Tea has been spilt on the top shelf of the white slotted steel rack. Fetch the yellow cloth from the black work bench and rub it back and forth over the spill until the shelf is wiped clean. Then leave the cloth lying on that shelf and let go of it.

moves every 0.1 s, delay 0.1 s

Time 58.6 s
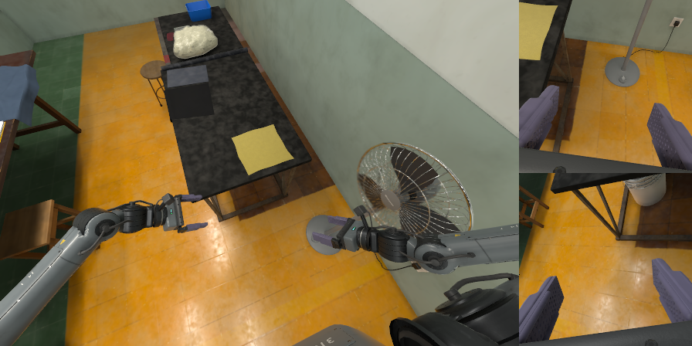C563 R557669284437570535571533563094e647561266 L450665297573563527532503405094e380598209 E479563

hold
E507498
E525492
E551484
E581475
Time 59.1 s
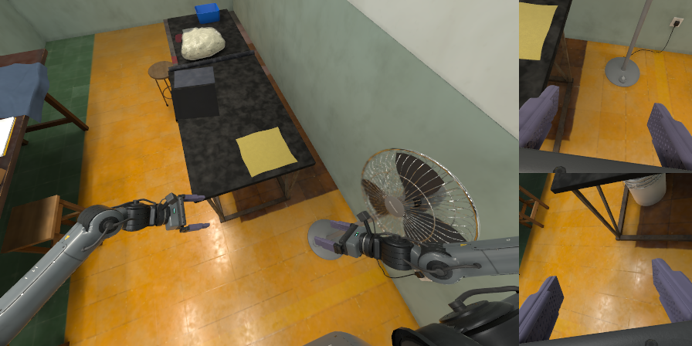C562 R560669280439570538574533558094e648561257 L454665300575563523527503404094e379599215 E482562

E608466
E632459
E649453
E660450
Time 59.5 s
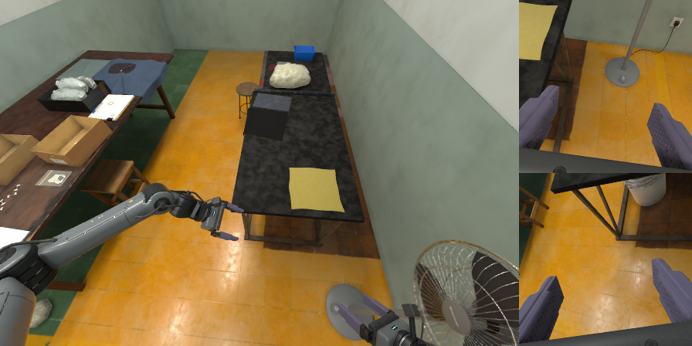C553 R574672245464570562593533517094e642563184 L489668312577563486479503402094e384601271 E510554

E664449
E660450
E649453
E632459
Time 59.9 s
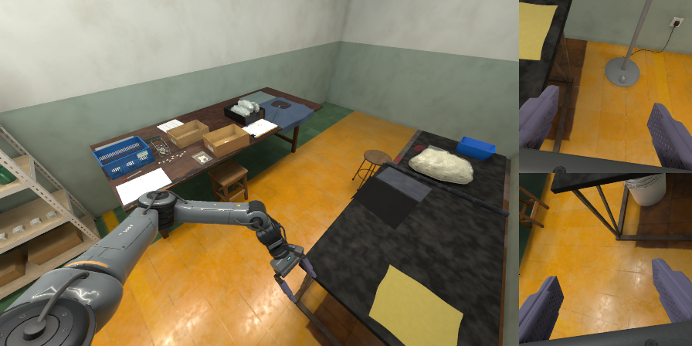C539 R561676186519570569578533446094e565568094 L549672293543563435416503446094e447606340 E555539

E609466
E581475
E549485
hold
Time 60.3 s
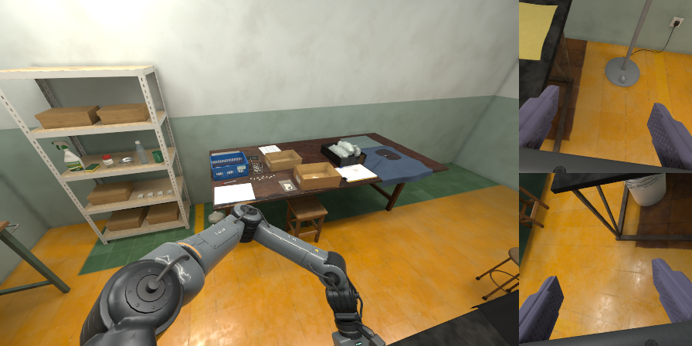C532 R541679165543570557552533421094e510571079 L570675269516563424402503482094e493608351 E577532

hold
hold
hold
hold
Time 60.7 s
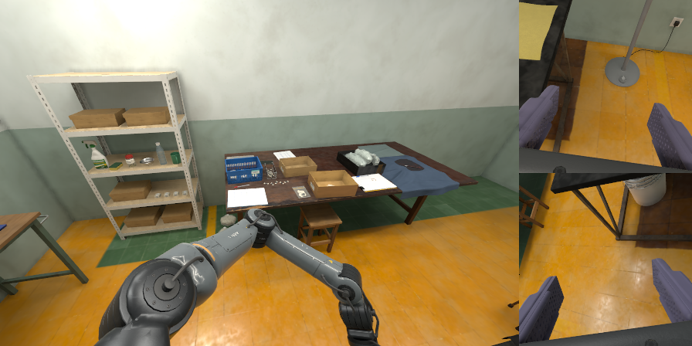C531 R537679163546570555547533418094e502571079 L572675265512563423401503487094e499609351 E580532

hold
hold
E490501
E471503
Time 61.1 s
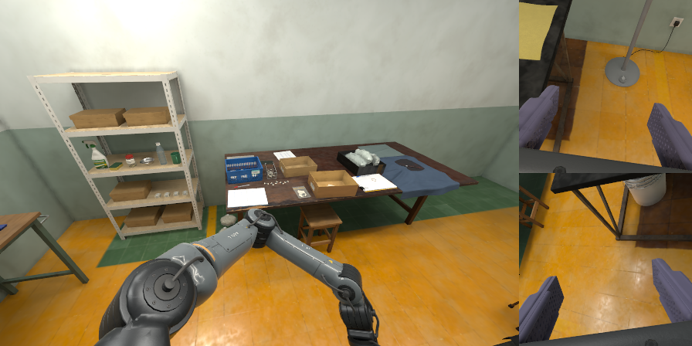C531 R537679163546570555548533418094e502571079 L572675265512563423401503487094e499609351 E580532

E443507
E414511
E387514
E365517
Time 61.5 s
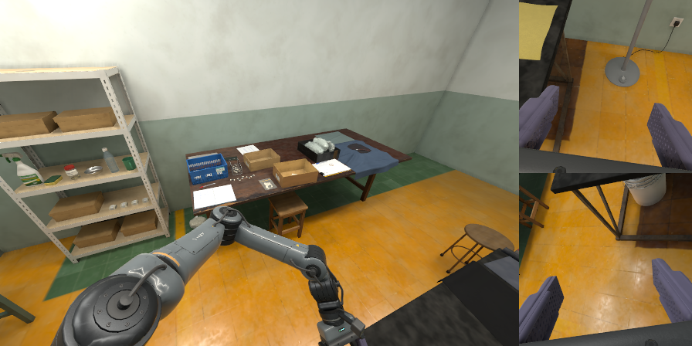C534 R556679179526570567572533438094e551570087 L556674286537563431411503455094e459608344 E561534

E349518
E339520
E336520
E341520
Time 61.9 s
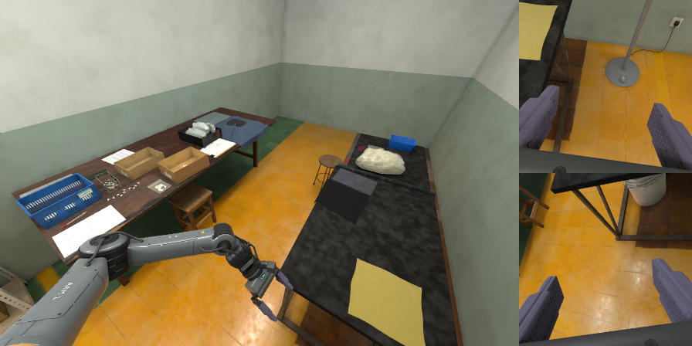C538 R574677219484570570594533489094e621569140 L513673308569563463451503413094e401606300 E527538

E352518
E371516
E395513
E424509
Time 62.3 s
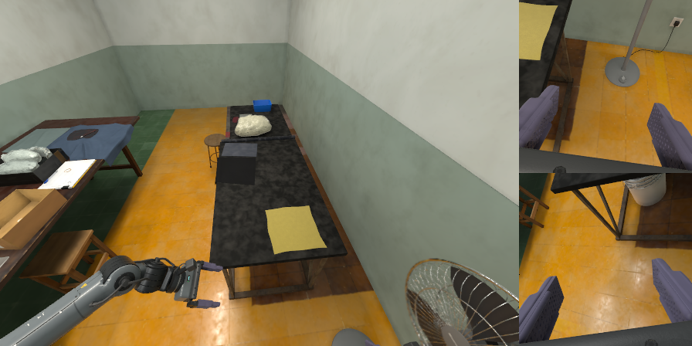C542 R565675265445570547582533547094e650567230 L464671300577563512512503401094e377605227 E490543

E454506
hold
hold
hold
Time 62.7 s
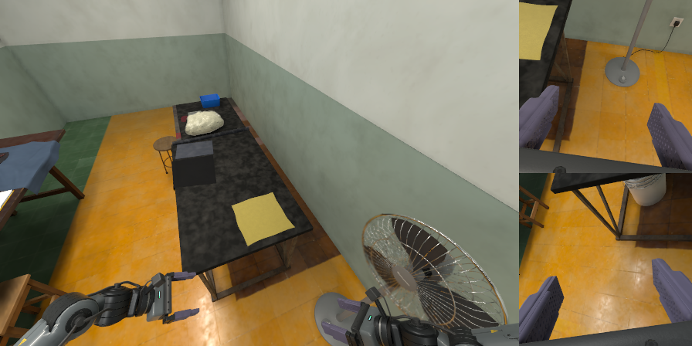C544 R557675278437570534570533563094e646566261 L450671291573563527533503406094e381604202 E478544

hold
hold
hold
B500500501
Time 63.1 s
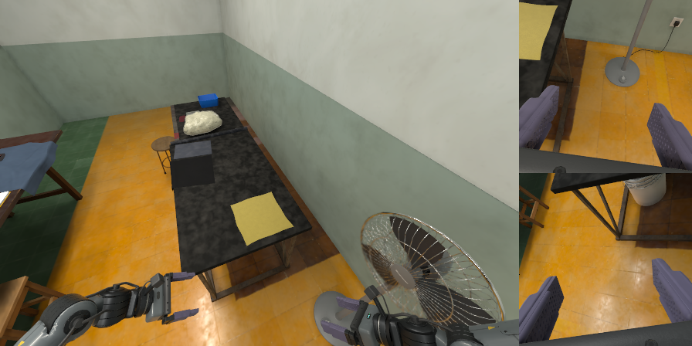C544 R556675278437570534570533563094e646566262 L449671291573563528533503406094e381604201 E478544

B504502510
B511505526
B516508541
B518509546
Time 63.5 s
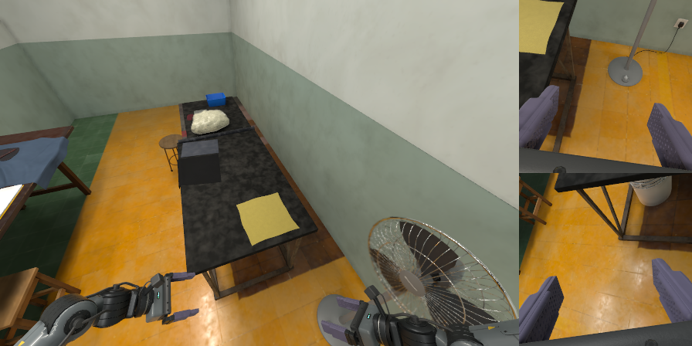C544 R557675278437570534570533563094e648566259 L450671291573563528533503406094e381604203 E478544

B516507538
B509504522
B505501512
B508502520
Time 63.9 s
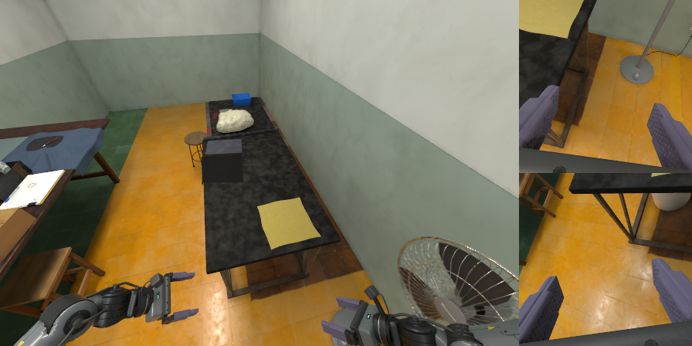C544 R556675278437570534570533563094e646566262 L449671291573563528533503406094e381604202 E478544

B515504536
B520506545
B519505542
B512503528
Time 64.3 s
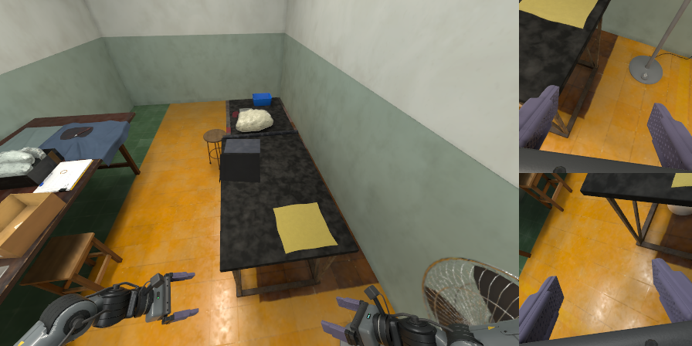C544 R556675279437569534570533564094e648567258 L449670291573563528533503406094e382604203 E478544

B506502514
B507501516
B514502531
B520503543
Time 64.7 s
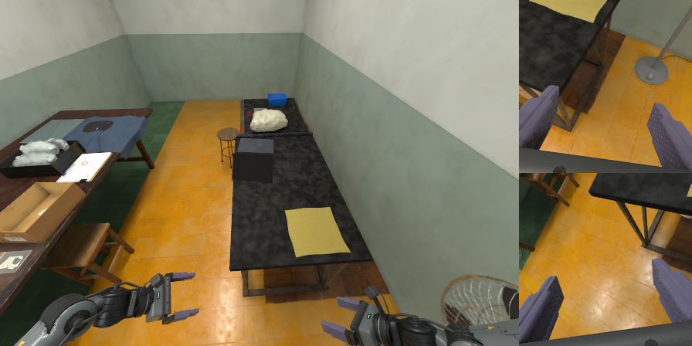C544 R557675278437570534570533563094e647566259 L450671290573563528533503406094e381604203 E478544

B521503543
B515502531
B506500514
hold
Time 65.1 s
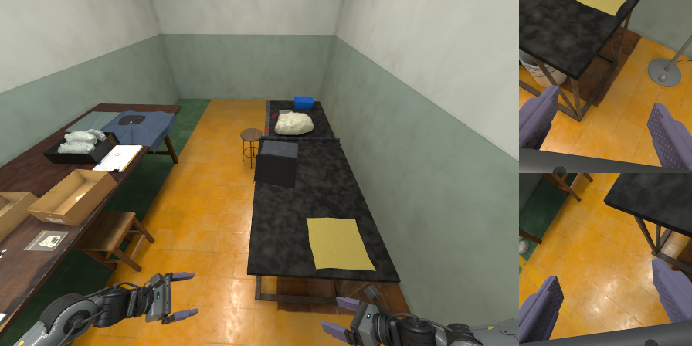C544 R556675279437569534570533563094e647567261 L449670291573563528533503406094e381604201 E478544

hold
hold
hold
hold
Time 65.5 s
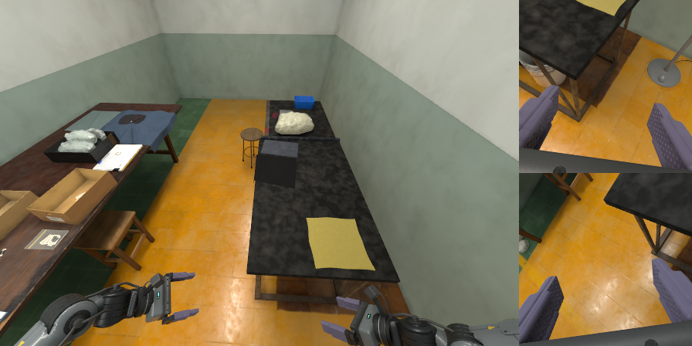C544 R556675278437570534570533563094e646566262 L449671291573563528533503406094e381604201 E478544

hold
R505503510500503499500
R510507521500506497500
R516510532501510495500
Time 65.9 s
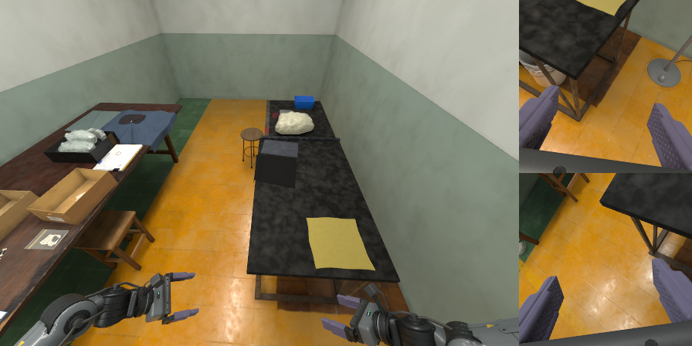C544 R558676281439570536572532561094e646566262 L449671291573563528533503406094e381604202 E478544

R521513541501513494500
R522515544501514494500
R522514545502514495500
R523514544502514495500
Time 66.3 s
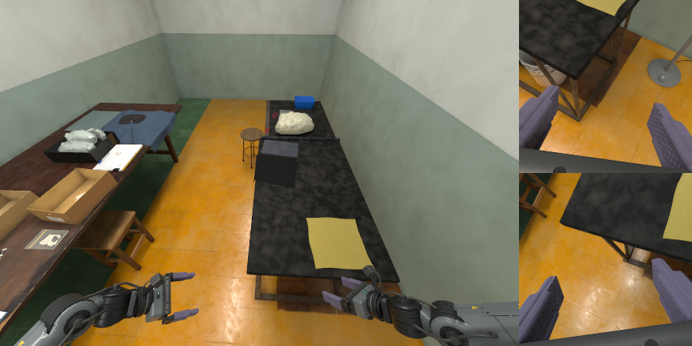C544 R567682299453574547585524547094e647569261 L449671291573563528533503406094e381604201 E478544

R523514544502514494500
R523514544502514494500
R523513544503514495500
R523513544504514495500
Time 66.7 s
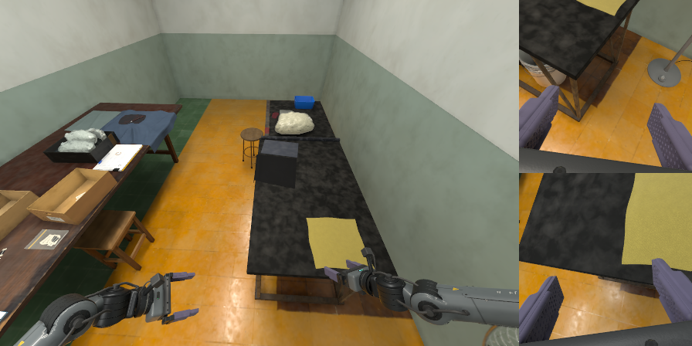C544 R577688319470576558595516528094e647577260 L449671291573563528533503406094e381604201 E478544

R523514543503514495500
R523513543503514495500
R523512543504514495500
R523513543505514496500
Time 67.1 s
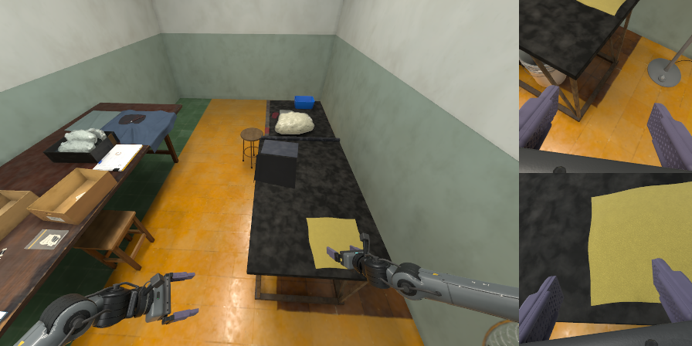C544 R589695341492573567600507505094e644594260 L449671291573563528533503406094e381604201 E478544

R523513542505514496500
R523513542505514496500
R522512541505513496500
R518510533505510496500
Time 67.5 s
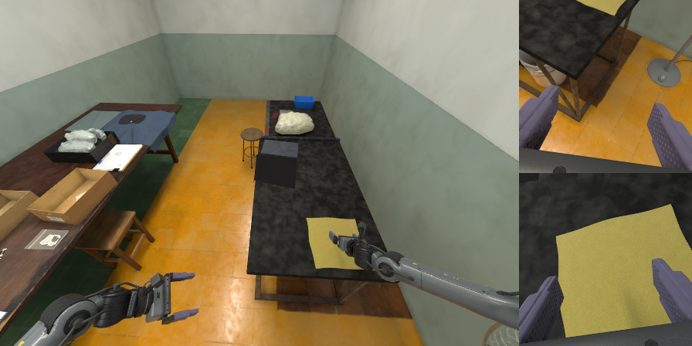C544 R597700358508569572599503487094e638605261 L449671291573563528533503406094e381604201 E478544

R513507523504507497500
R506503512502504499500
hold
hold
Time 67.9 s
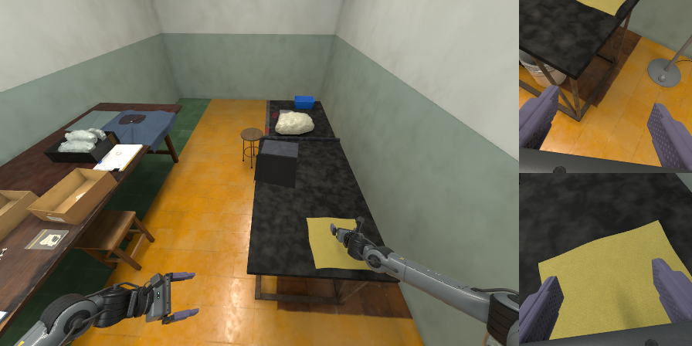C544 R602703366517565574597500478094e632614263 L449671291573563528533503406094e381604201 E478544

hold
R501508501
R502517502
R502527502
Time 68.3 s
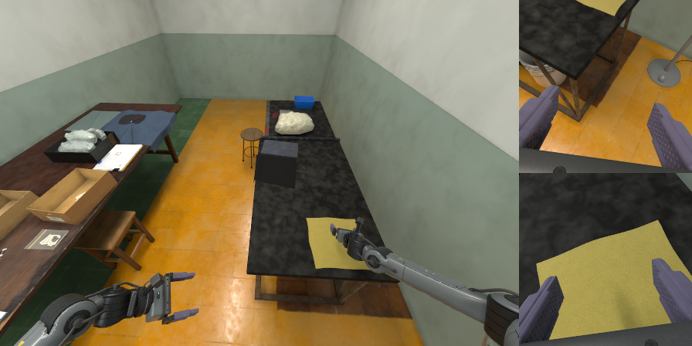C544 R602705367517565574597500478094e631615263 L449671291573563528533503406094e381604201 E478544

R504533502500501499500
R504536502
R503536503
R503533502
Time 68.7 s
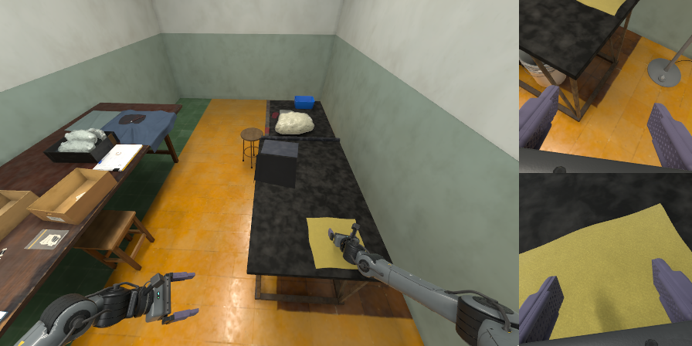C544 R604720368518565574597500477094e623624264 L449671291573563528533503406094e381604201 E478544

R502528502
R502523502
R501517502
R501512502
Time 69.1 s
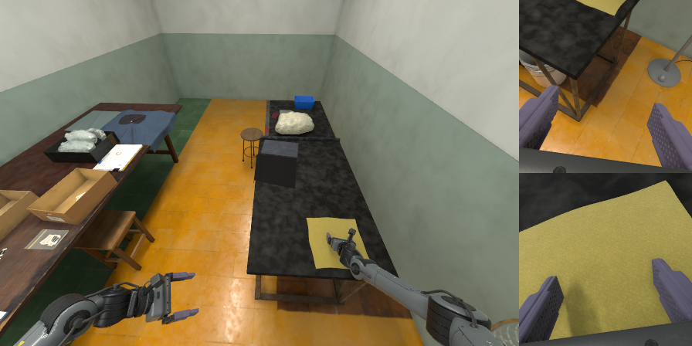C544 R605731369518565574597500477094e612631266 L449671291573563528533503406094e381604201 E478544

R501508501499501500488
R500506499
R499506497499500500490
R499506495
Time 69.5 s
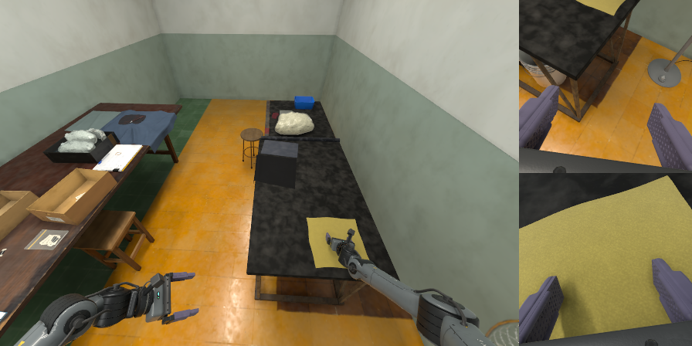C544 R605733370518565574597500476094e608633267 L449671291573563528533503406094e381604201 E478544

hold
R499506494498500500490
R498506494498500500490
R498506494498500500490
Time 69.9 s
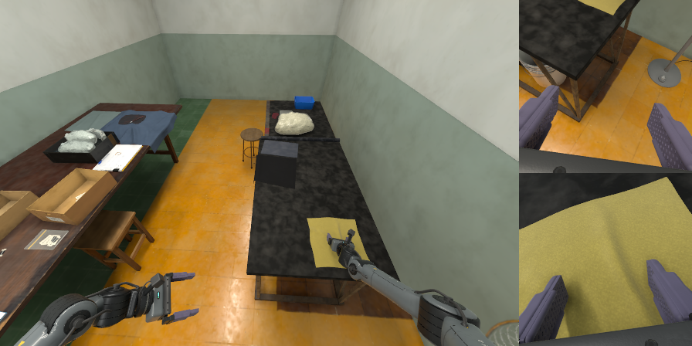C544 R605733370518565574597500476084e608633267 L449671291573563528533503406094e381604201 E478544

R498506494498500500490
R499506494499499500490
R499506493499499500490
R499506493498500500490
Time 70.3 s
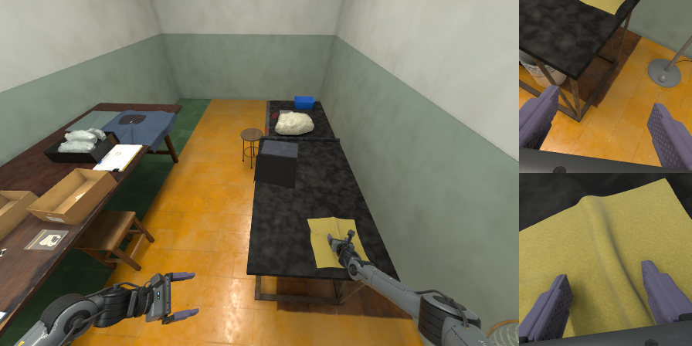C544 R605733369518564575597500476074e609633266 L449671291573563528533503406094e381604201 E478544

hold
R499506494498500500490
R499506494498500500490
R499506494498500500490
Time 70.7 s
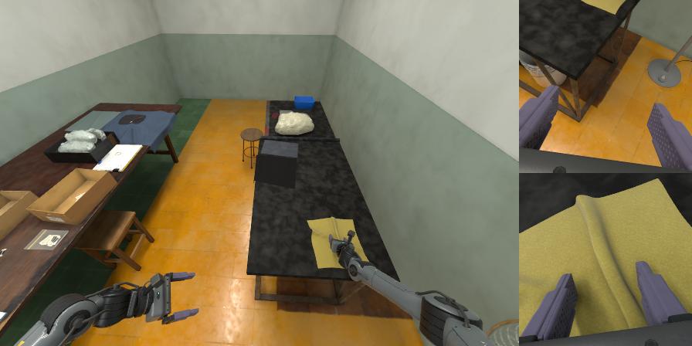C544 R605733369518564574597500476063e609633266 L449671291573563528533503406094e381604201 E478544

hold
hold
R499506495499500500490
R499506495499500500490
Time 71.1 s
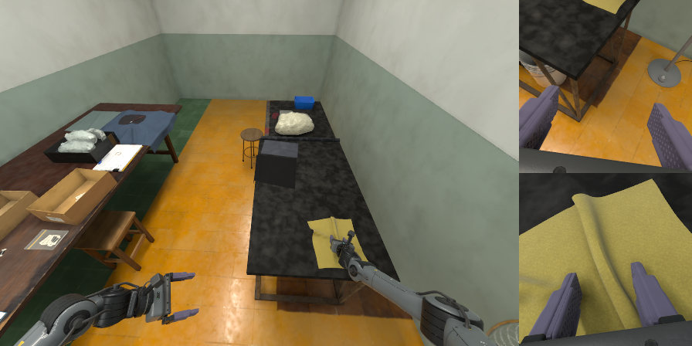C544 R605733368518565574597500476047e610633266 L449671291573563528533503406094e381604201 E478544

R499506495498499500490
R499506495498499500490
R499506496498500500490
hold
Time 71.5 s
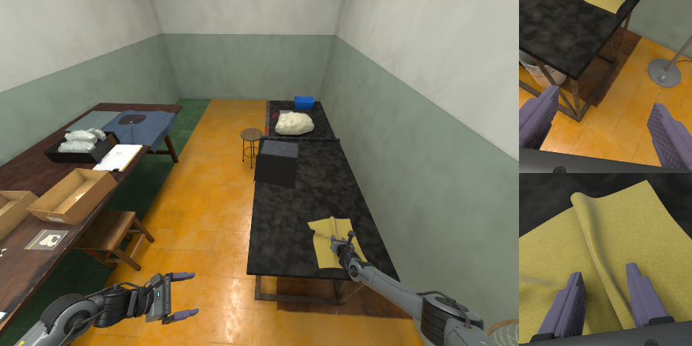C544 R605733368518564574597500476043e610633266 L449671291573563528533503406094e381604201 E478544

hold
R500506495498500500490
R500506495498500500490
R499506496499499500490
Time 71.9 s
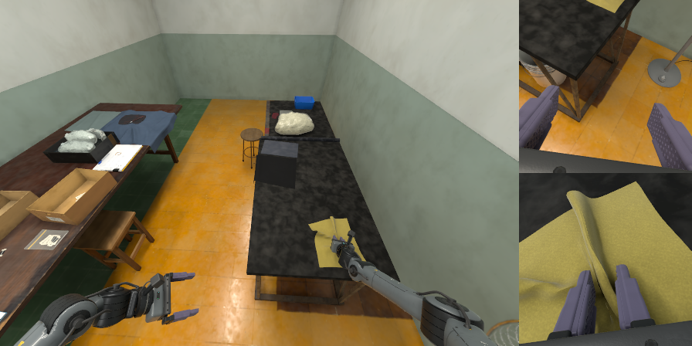C544 R604733368518565574597500476025e610633266 L449671291573563528533503406094e381604201 E478544

R499506496499499500490
R500506496498500500490
hold
hold
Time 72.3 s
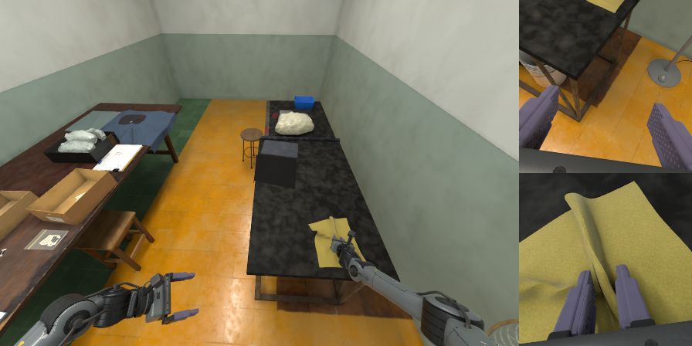C544 R605733368518565574597500476019e610633266 L449671291573563528533503406094e381604201 E478544

R499506495499500500492
R499506495499500500492
hold
hold
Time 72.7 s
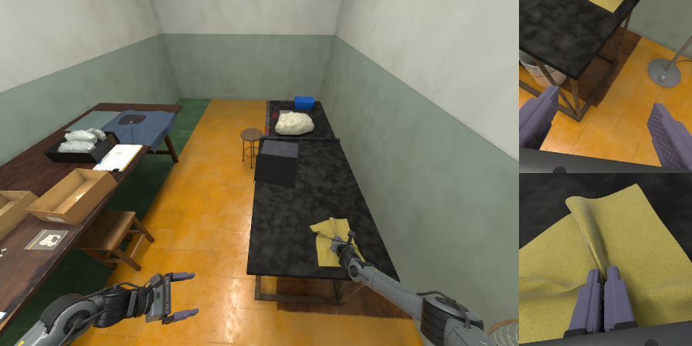C544 R604733368518564574597501476008e610633266 L449671291573563528533503406094e381604201 E478544

hold
hold
hold
hold
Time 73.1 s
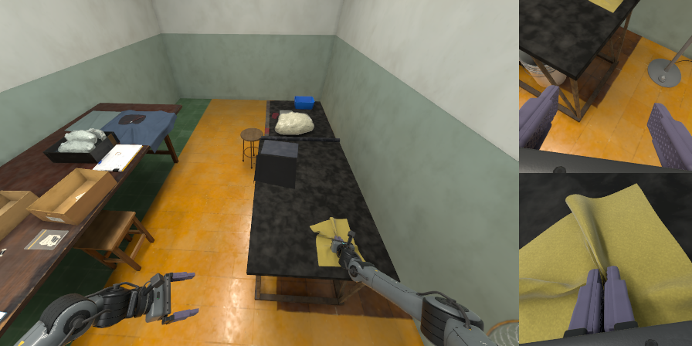C544 R604733368518564574597501476008e610633266 L449671291573563528533503406094e381604201 E478544

hold
hold
hold
hold
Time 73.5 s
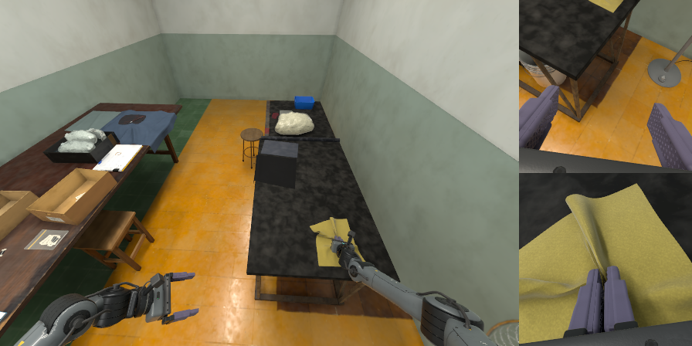C544 R604733368518564574597501476008e610633266 L449671291573563528533503406094e381604201 E478544

hold
hold
hold
hold
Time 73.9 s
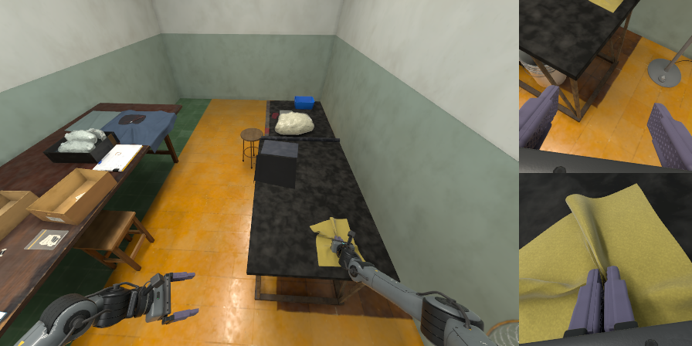C544 R604733368518564574597501476008e610633266 L449671291573563528533503406094e381604201 E478544

hold
hold
hold
hold
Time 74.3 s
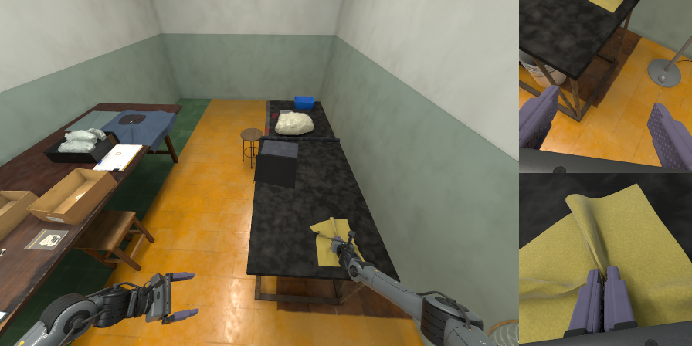C544 R604733368518564574597501476008e610633266 L449671291573563528533503406094e381604201 E478544

hold
hold
hold
hold
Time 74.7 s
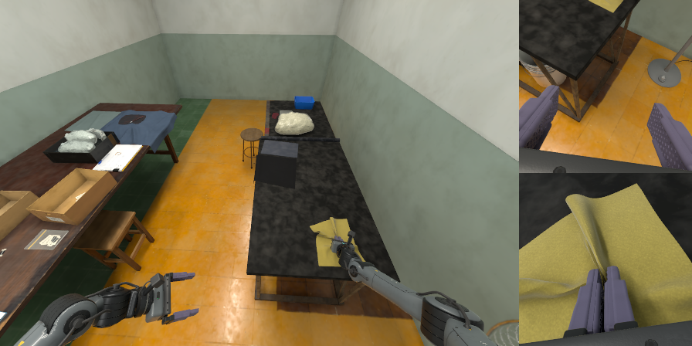C544 R604733368518564574597501476008e610633266 L449671291573563528533503406094e381604201 E478544

hold
hold
hold
hold
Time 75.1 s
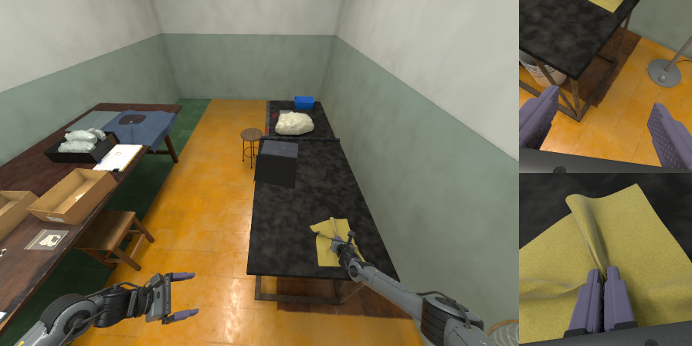C544 R604733368518564574597501476008e610633266 L449671291573563528533503406094e381604201 E478544

hold
hold
hold
hold
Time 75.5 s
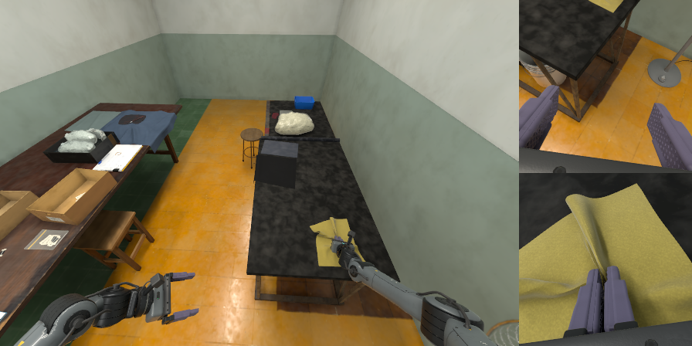C544 R604733368518564574597501476008e610633266 L449671291573563528533503406094e381604201 E478544

hold
hold
R500501496
R499495496
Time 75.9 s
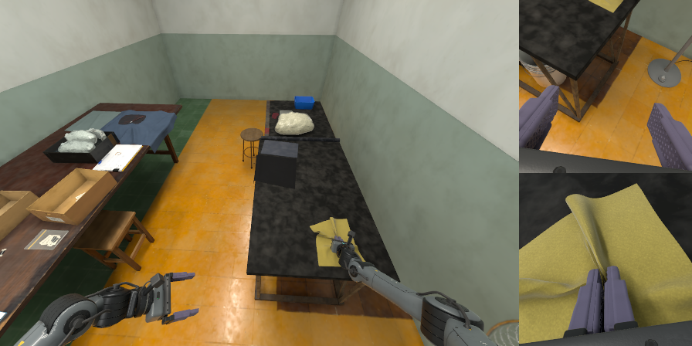C544 R604733368518564574597501476007e610633266 L449671291573563528533503406094e381604201 E478544

R497481498499500500495
R495467501
R493457501
R489451500
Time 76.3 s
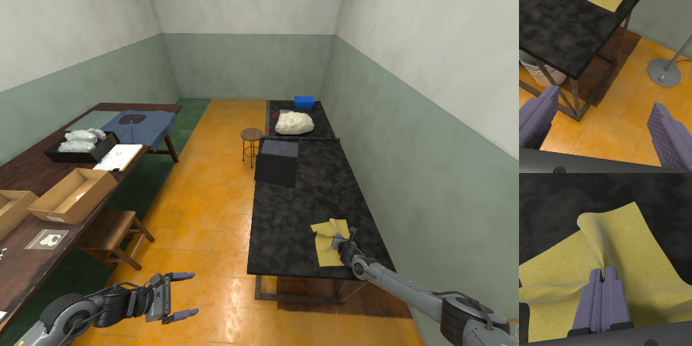C544 R603723367518565574597500476003e618628265 L449670291573563528533503406094e381604201 E478544

R487449500
R486449501
R486449501
R485448501
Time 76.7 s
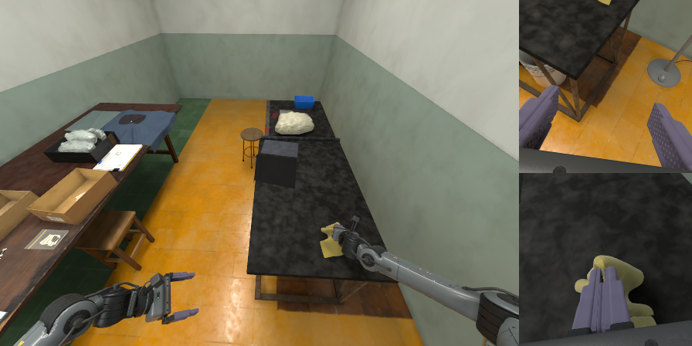C544 R597700367518565574597500476003e629616264 L449671291573563528533503406094e381604201 E478544

R484448501500499500500
R483449501500498500500
R482449501501496500500
R481449501501495500500
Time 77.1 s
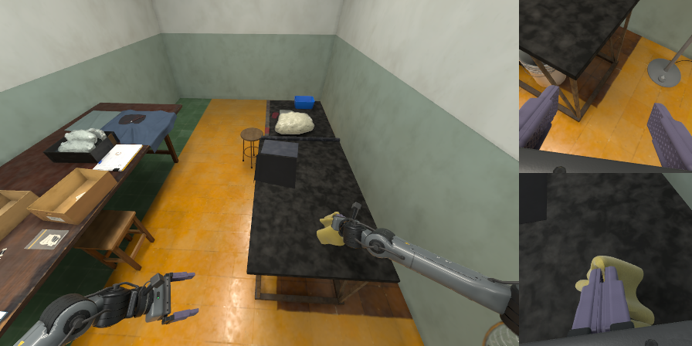C544 R590678367516565574598500478003e635606265 L449671291573563528533503406094e381604201 E478544

R480449501501495500500
R479449501501495500500
R479449501501495500500e498497505
R479449501501496500500
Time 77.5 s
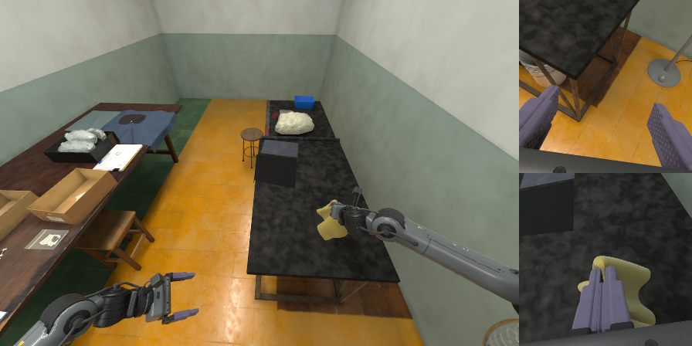C544 R581655368510564577599500486003e638599267 L449671291573563528533503406094e381604201 E478544

R478450501501496500500
R478450501501495500500
R479449501501495500500
R479450501501495500500e479500526
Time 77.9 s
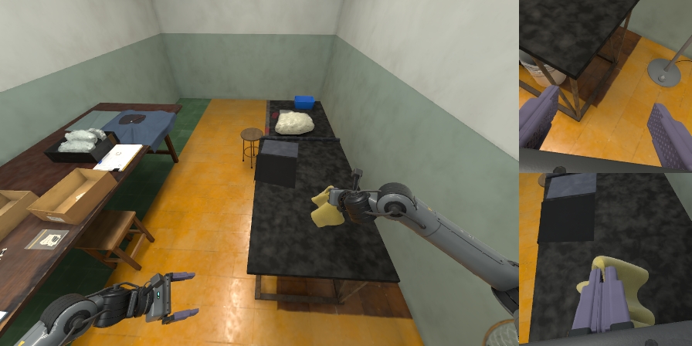C544 R572633368505562578600501494003e634601271 L449671291573563528533503406094e381604201 E478544

R479452502501496500500e481486530
R480454502501496500500e486473528
R482459501501496500500e493463522
R485465500500496500500e498457516
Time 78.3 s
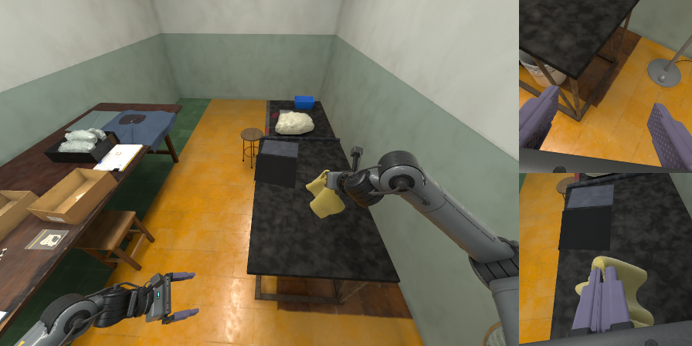C544 R563612368499560580600501500003e626596283 L449671291573563528533503406094e381604201 E478544

R487468500500497500500e499456512
R487468500500497500500e500458509
R486467500501496501500e499461505
R486466501501496501500e496464504 Le500500500
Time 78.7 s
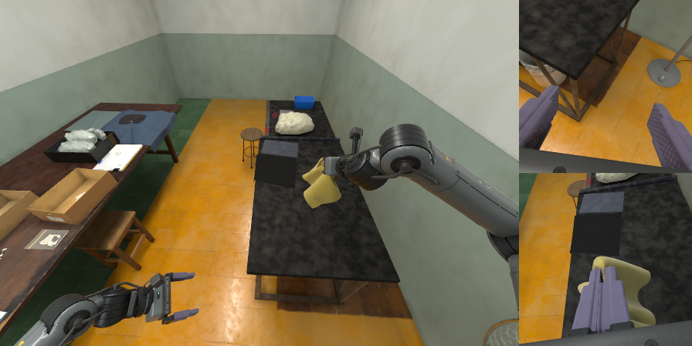C544 R556597368496560580600501505003e625577289 L449670291573563528533503406094e381604201 E478544

R485462500501496500500e492463505
R481456501501496500500e489459505
R480453500501496500500e488459503
R479450500501495500500e486461502
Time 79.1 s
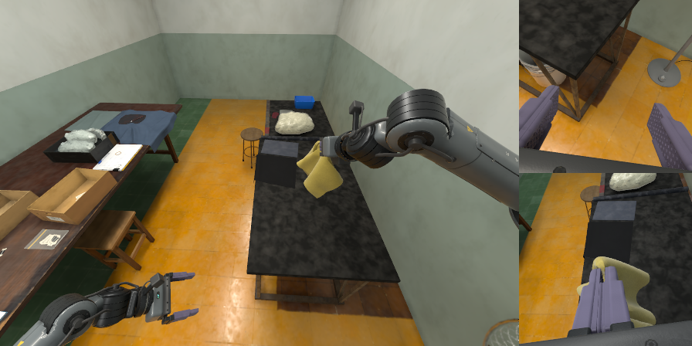C544 R549580368491558581599501511003e623560291 L449670291573563528533503406094e381604201 E478544

R479450500501495500500e485464501
R479449500502495500500e484465499
R478449500502495500500e484463496
R478450500501495500500e483461492
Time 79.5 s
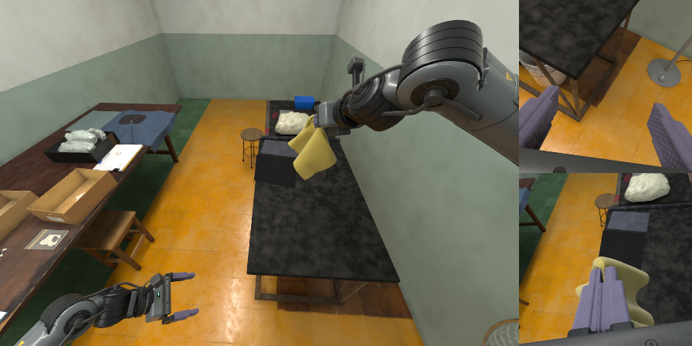C544 R540558368485557581598500518003e616543291 L449671291573563528533503406094e381604201 E478544

R478449500502495500500e483459488
R479450500502495500500e482460485
R481454500501495500500e482464485
R485464500501496500500e485473487
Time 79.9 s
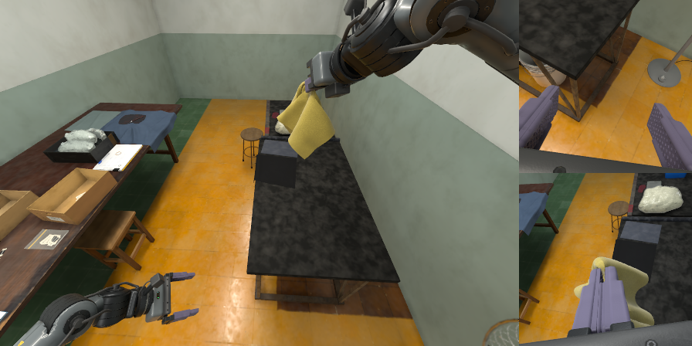C544 R530535368479555581597500526003e608525286 L449670291573563528533503406094e381604201 E478544

R490477500e491483491
R496491500e496493496
Re500499499
hold
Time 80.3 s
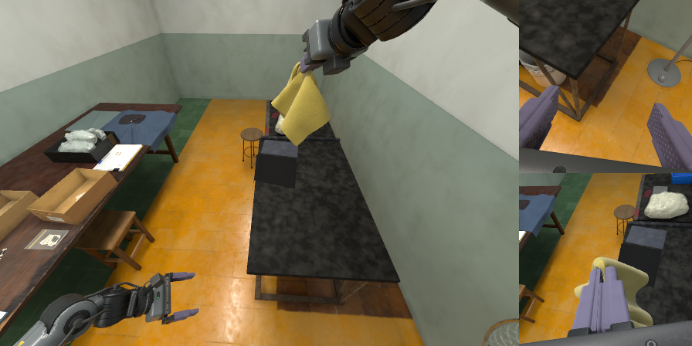C544 R527527368477555580596500528003e603517282 L449671291573563528533503406094e381604201 E478544

hold
hold
hold
hold
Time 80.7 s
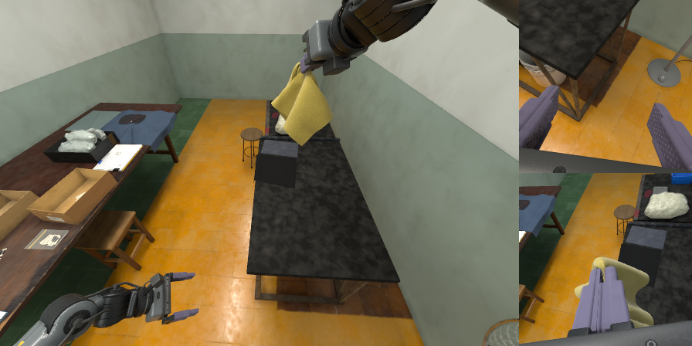C544 R527527368477555580596500528003e603517282 L449671291573563528533503406094e381604201 E478544

hold
hold
R500499500
R500497500 L500498500
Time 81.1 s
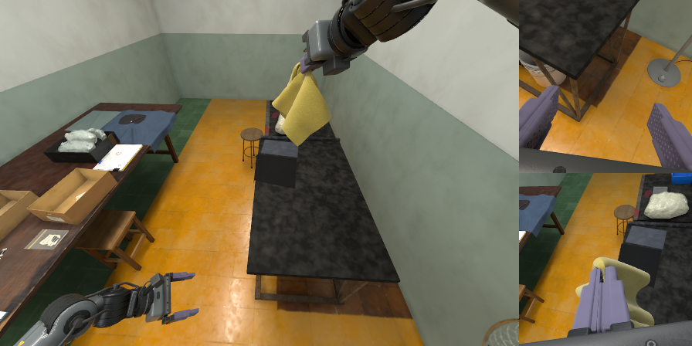C544 R527527368477555580596500528003e603517282 L449671291573563528533503406094e381604201 E478544

R500493500e501494500 L500493500e500493500
R500488500e502488500 L500488500e500487500
R500484500e502483500 L500484501e500483500
R500481500e501481499 L500481500e500481500
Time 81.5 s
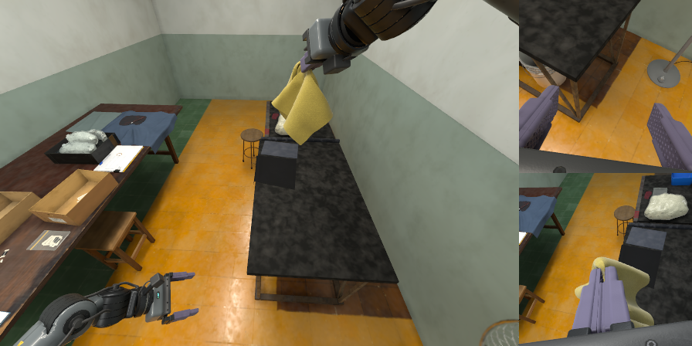C544 R527527368477555580596500528003e603518282 L449670291573563528533503406094e381605201 E478544

R500476500e499478499 L500475500e499478499
R500475500e499478499 L500474500e499478499
R500477500e500479500 L500478500e500479500
R500478500e500479500 L500480500e500479500
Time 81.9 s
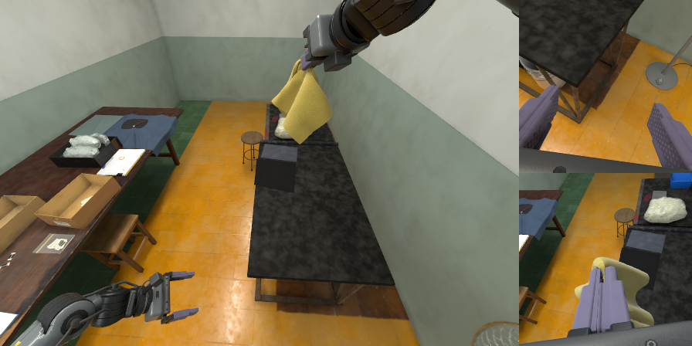C544 R527526368477555580596500528003e603518282 L449669291573563528533503406094e380605201 E478544

R500479500e501479500 L500479500e500479500
R500479500e501479500 L500479500e500479500
R500479500e501479500 L500479500e500479500
R500479500e501479500 L500479500e500478500
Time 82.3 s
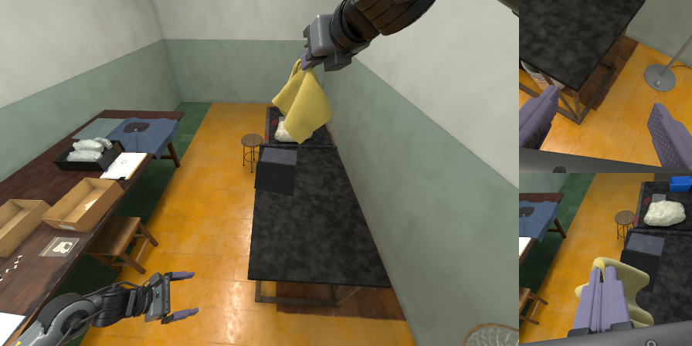C544 R527526368477555580596500528003e603518282 L449669291573563528533503406094e380605201 E478544

R500478500e501479500 L500478500e500478500
R500478500e501479500 L500478500e500478500
R500479500e501479500 L500479500e500478500
R500479500e501479500 L500479500e500479500
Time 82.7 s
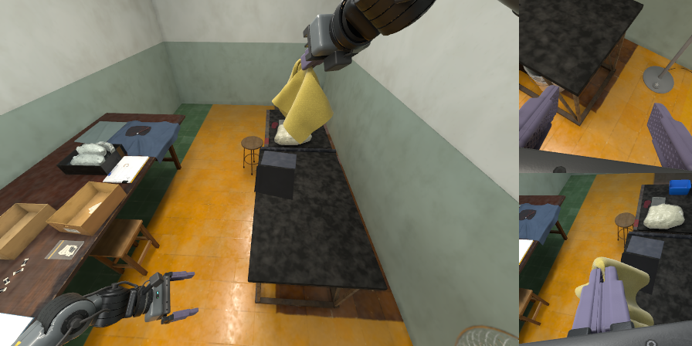C544 R527526368477555580596500528003e603518282 L449669291573563528533503406094e380605201 E478544

R500478500e500478499 L500478500e500479500
R500479500e500479499 L500479500e500479500
R499480500e501480500 L500480500e500479500
R500479500e501480500 L500479500e500479500
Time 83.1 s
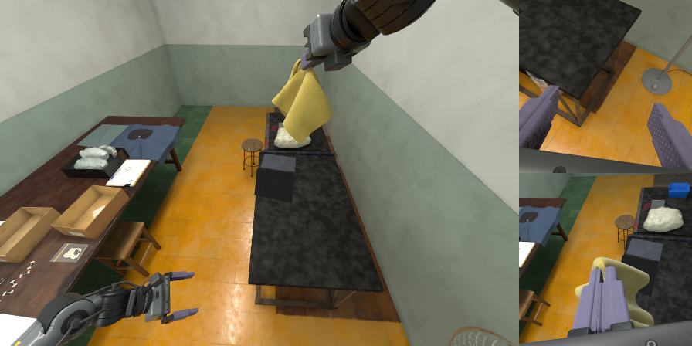C544 R527526368477555580596500528003e602517282 L449669291573563528533503406094e380605201 E478544

R500479500e501480500 L500480500e500480500
R500480500e501480500 L500480500e500480500
R500481500e501480500 L500481500e500480500
R500483500e502481500 L500483500e500481501
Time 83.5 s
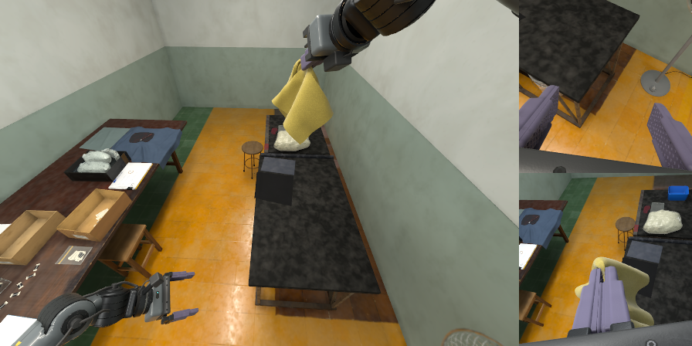C544 R527526368477555580596500528003e603516282 L449669291573563528533503406094e380604201 E478544

R500487500e503484501 L500487500e501483501
R500492500e502490501 L500492500e501489501
hold
hold
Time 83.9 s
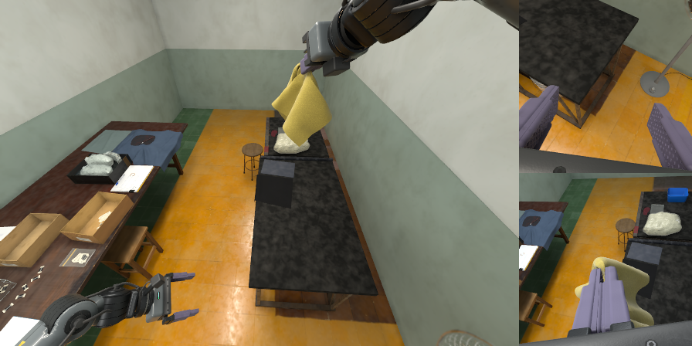C544 R527528368477555580596500528003e603517282 L449671291573563528533503406094e381604202 E478544

hold
hold
hold
L500499500
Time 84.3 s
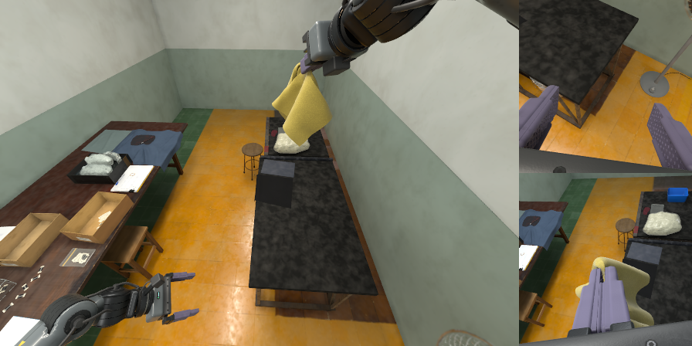C544 R527528368477555580596500528003e603517282 L449671291573563528533503406094e381604202 E478544

hold
B500503502
B502508506
B503516511
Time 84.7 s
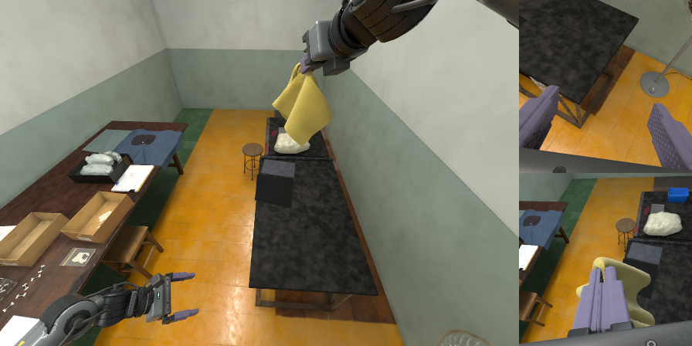C544 R527528368477555580596500528003e604517282 L450671291573563528533503406094e381604202 E478544

B505523516
B506530520
B507536524
B507542529
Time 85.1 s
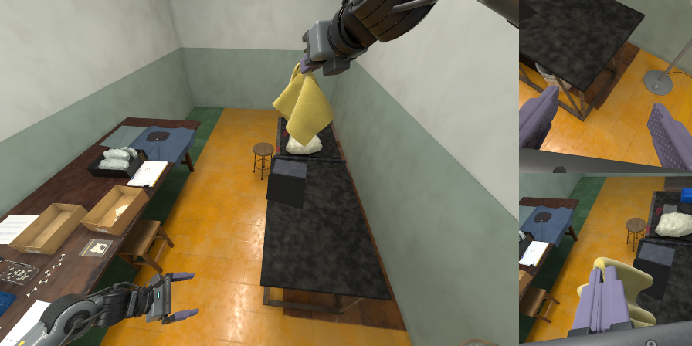C544 R527528368477555580596500528003e603517282 L450671291573563528533503406094e381604201 E478544

B508547533
B509552536
B510557539
B511560542
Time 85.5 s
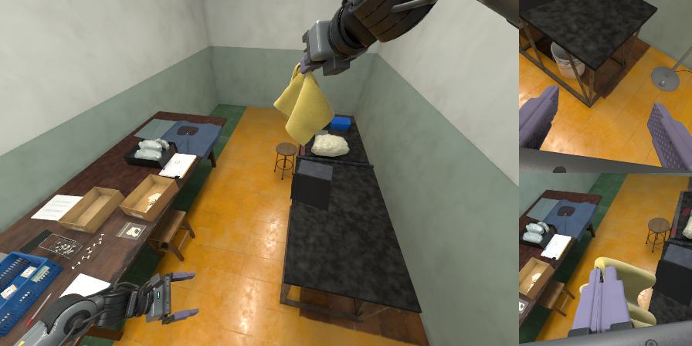C544 R527528368477555580596500528003e608517281 L449671291573563528533503406094e384604204 E478544

B511563544
B511566546
B511569547
B511570548
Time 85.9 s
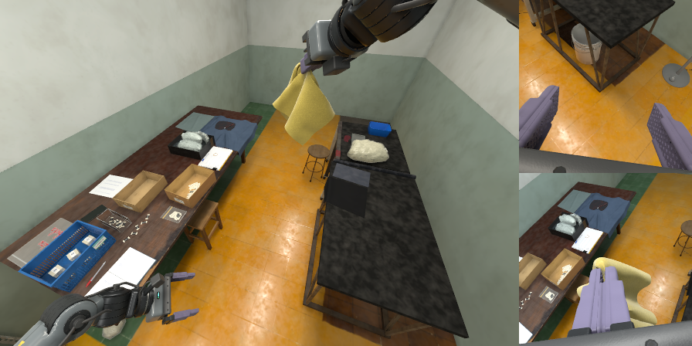C544 R527528368477555580596500528003e603517282 L449671291573563528533503406094e381604201 E478544

B512569548
B512568548
B511568547
B511566546
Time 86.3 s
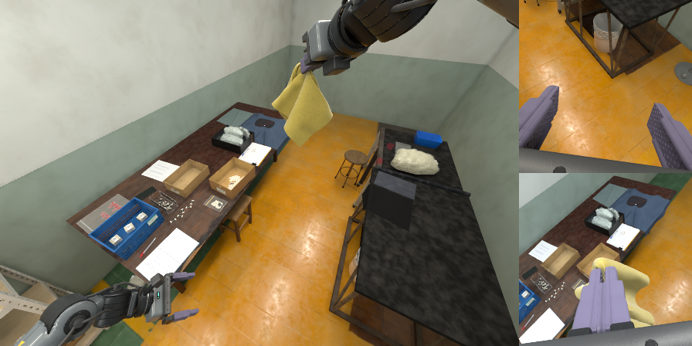C544 R527528368477555580596500528003e603517282 L449671291573563528533503406094e381604201 E478544

B511564544
B510560542
B509556539
B509552536
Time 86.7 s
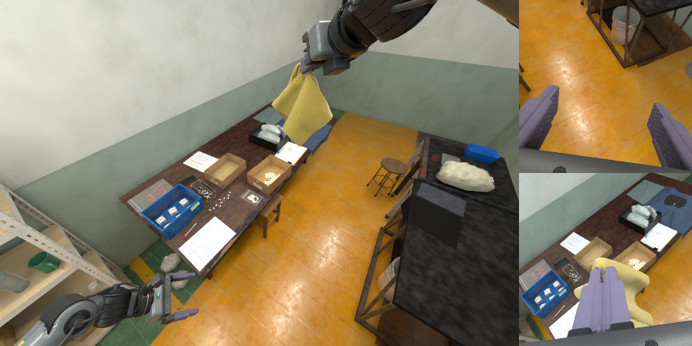C544 R527528368477555580596500528003e608517281 L449671291573563528533503406094e384604204 E478544

B509547533
B508541529
B507535524
B505529520
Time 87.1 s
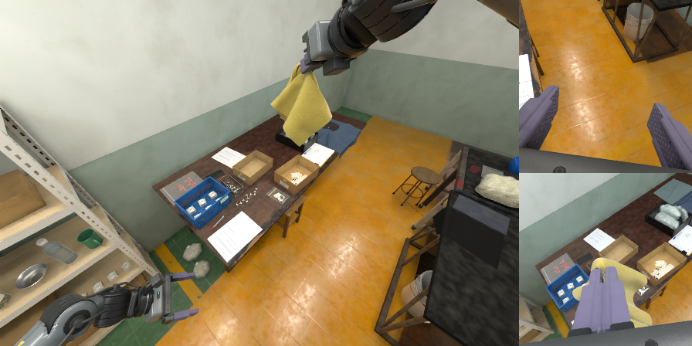C544 R527528368477555580596500528003e606517282 L449671291573563528533503406094e383604203 E478544

B504522516
B503515511
B502508505
B502504502
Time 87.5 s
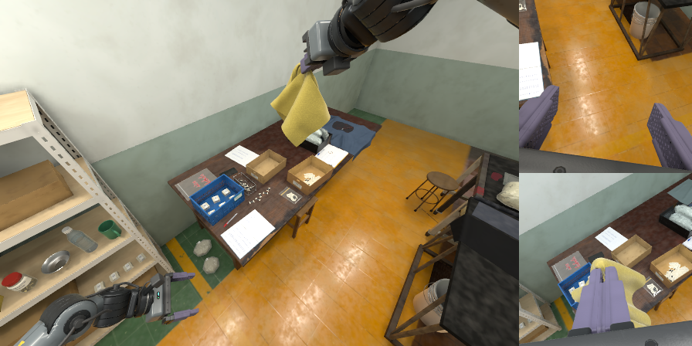C544 R527528368477555580596500528003e604517282 L449671291573563528533503406094e381604202 E478544

B505504504
B510507509
B516512514
B522517518
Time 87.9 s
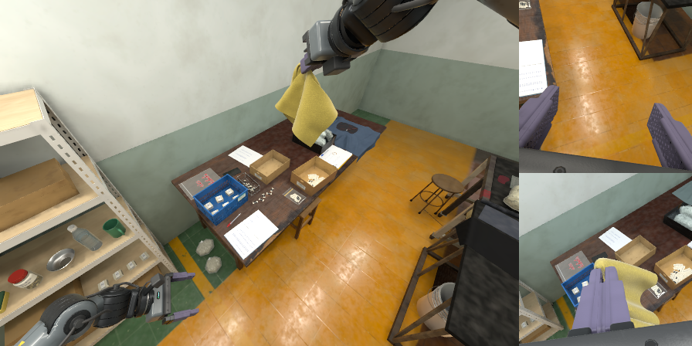C544 R527528368477555580596500528003e605517281 L450671291573563528533503406094e382604202 E478544

B527522523
B531526527
B536529531
B540532534
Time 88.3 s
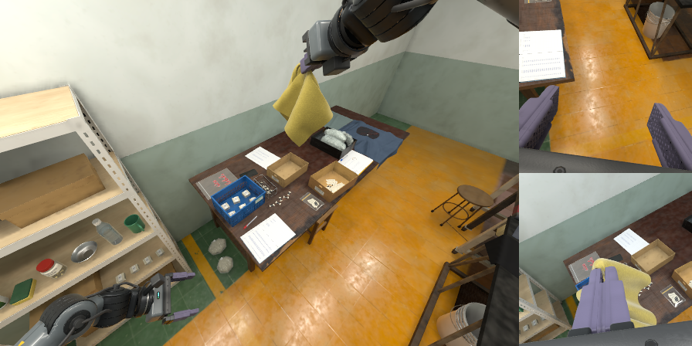C544 R527528368477555580596500528003e606517280 L449671291573563528533503406094e383604202 E478544

B543535537
B546538540
B549541543
B551543545
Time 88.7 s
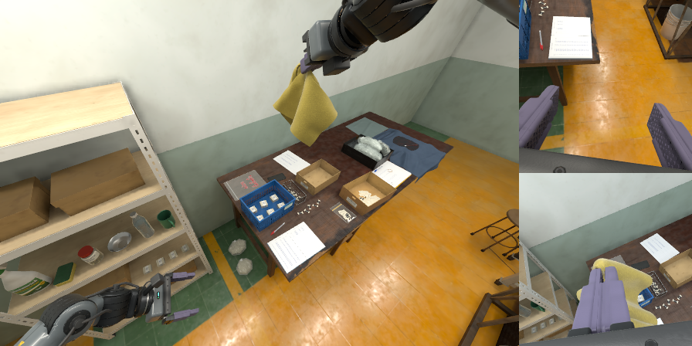C544 R527528368477555580596500528003e608517279 L450671291573563528533503406094e384604202 E478544

B552544546
B553544546
B554545547
B554545548
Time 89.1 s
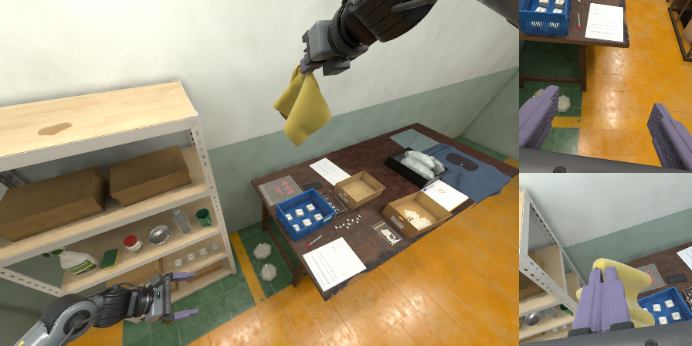C544 R527528368477555580596500528003e608517279 L449671291573563528533503406094e384604202 E478544

B554544547
B552543545
B551542544
B548541543
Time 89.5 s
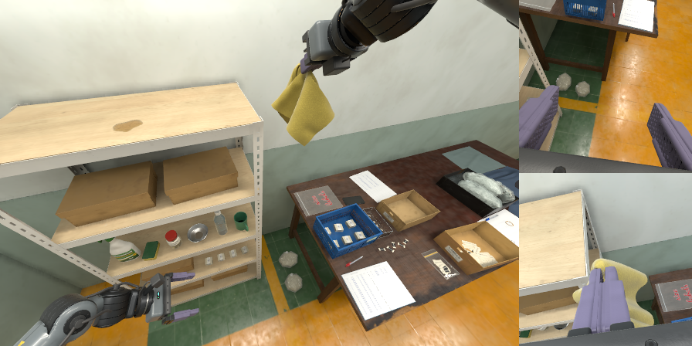C544 R527527368477555580596500528003e608517279 L449671291573563528533503406094e384604202 E478544

B546538540
B542534536
B539531533
B535528530
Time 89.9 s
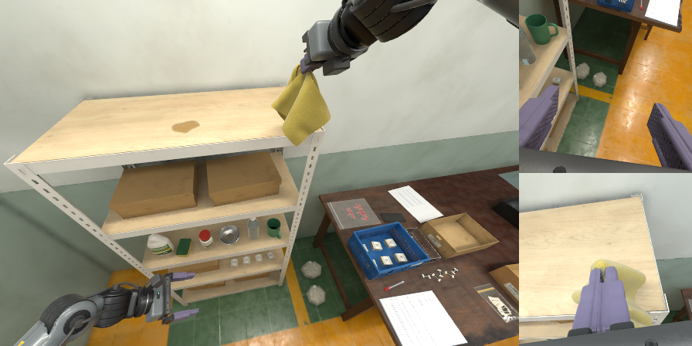C544 R527528368477555580596500528003e606517280 L449671291573563528533503406094e383604202 E478544

B530525527
B525521522
B520516517
B515511513
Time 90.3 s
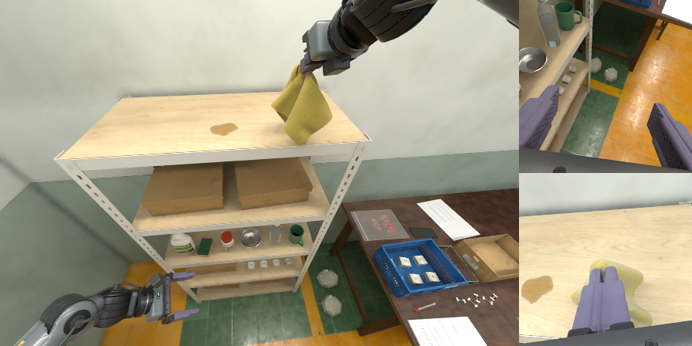C544 R527528368477555580596500528003e603517282 L449671291573563528533503406094e381604202 E478544

B510507509
hold
hold
hold
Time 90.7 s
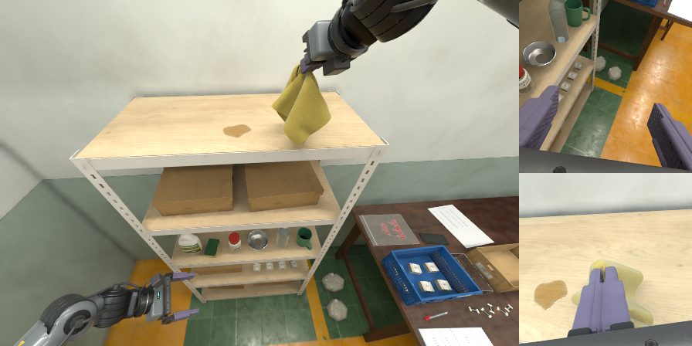C544 R527528368477555580596500528003e603517282 L449671291573563528533503406094e381604201 E478544

hold
hold
hold
hold
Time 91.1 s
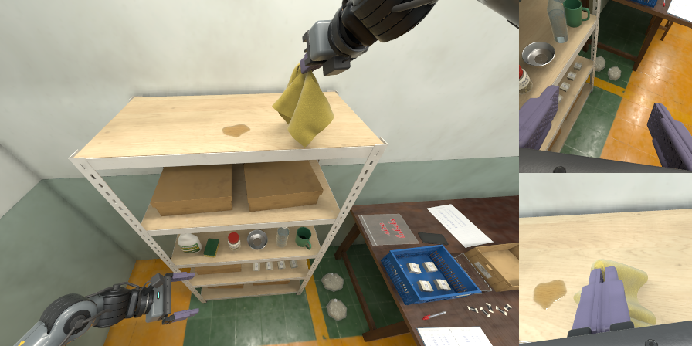C544 R527528368477555580596500528003e603517282 L449671291573563528533503406094e381604202 E478544

hold
hold
hold
hold
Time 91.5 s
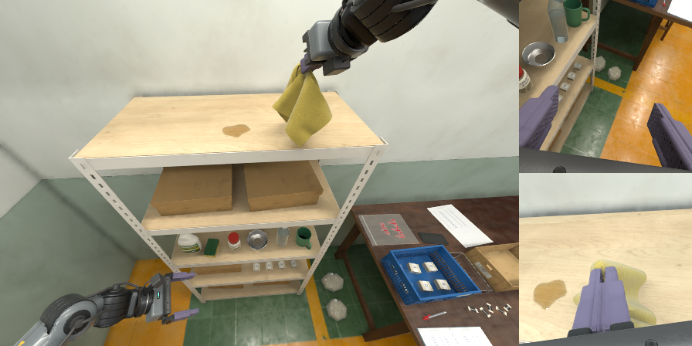C544 R527528368477555580596500528003e603517282 L449671291573563528533503406094e381604202 E478544

hold
hold
hold
hold
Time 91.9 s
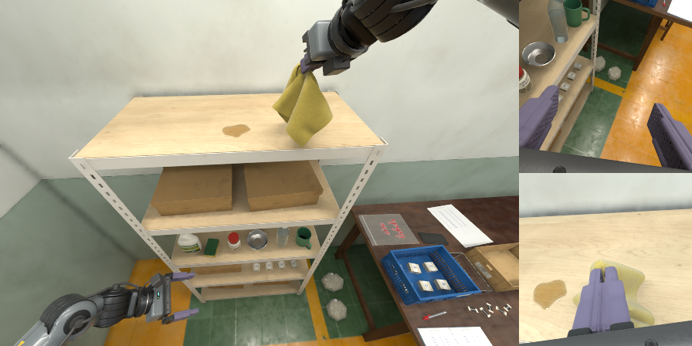C544 R527528368477555580596500528003e603517282 L449671291573563528533503406094e381604201 E478544

hold
hold
hold
hold
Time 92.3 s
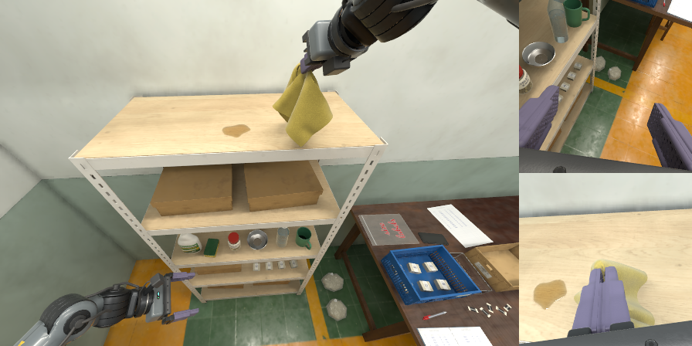C544 R527528368477555580596500528003e603517282 L449671291573563528533503406094e381604201 E478544

hold
hold
hold
hold
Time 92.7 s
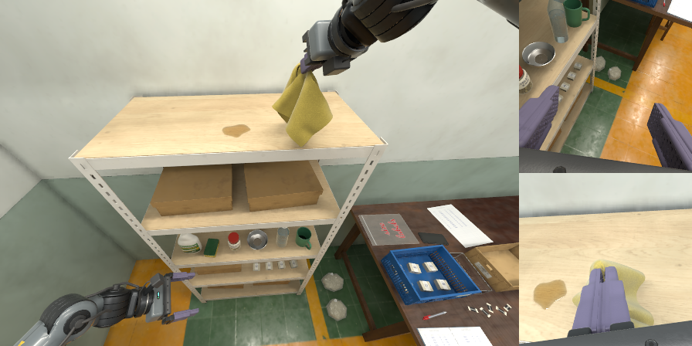C544 R527528368477555580596500528003e603517282 L449671291573563528533503406094e381604201 E478544

hold
hold
hold
hold
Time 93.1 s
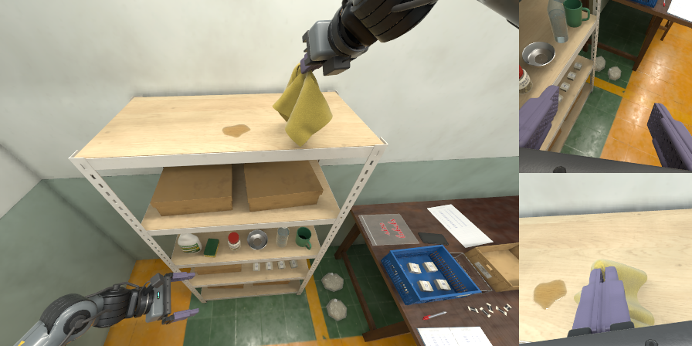C544 R527528368477555580596500528003e603517282 L449671291573563528533503406094e381604201 E478544

hold
hold
hold
hold
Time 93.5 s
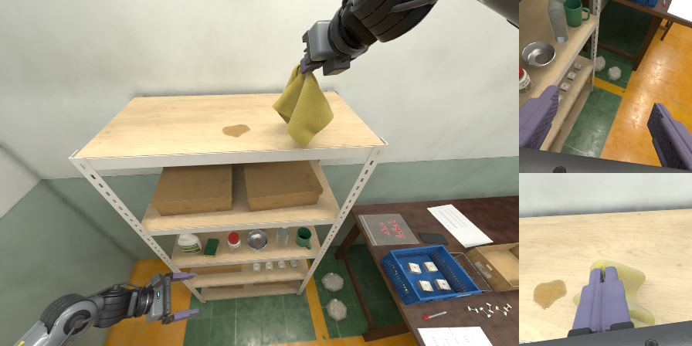C544 R527528368477555580596500528003e603517282 L449671291573563528533503406094e381604201 E478544

hold
hold
hold
hold
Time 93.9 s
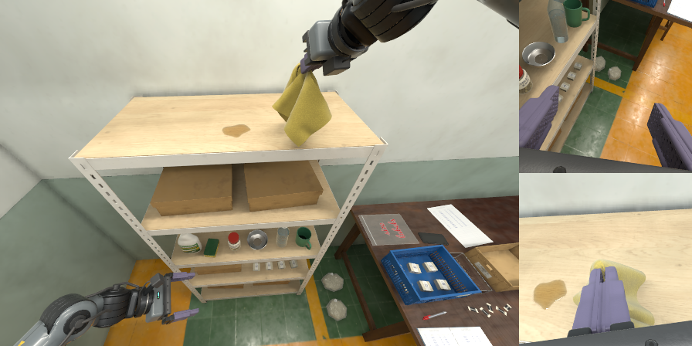C544 R527528368477555580596500528003e603517282 L449671291573563528533503406094e381604201 E478544

hold
hold
hold
hold
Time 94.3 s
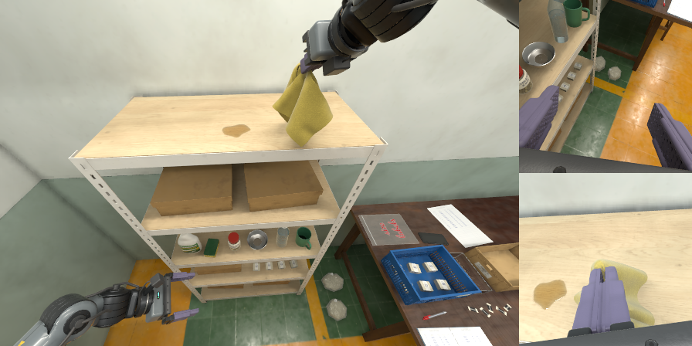C544 R527528368477555580596500528003e603517282 L449671291573563528533503406094e381604201 E478544

hold
hold
hold
hold
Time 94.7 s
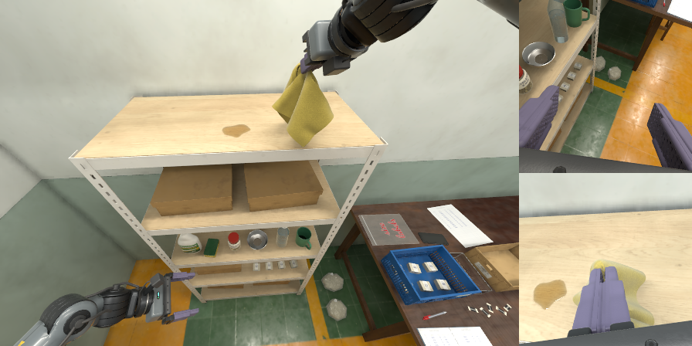C544 R527528368477555580596500528003e603517282 L449671291573563528533503406094e381604201 E478544

hold
hold
hold
hold
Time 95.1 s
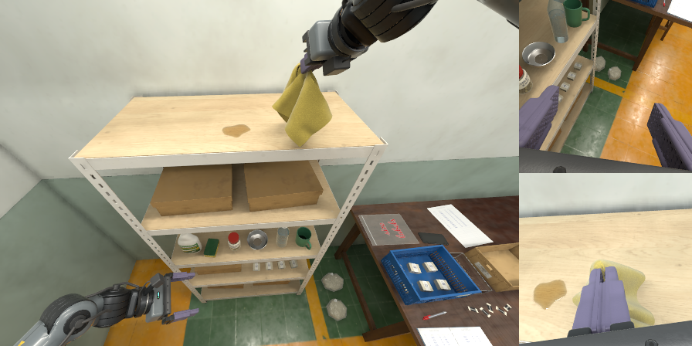C544 R527528368477555580596500528003e603517282 L449671291573563528533503406094e381604201 E478544

hold
hold
hold
hold
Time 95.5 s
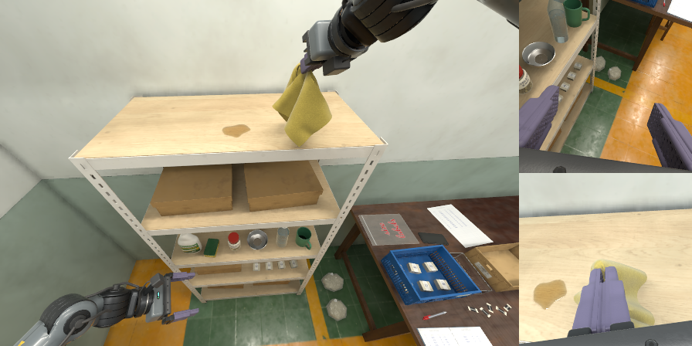C544 R527528368477555580596500528003e603517282 L449671291573563528533503406094e381604201 E478544

hold
hold
hold
hold
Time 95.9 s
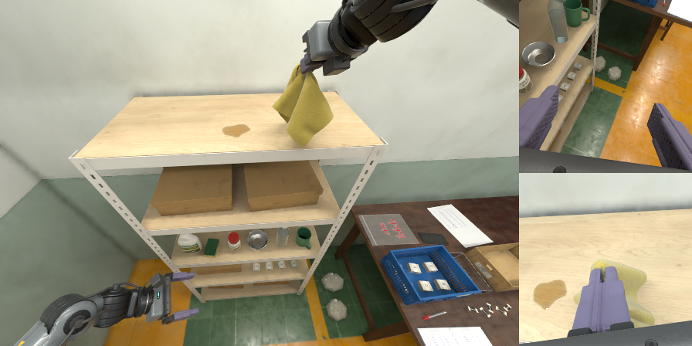C544 R527528368477555580596500528003e603517282 L449671291573563528533503406094e381604201 E478544

hold
hold
hold
hold
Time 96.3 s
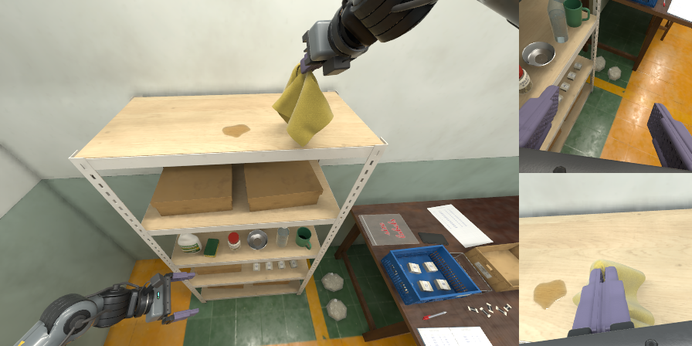C544 R527528368477555580596500528003e603517282 L449671291573563528533503406094e381604201 E478544

hold
hold
hold
hold
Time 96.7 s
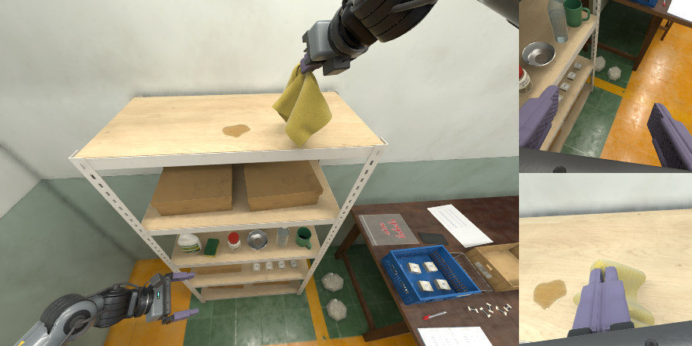C544 R527528368477555580596500528003e603517282 L449671291573563528533503406094e381604201 E478544

hold
hold
hold
hold
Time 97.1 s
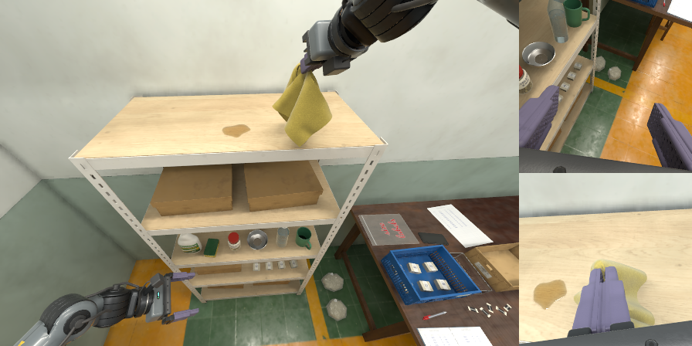C544 R527528368477555580596500528003e603517282 L449671291573563528533503406094e381604201 E478544

R493508502499497500500
R485518504498495499500
R477528505497492499500
R470534506497489499500
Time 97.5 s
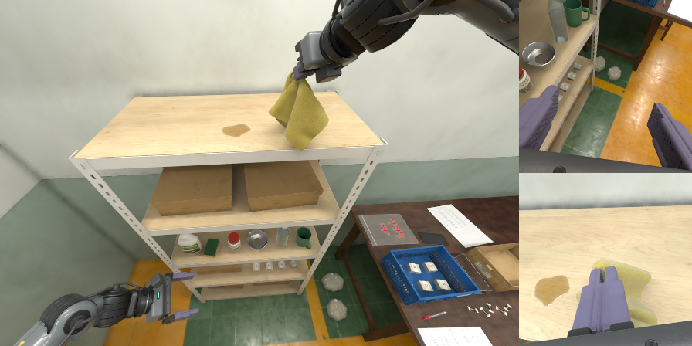C544 R521535370472557577594500535003e602520285 L449671291573563528533503406094e381604201 E478544

R469538507496488499500
R471539506496489499500
R478537504498493499500
R484535501e498510508
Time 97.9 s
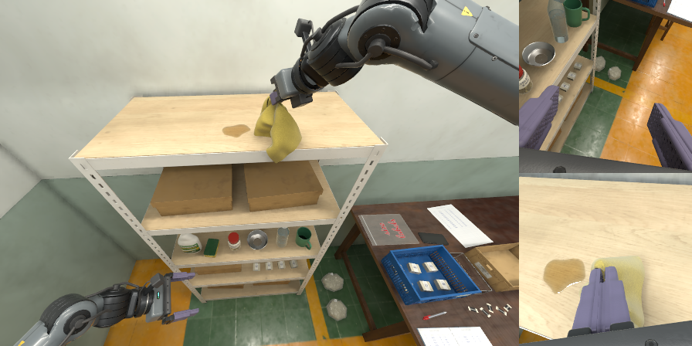C544 R510550372462561569588500548003e599525290 L449671291573563528533503406094e381604202 E478544

R489534500500499500500e500509506
R492533500e501511506
R494530500
R494524500
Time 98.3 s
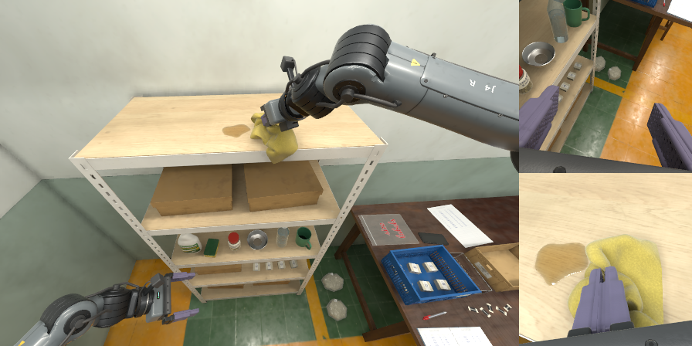C544 R505565372462562569587500549003e598529294 L449671291573563528533503406094e381604202 E478544

R489519500
R481515499
R468509500
R455508500
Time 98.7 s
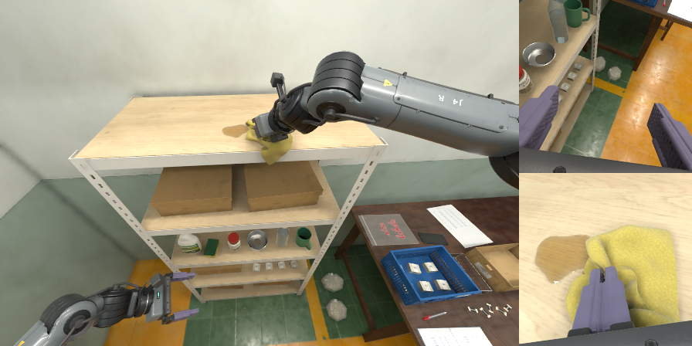C544 R496571373461560570587500549003e592531297 L449671291573563528533503406094e381604201 E478544

R448508500e450494507
R447508500e448495505
R448508500e448499503
R447508500e447503501
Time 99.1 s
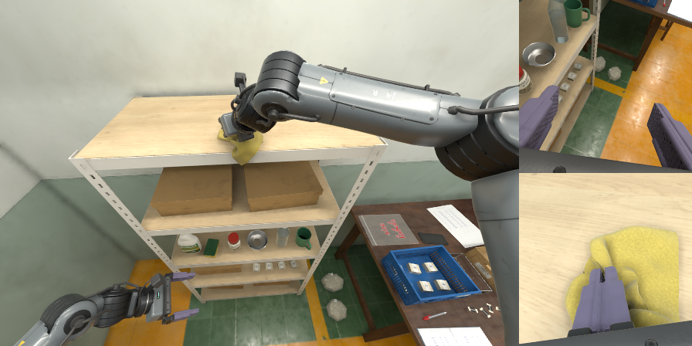C544 R477571373461561570587500549003e576529299 L449671291573563528533503406094e381604201 E478544

R447508499e445505498
R453508499e450506496
R484508502e482504499
R518508505
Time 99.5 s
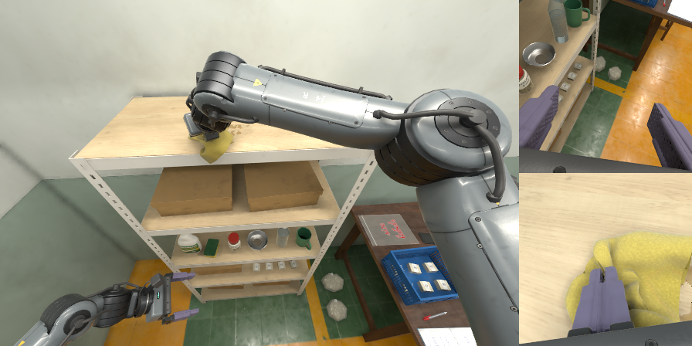C544 R457571373462561570587499549003e554530298 L449671291573563528533503406094e381604201 E478544

R542508508
R552508509
R555508509
R555508509
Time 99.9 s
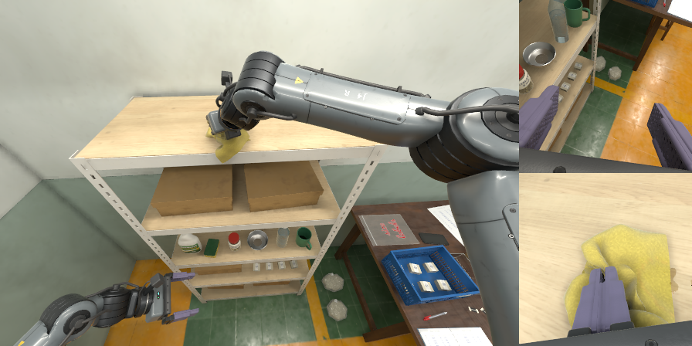C544 R473570376460560569587501550003e567530300 L449671291573563528533503406094e381604201 E478544

R556508509
R552508509e541504495
R537508508
R516508506
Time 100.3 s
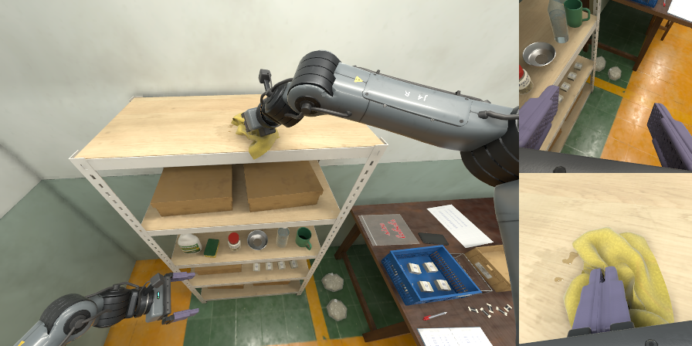C544 R495571380460560569587501550003e589532298 L449671291573563528533503406094e381604201 E478544

R487508504
R463508503
R449508501
R447508500
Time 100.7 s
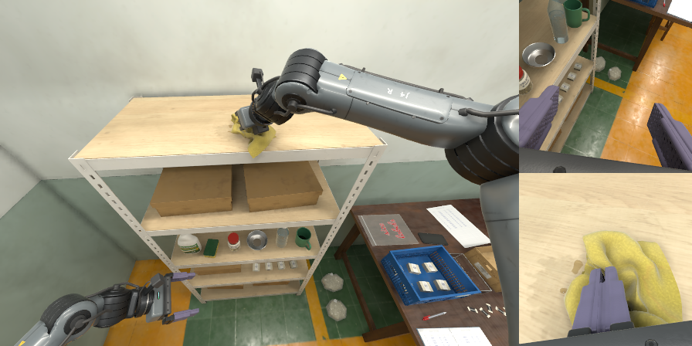C544 R486571382462561570587499549003e581532300 L449671291573563528533503406094e381604201 E478544

R447508499
R446508499
R446508499
R453508500
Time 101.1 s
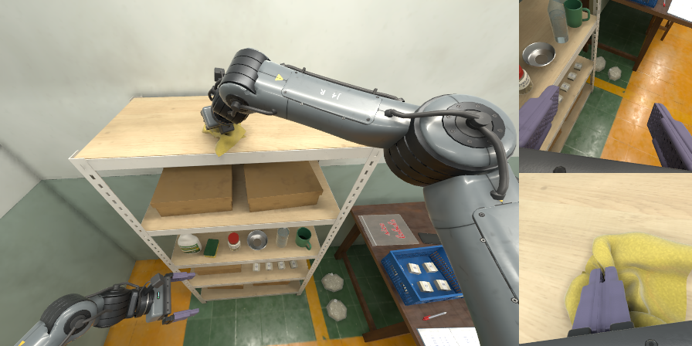C544 R463571382462561570587499549003e559532300 L449671291573563528533503406094e381604201 E478544

R489508502e486502497
R528508505
R550508509
R555508509
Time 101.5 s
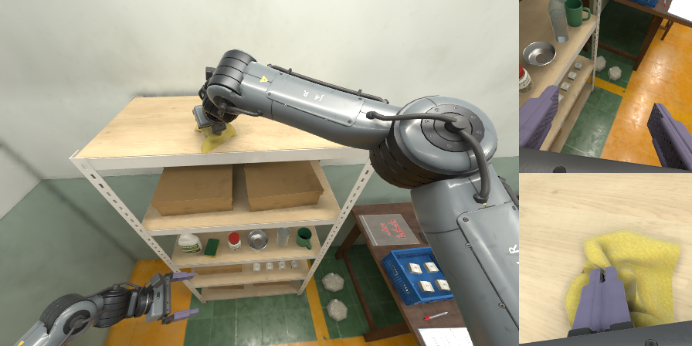C544 R466570384460560570587500549003e559532300 L449670291573563528533503406094e381604201 E478544

R555508508
R556508508
R556508509
R551508509
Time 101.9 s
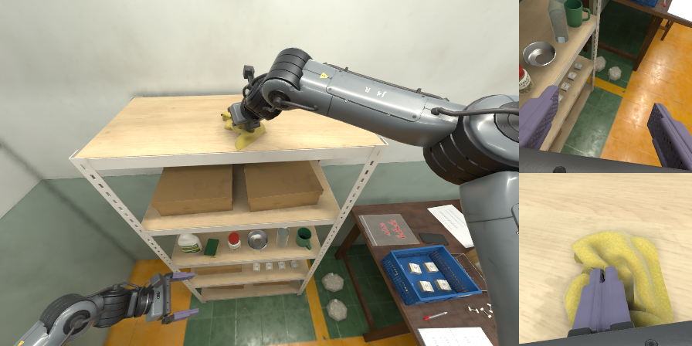C544 R486570387460560569587500550003e575532301 L449670291573563528533503406094e381604201 E478544

R530508507
R506508505
R480508504e475497503
R459508503e457497504
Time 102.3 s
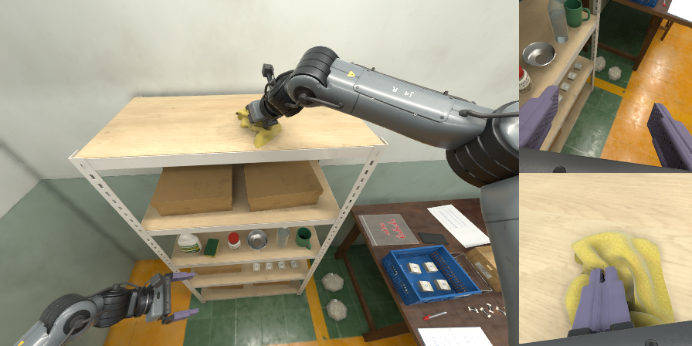C544 R494570390461561569587500549003e584534300 L449671291573563528533503406094e381604201 E478544

R448508501e448500503
R447508499
R447508499
R447508499
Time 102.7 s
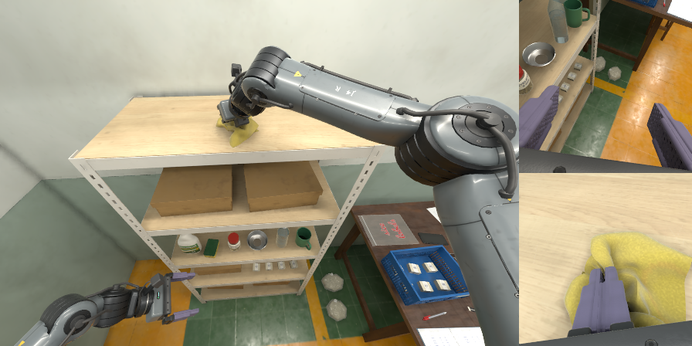C544 R473571391462561570587499549003e564533301 L449671291573563528533503406094e381604201 E478544

R451508499
R462508499
R496508500
R530508501
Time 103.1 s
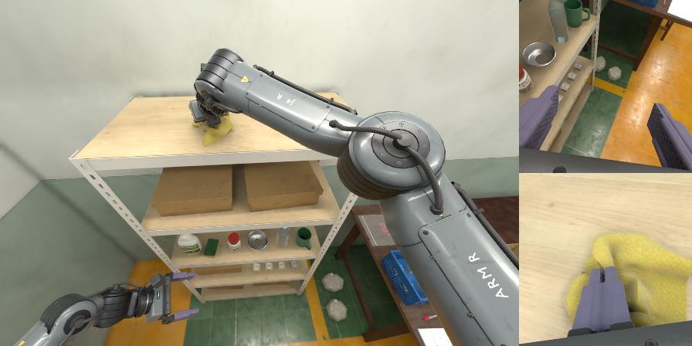C544 R456571391462561570587499549003e541536297 L449671291573563528533503406094e381604201 E478544

R549508504
R553508504
R553508504
R554508504e546498501
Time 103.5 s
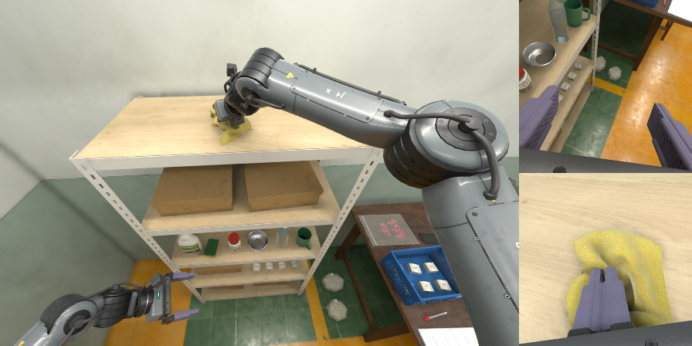C544 R477571393460560570587500550003e566534302 L449671291573563528533503406094e381604201 E478544

R554508507498503498500e540499499
R553508511498505499500e534501498
R552508516499507499500
R552508519499510498500
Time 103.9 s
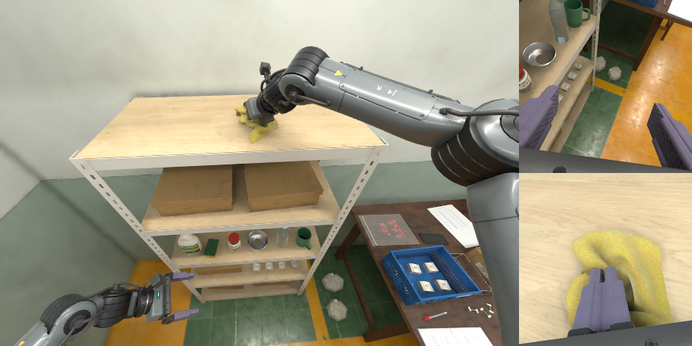C544 R496571396463560571589501546003e579534301 L449671291573563528533503406094e381604201 E478544

R553508520499512498500
R553508521499512499500
R552508522499511499500
R550508521499511498500
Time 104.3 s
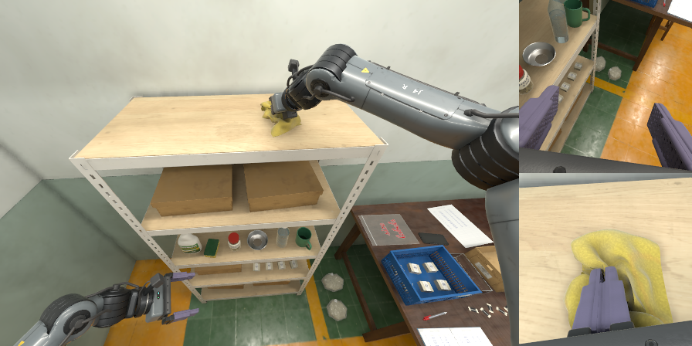C544 R517570405474559576595501531003e587535300 L449671291573563528533503406094e381604201 E478544

R543508516499510498500
R531508511499507499500
R519508507499504499500
R510508503
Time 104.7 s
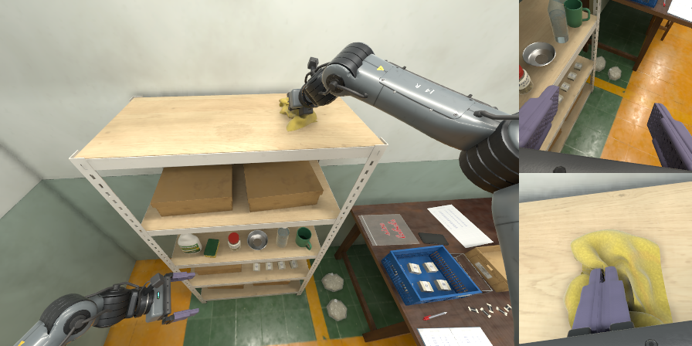C544 R531570411482559579598501521003e591537300 L449671291573563528533503406094e381604201 E478544

hold
hold
R504503500498501498540
R504499500498501498540
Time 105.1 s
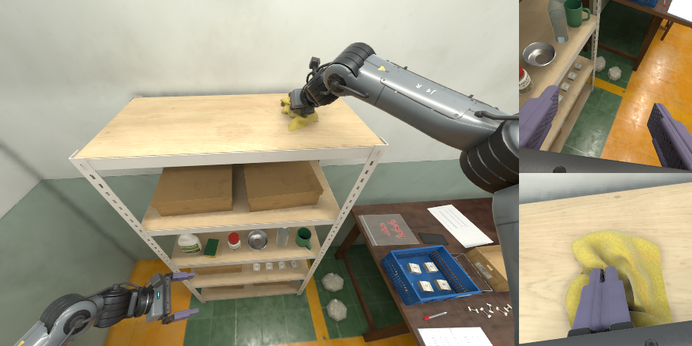C544 R532570411483559579598501520003e591537300 L449671291573563528533503406094e381604201 E478544

R503496501499501499540
R502494500500501500540
R500493500500500500540
R500494500500500500540
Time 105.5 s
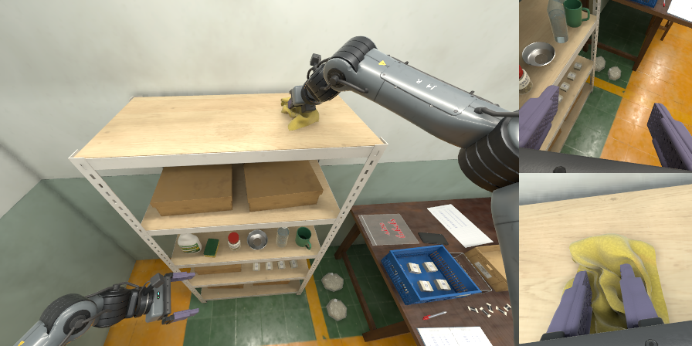C544 R533569412484560578598500519040e590536300 L449671291573563528533503406094e381604201 E478544

R500493500500500500532
R500491499e497493497
R501486497
R501480493
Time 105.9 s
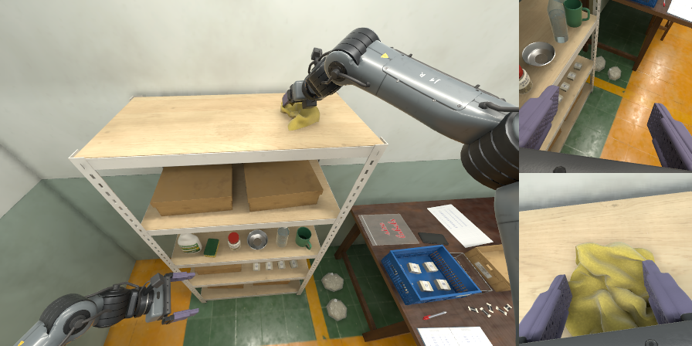C544 R533564411484560578598500520076e589533299 L449670291573563528533503406094e381604201 E478544

R503472487
R504467480500500500505
R506471468502500500500
R508478458503500501506
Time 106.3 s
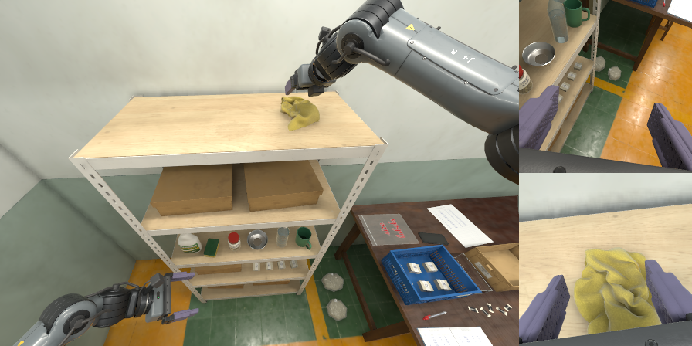C544 R534552404484560579598500520081e591528296 L449670291573563528533503406094e381604201 E478544

R510483454503500501500
R509484452504500501505e533495480
R509486451503500501500
R509487453503500500500
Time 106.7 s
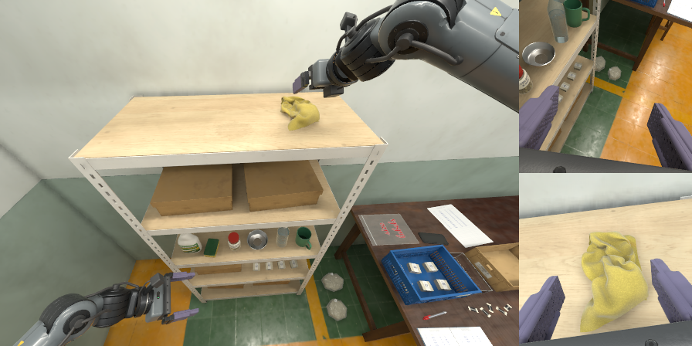C544 R538544383483554582598500520092e606526288 L449670291573563528533503406094e381604201 E478544

R508489462502500500500
R505492473501500500500
R502496486
hold
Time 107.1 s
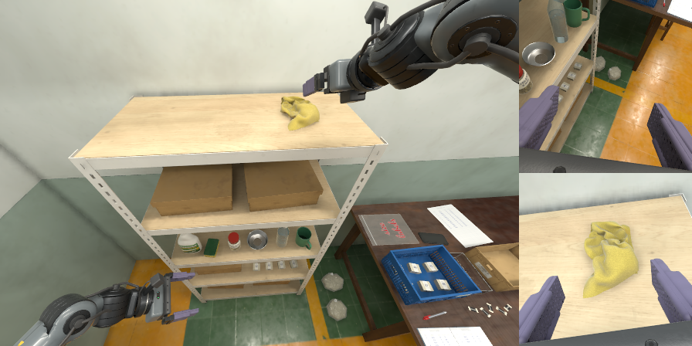C544 R541539368483551584598500520092e615526281 L449670291573563528533503406094e381604201 E478544

R500501500500500500500
hold
hold
hold
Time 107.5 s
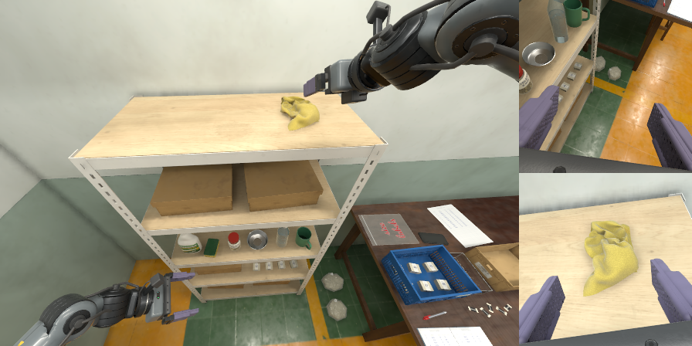C544 R541540368483551584598500520092e616526281 L449670291573563528533503406094e381604201 E478544

hold
hold
hold
hold
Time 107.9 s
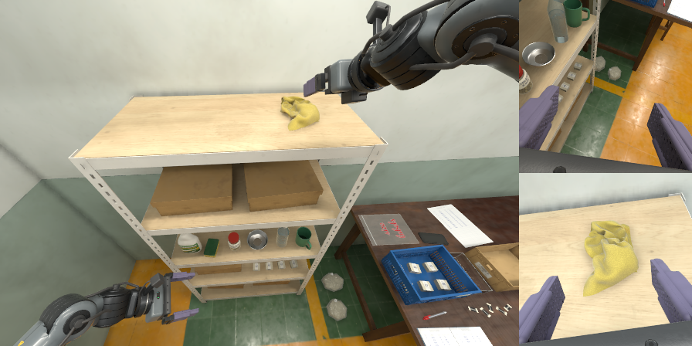C544 R541540368483551584598500520092e616526281 L449670291573563528533503406094e381604201 E478544

hold
hold
hold
hold
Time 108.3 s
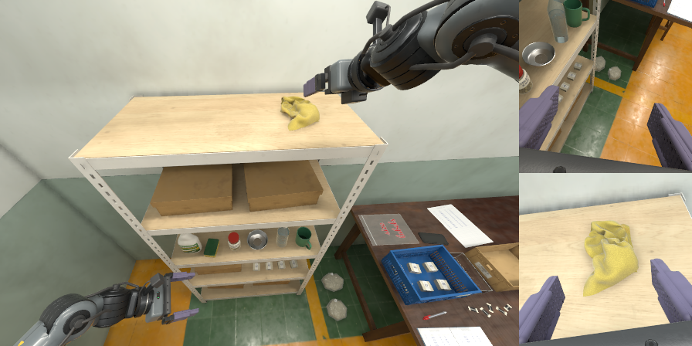C544 R541540368483552584598500520092e616526281 L449670291573563528533503406094e381604201 E478544

hold
hold
hold
hold
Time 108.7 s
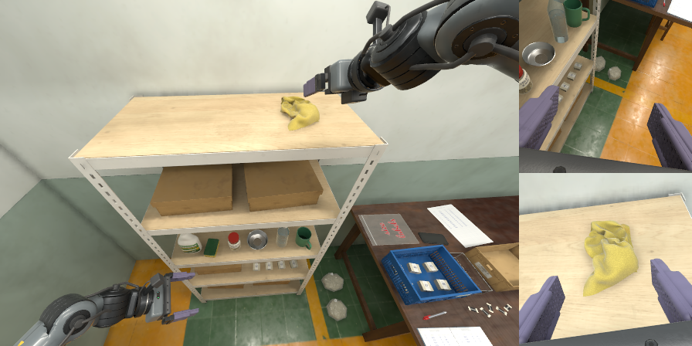C544 R541540368483552584598500520092e616526281 L449670291573563528533503406094e381604201 E478544

done
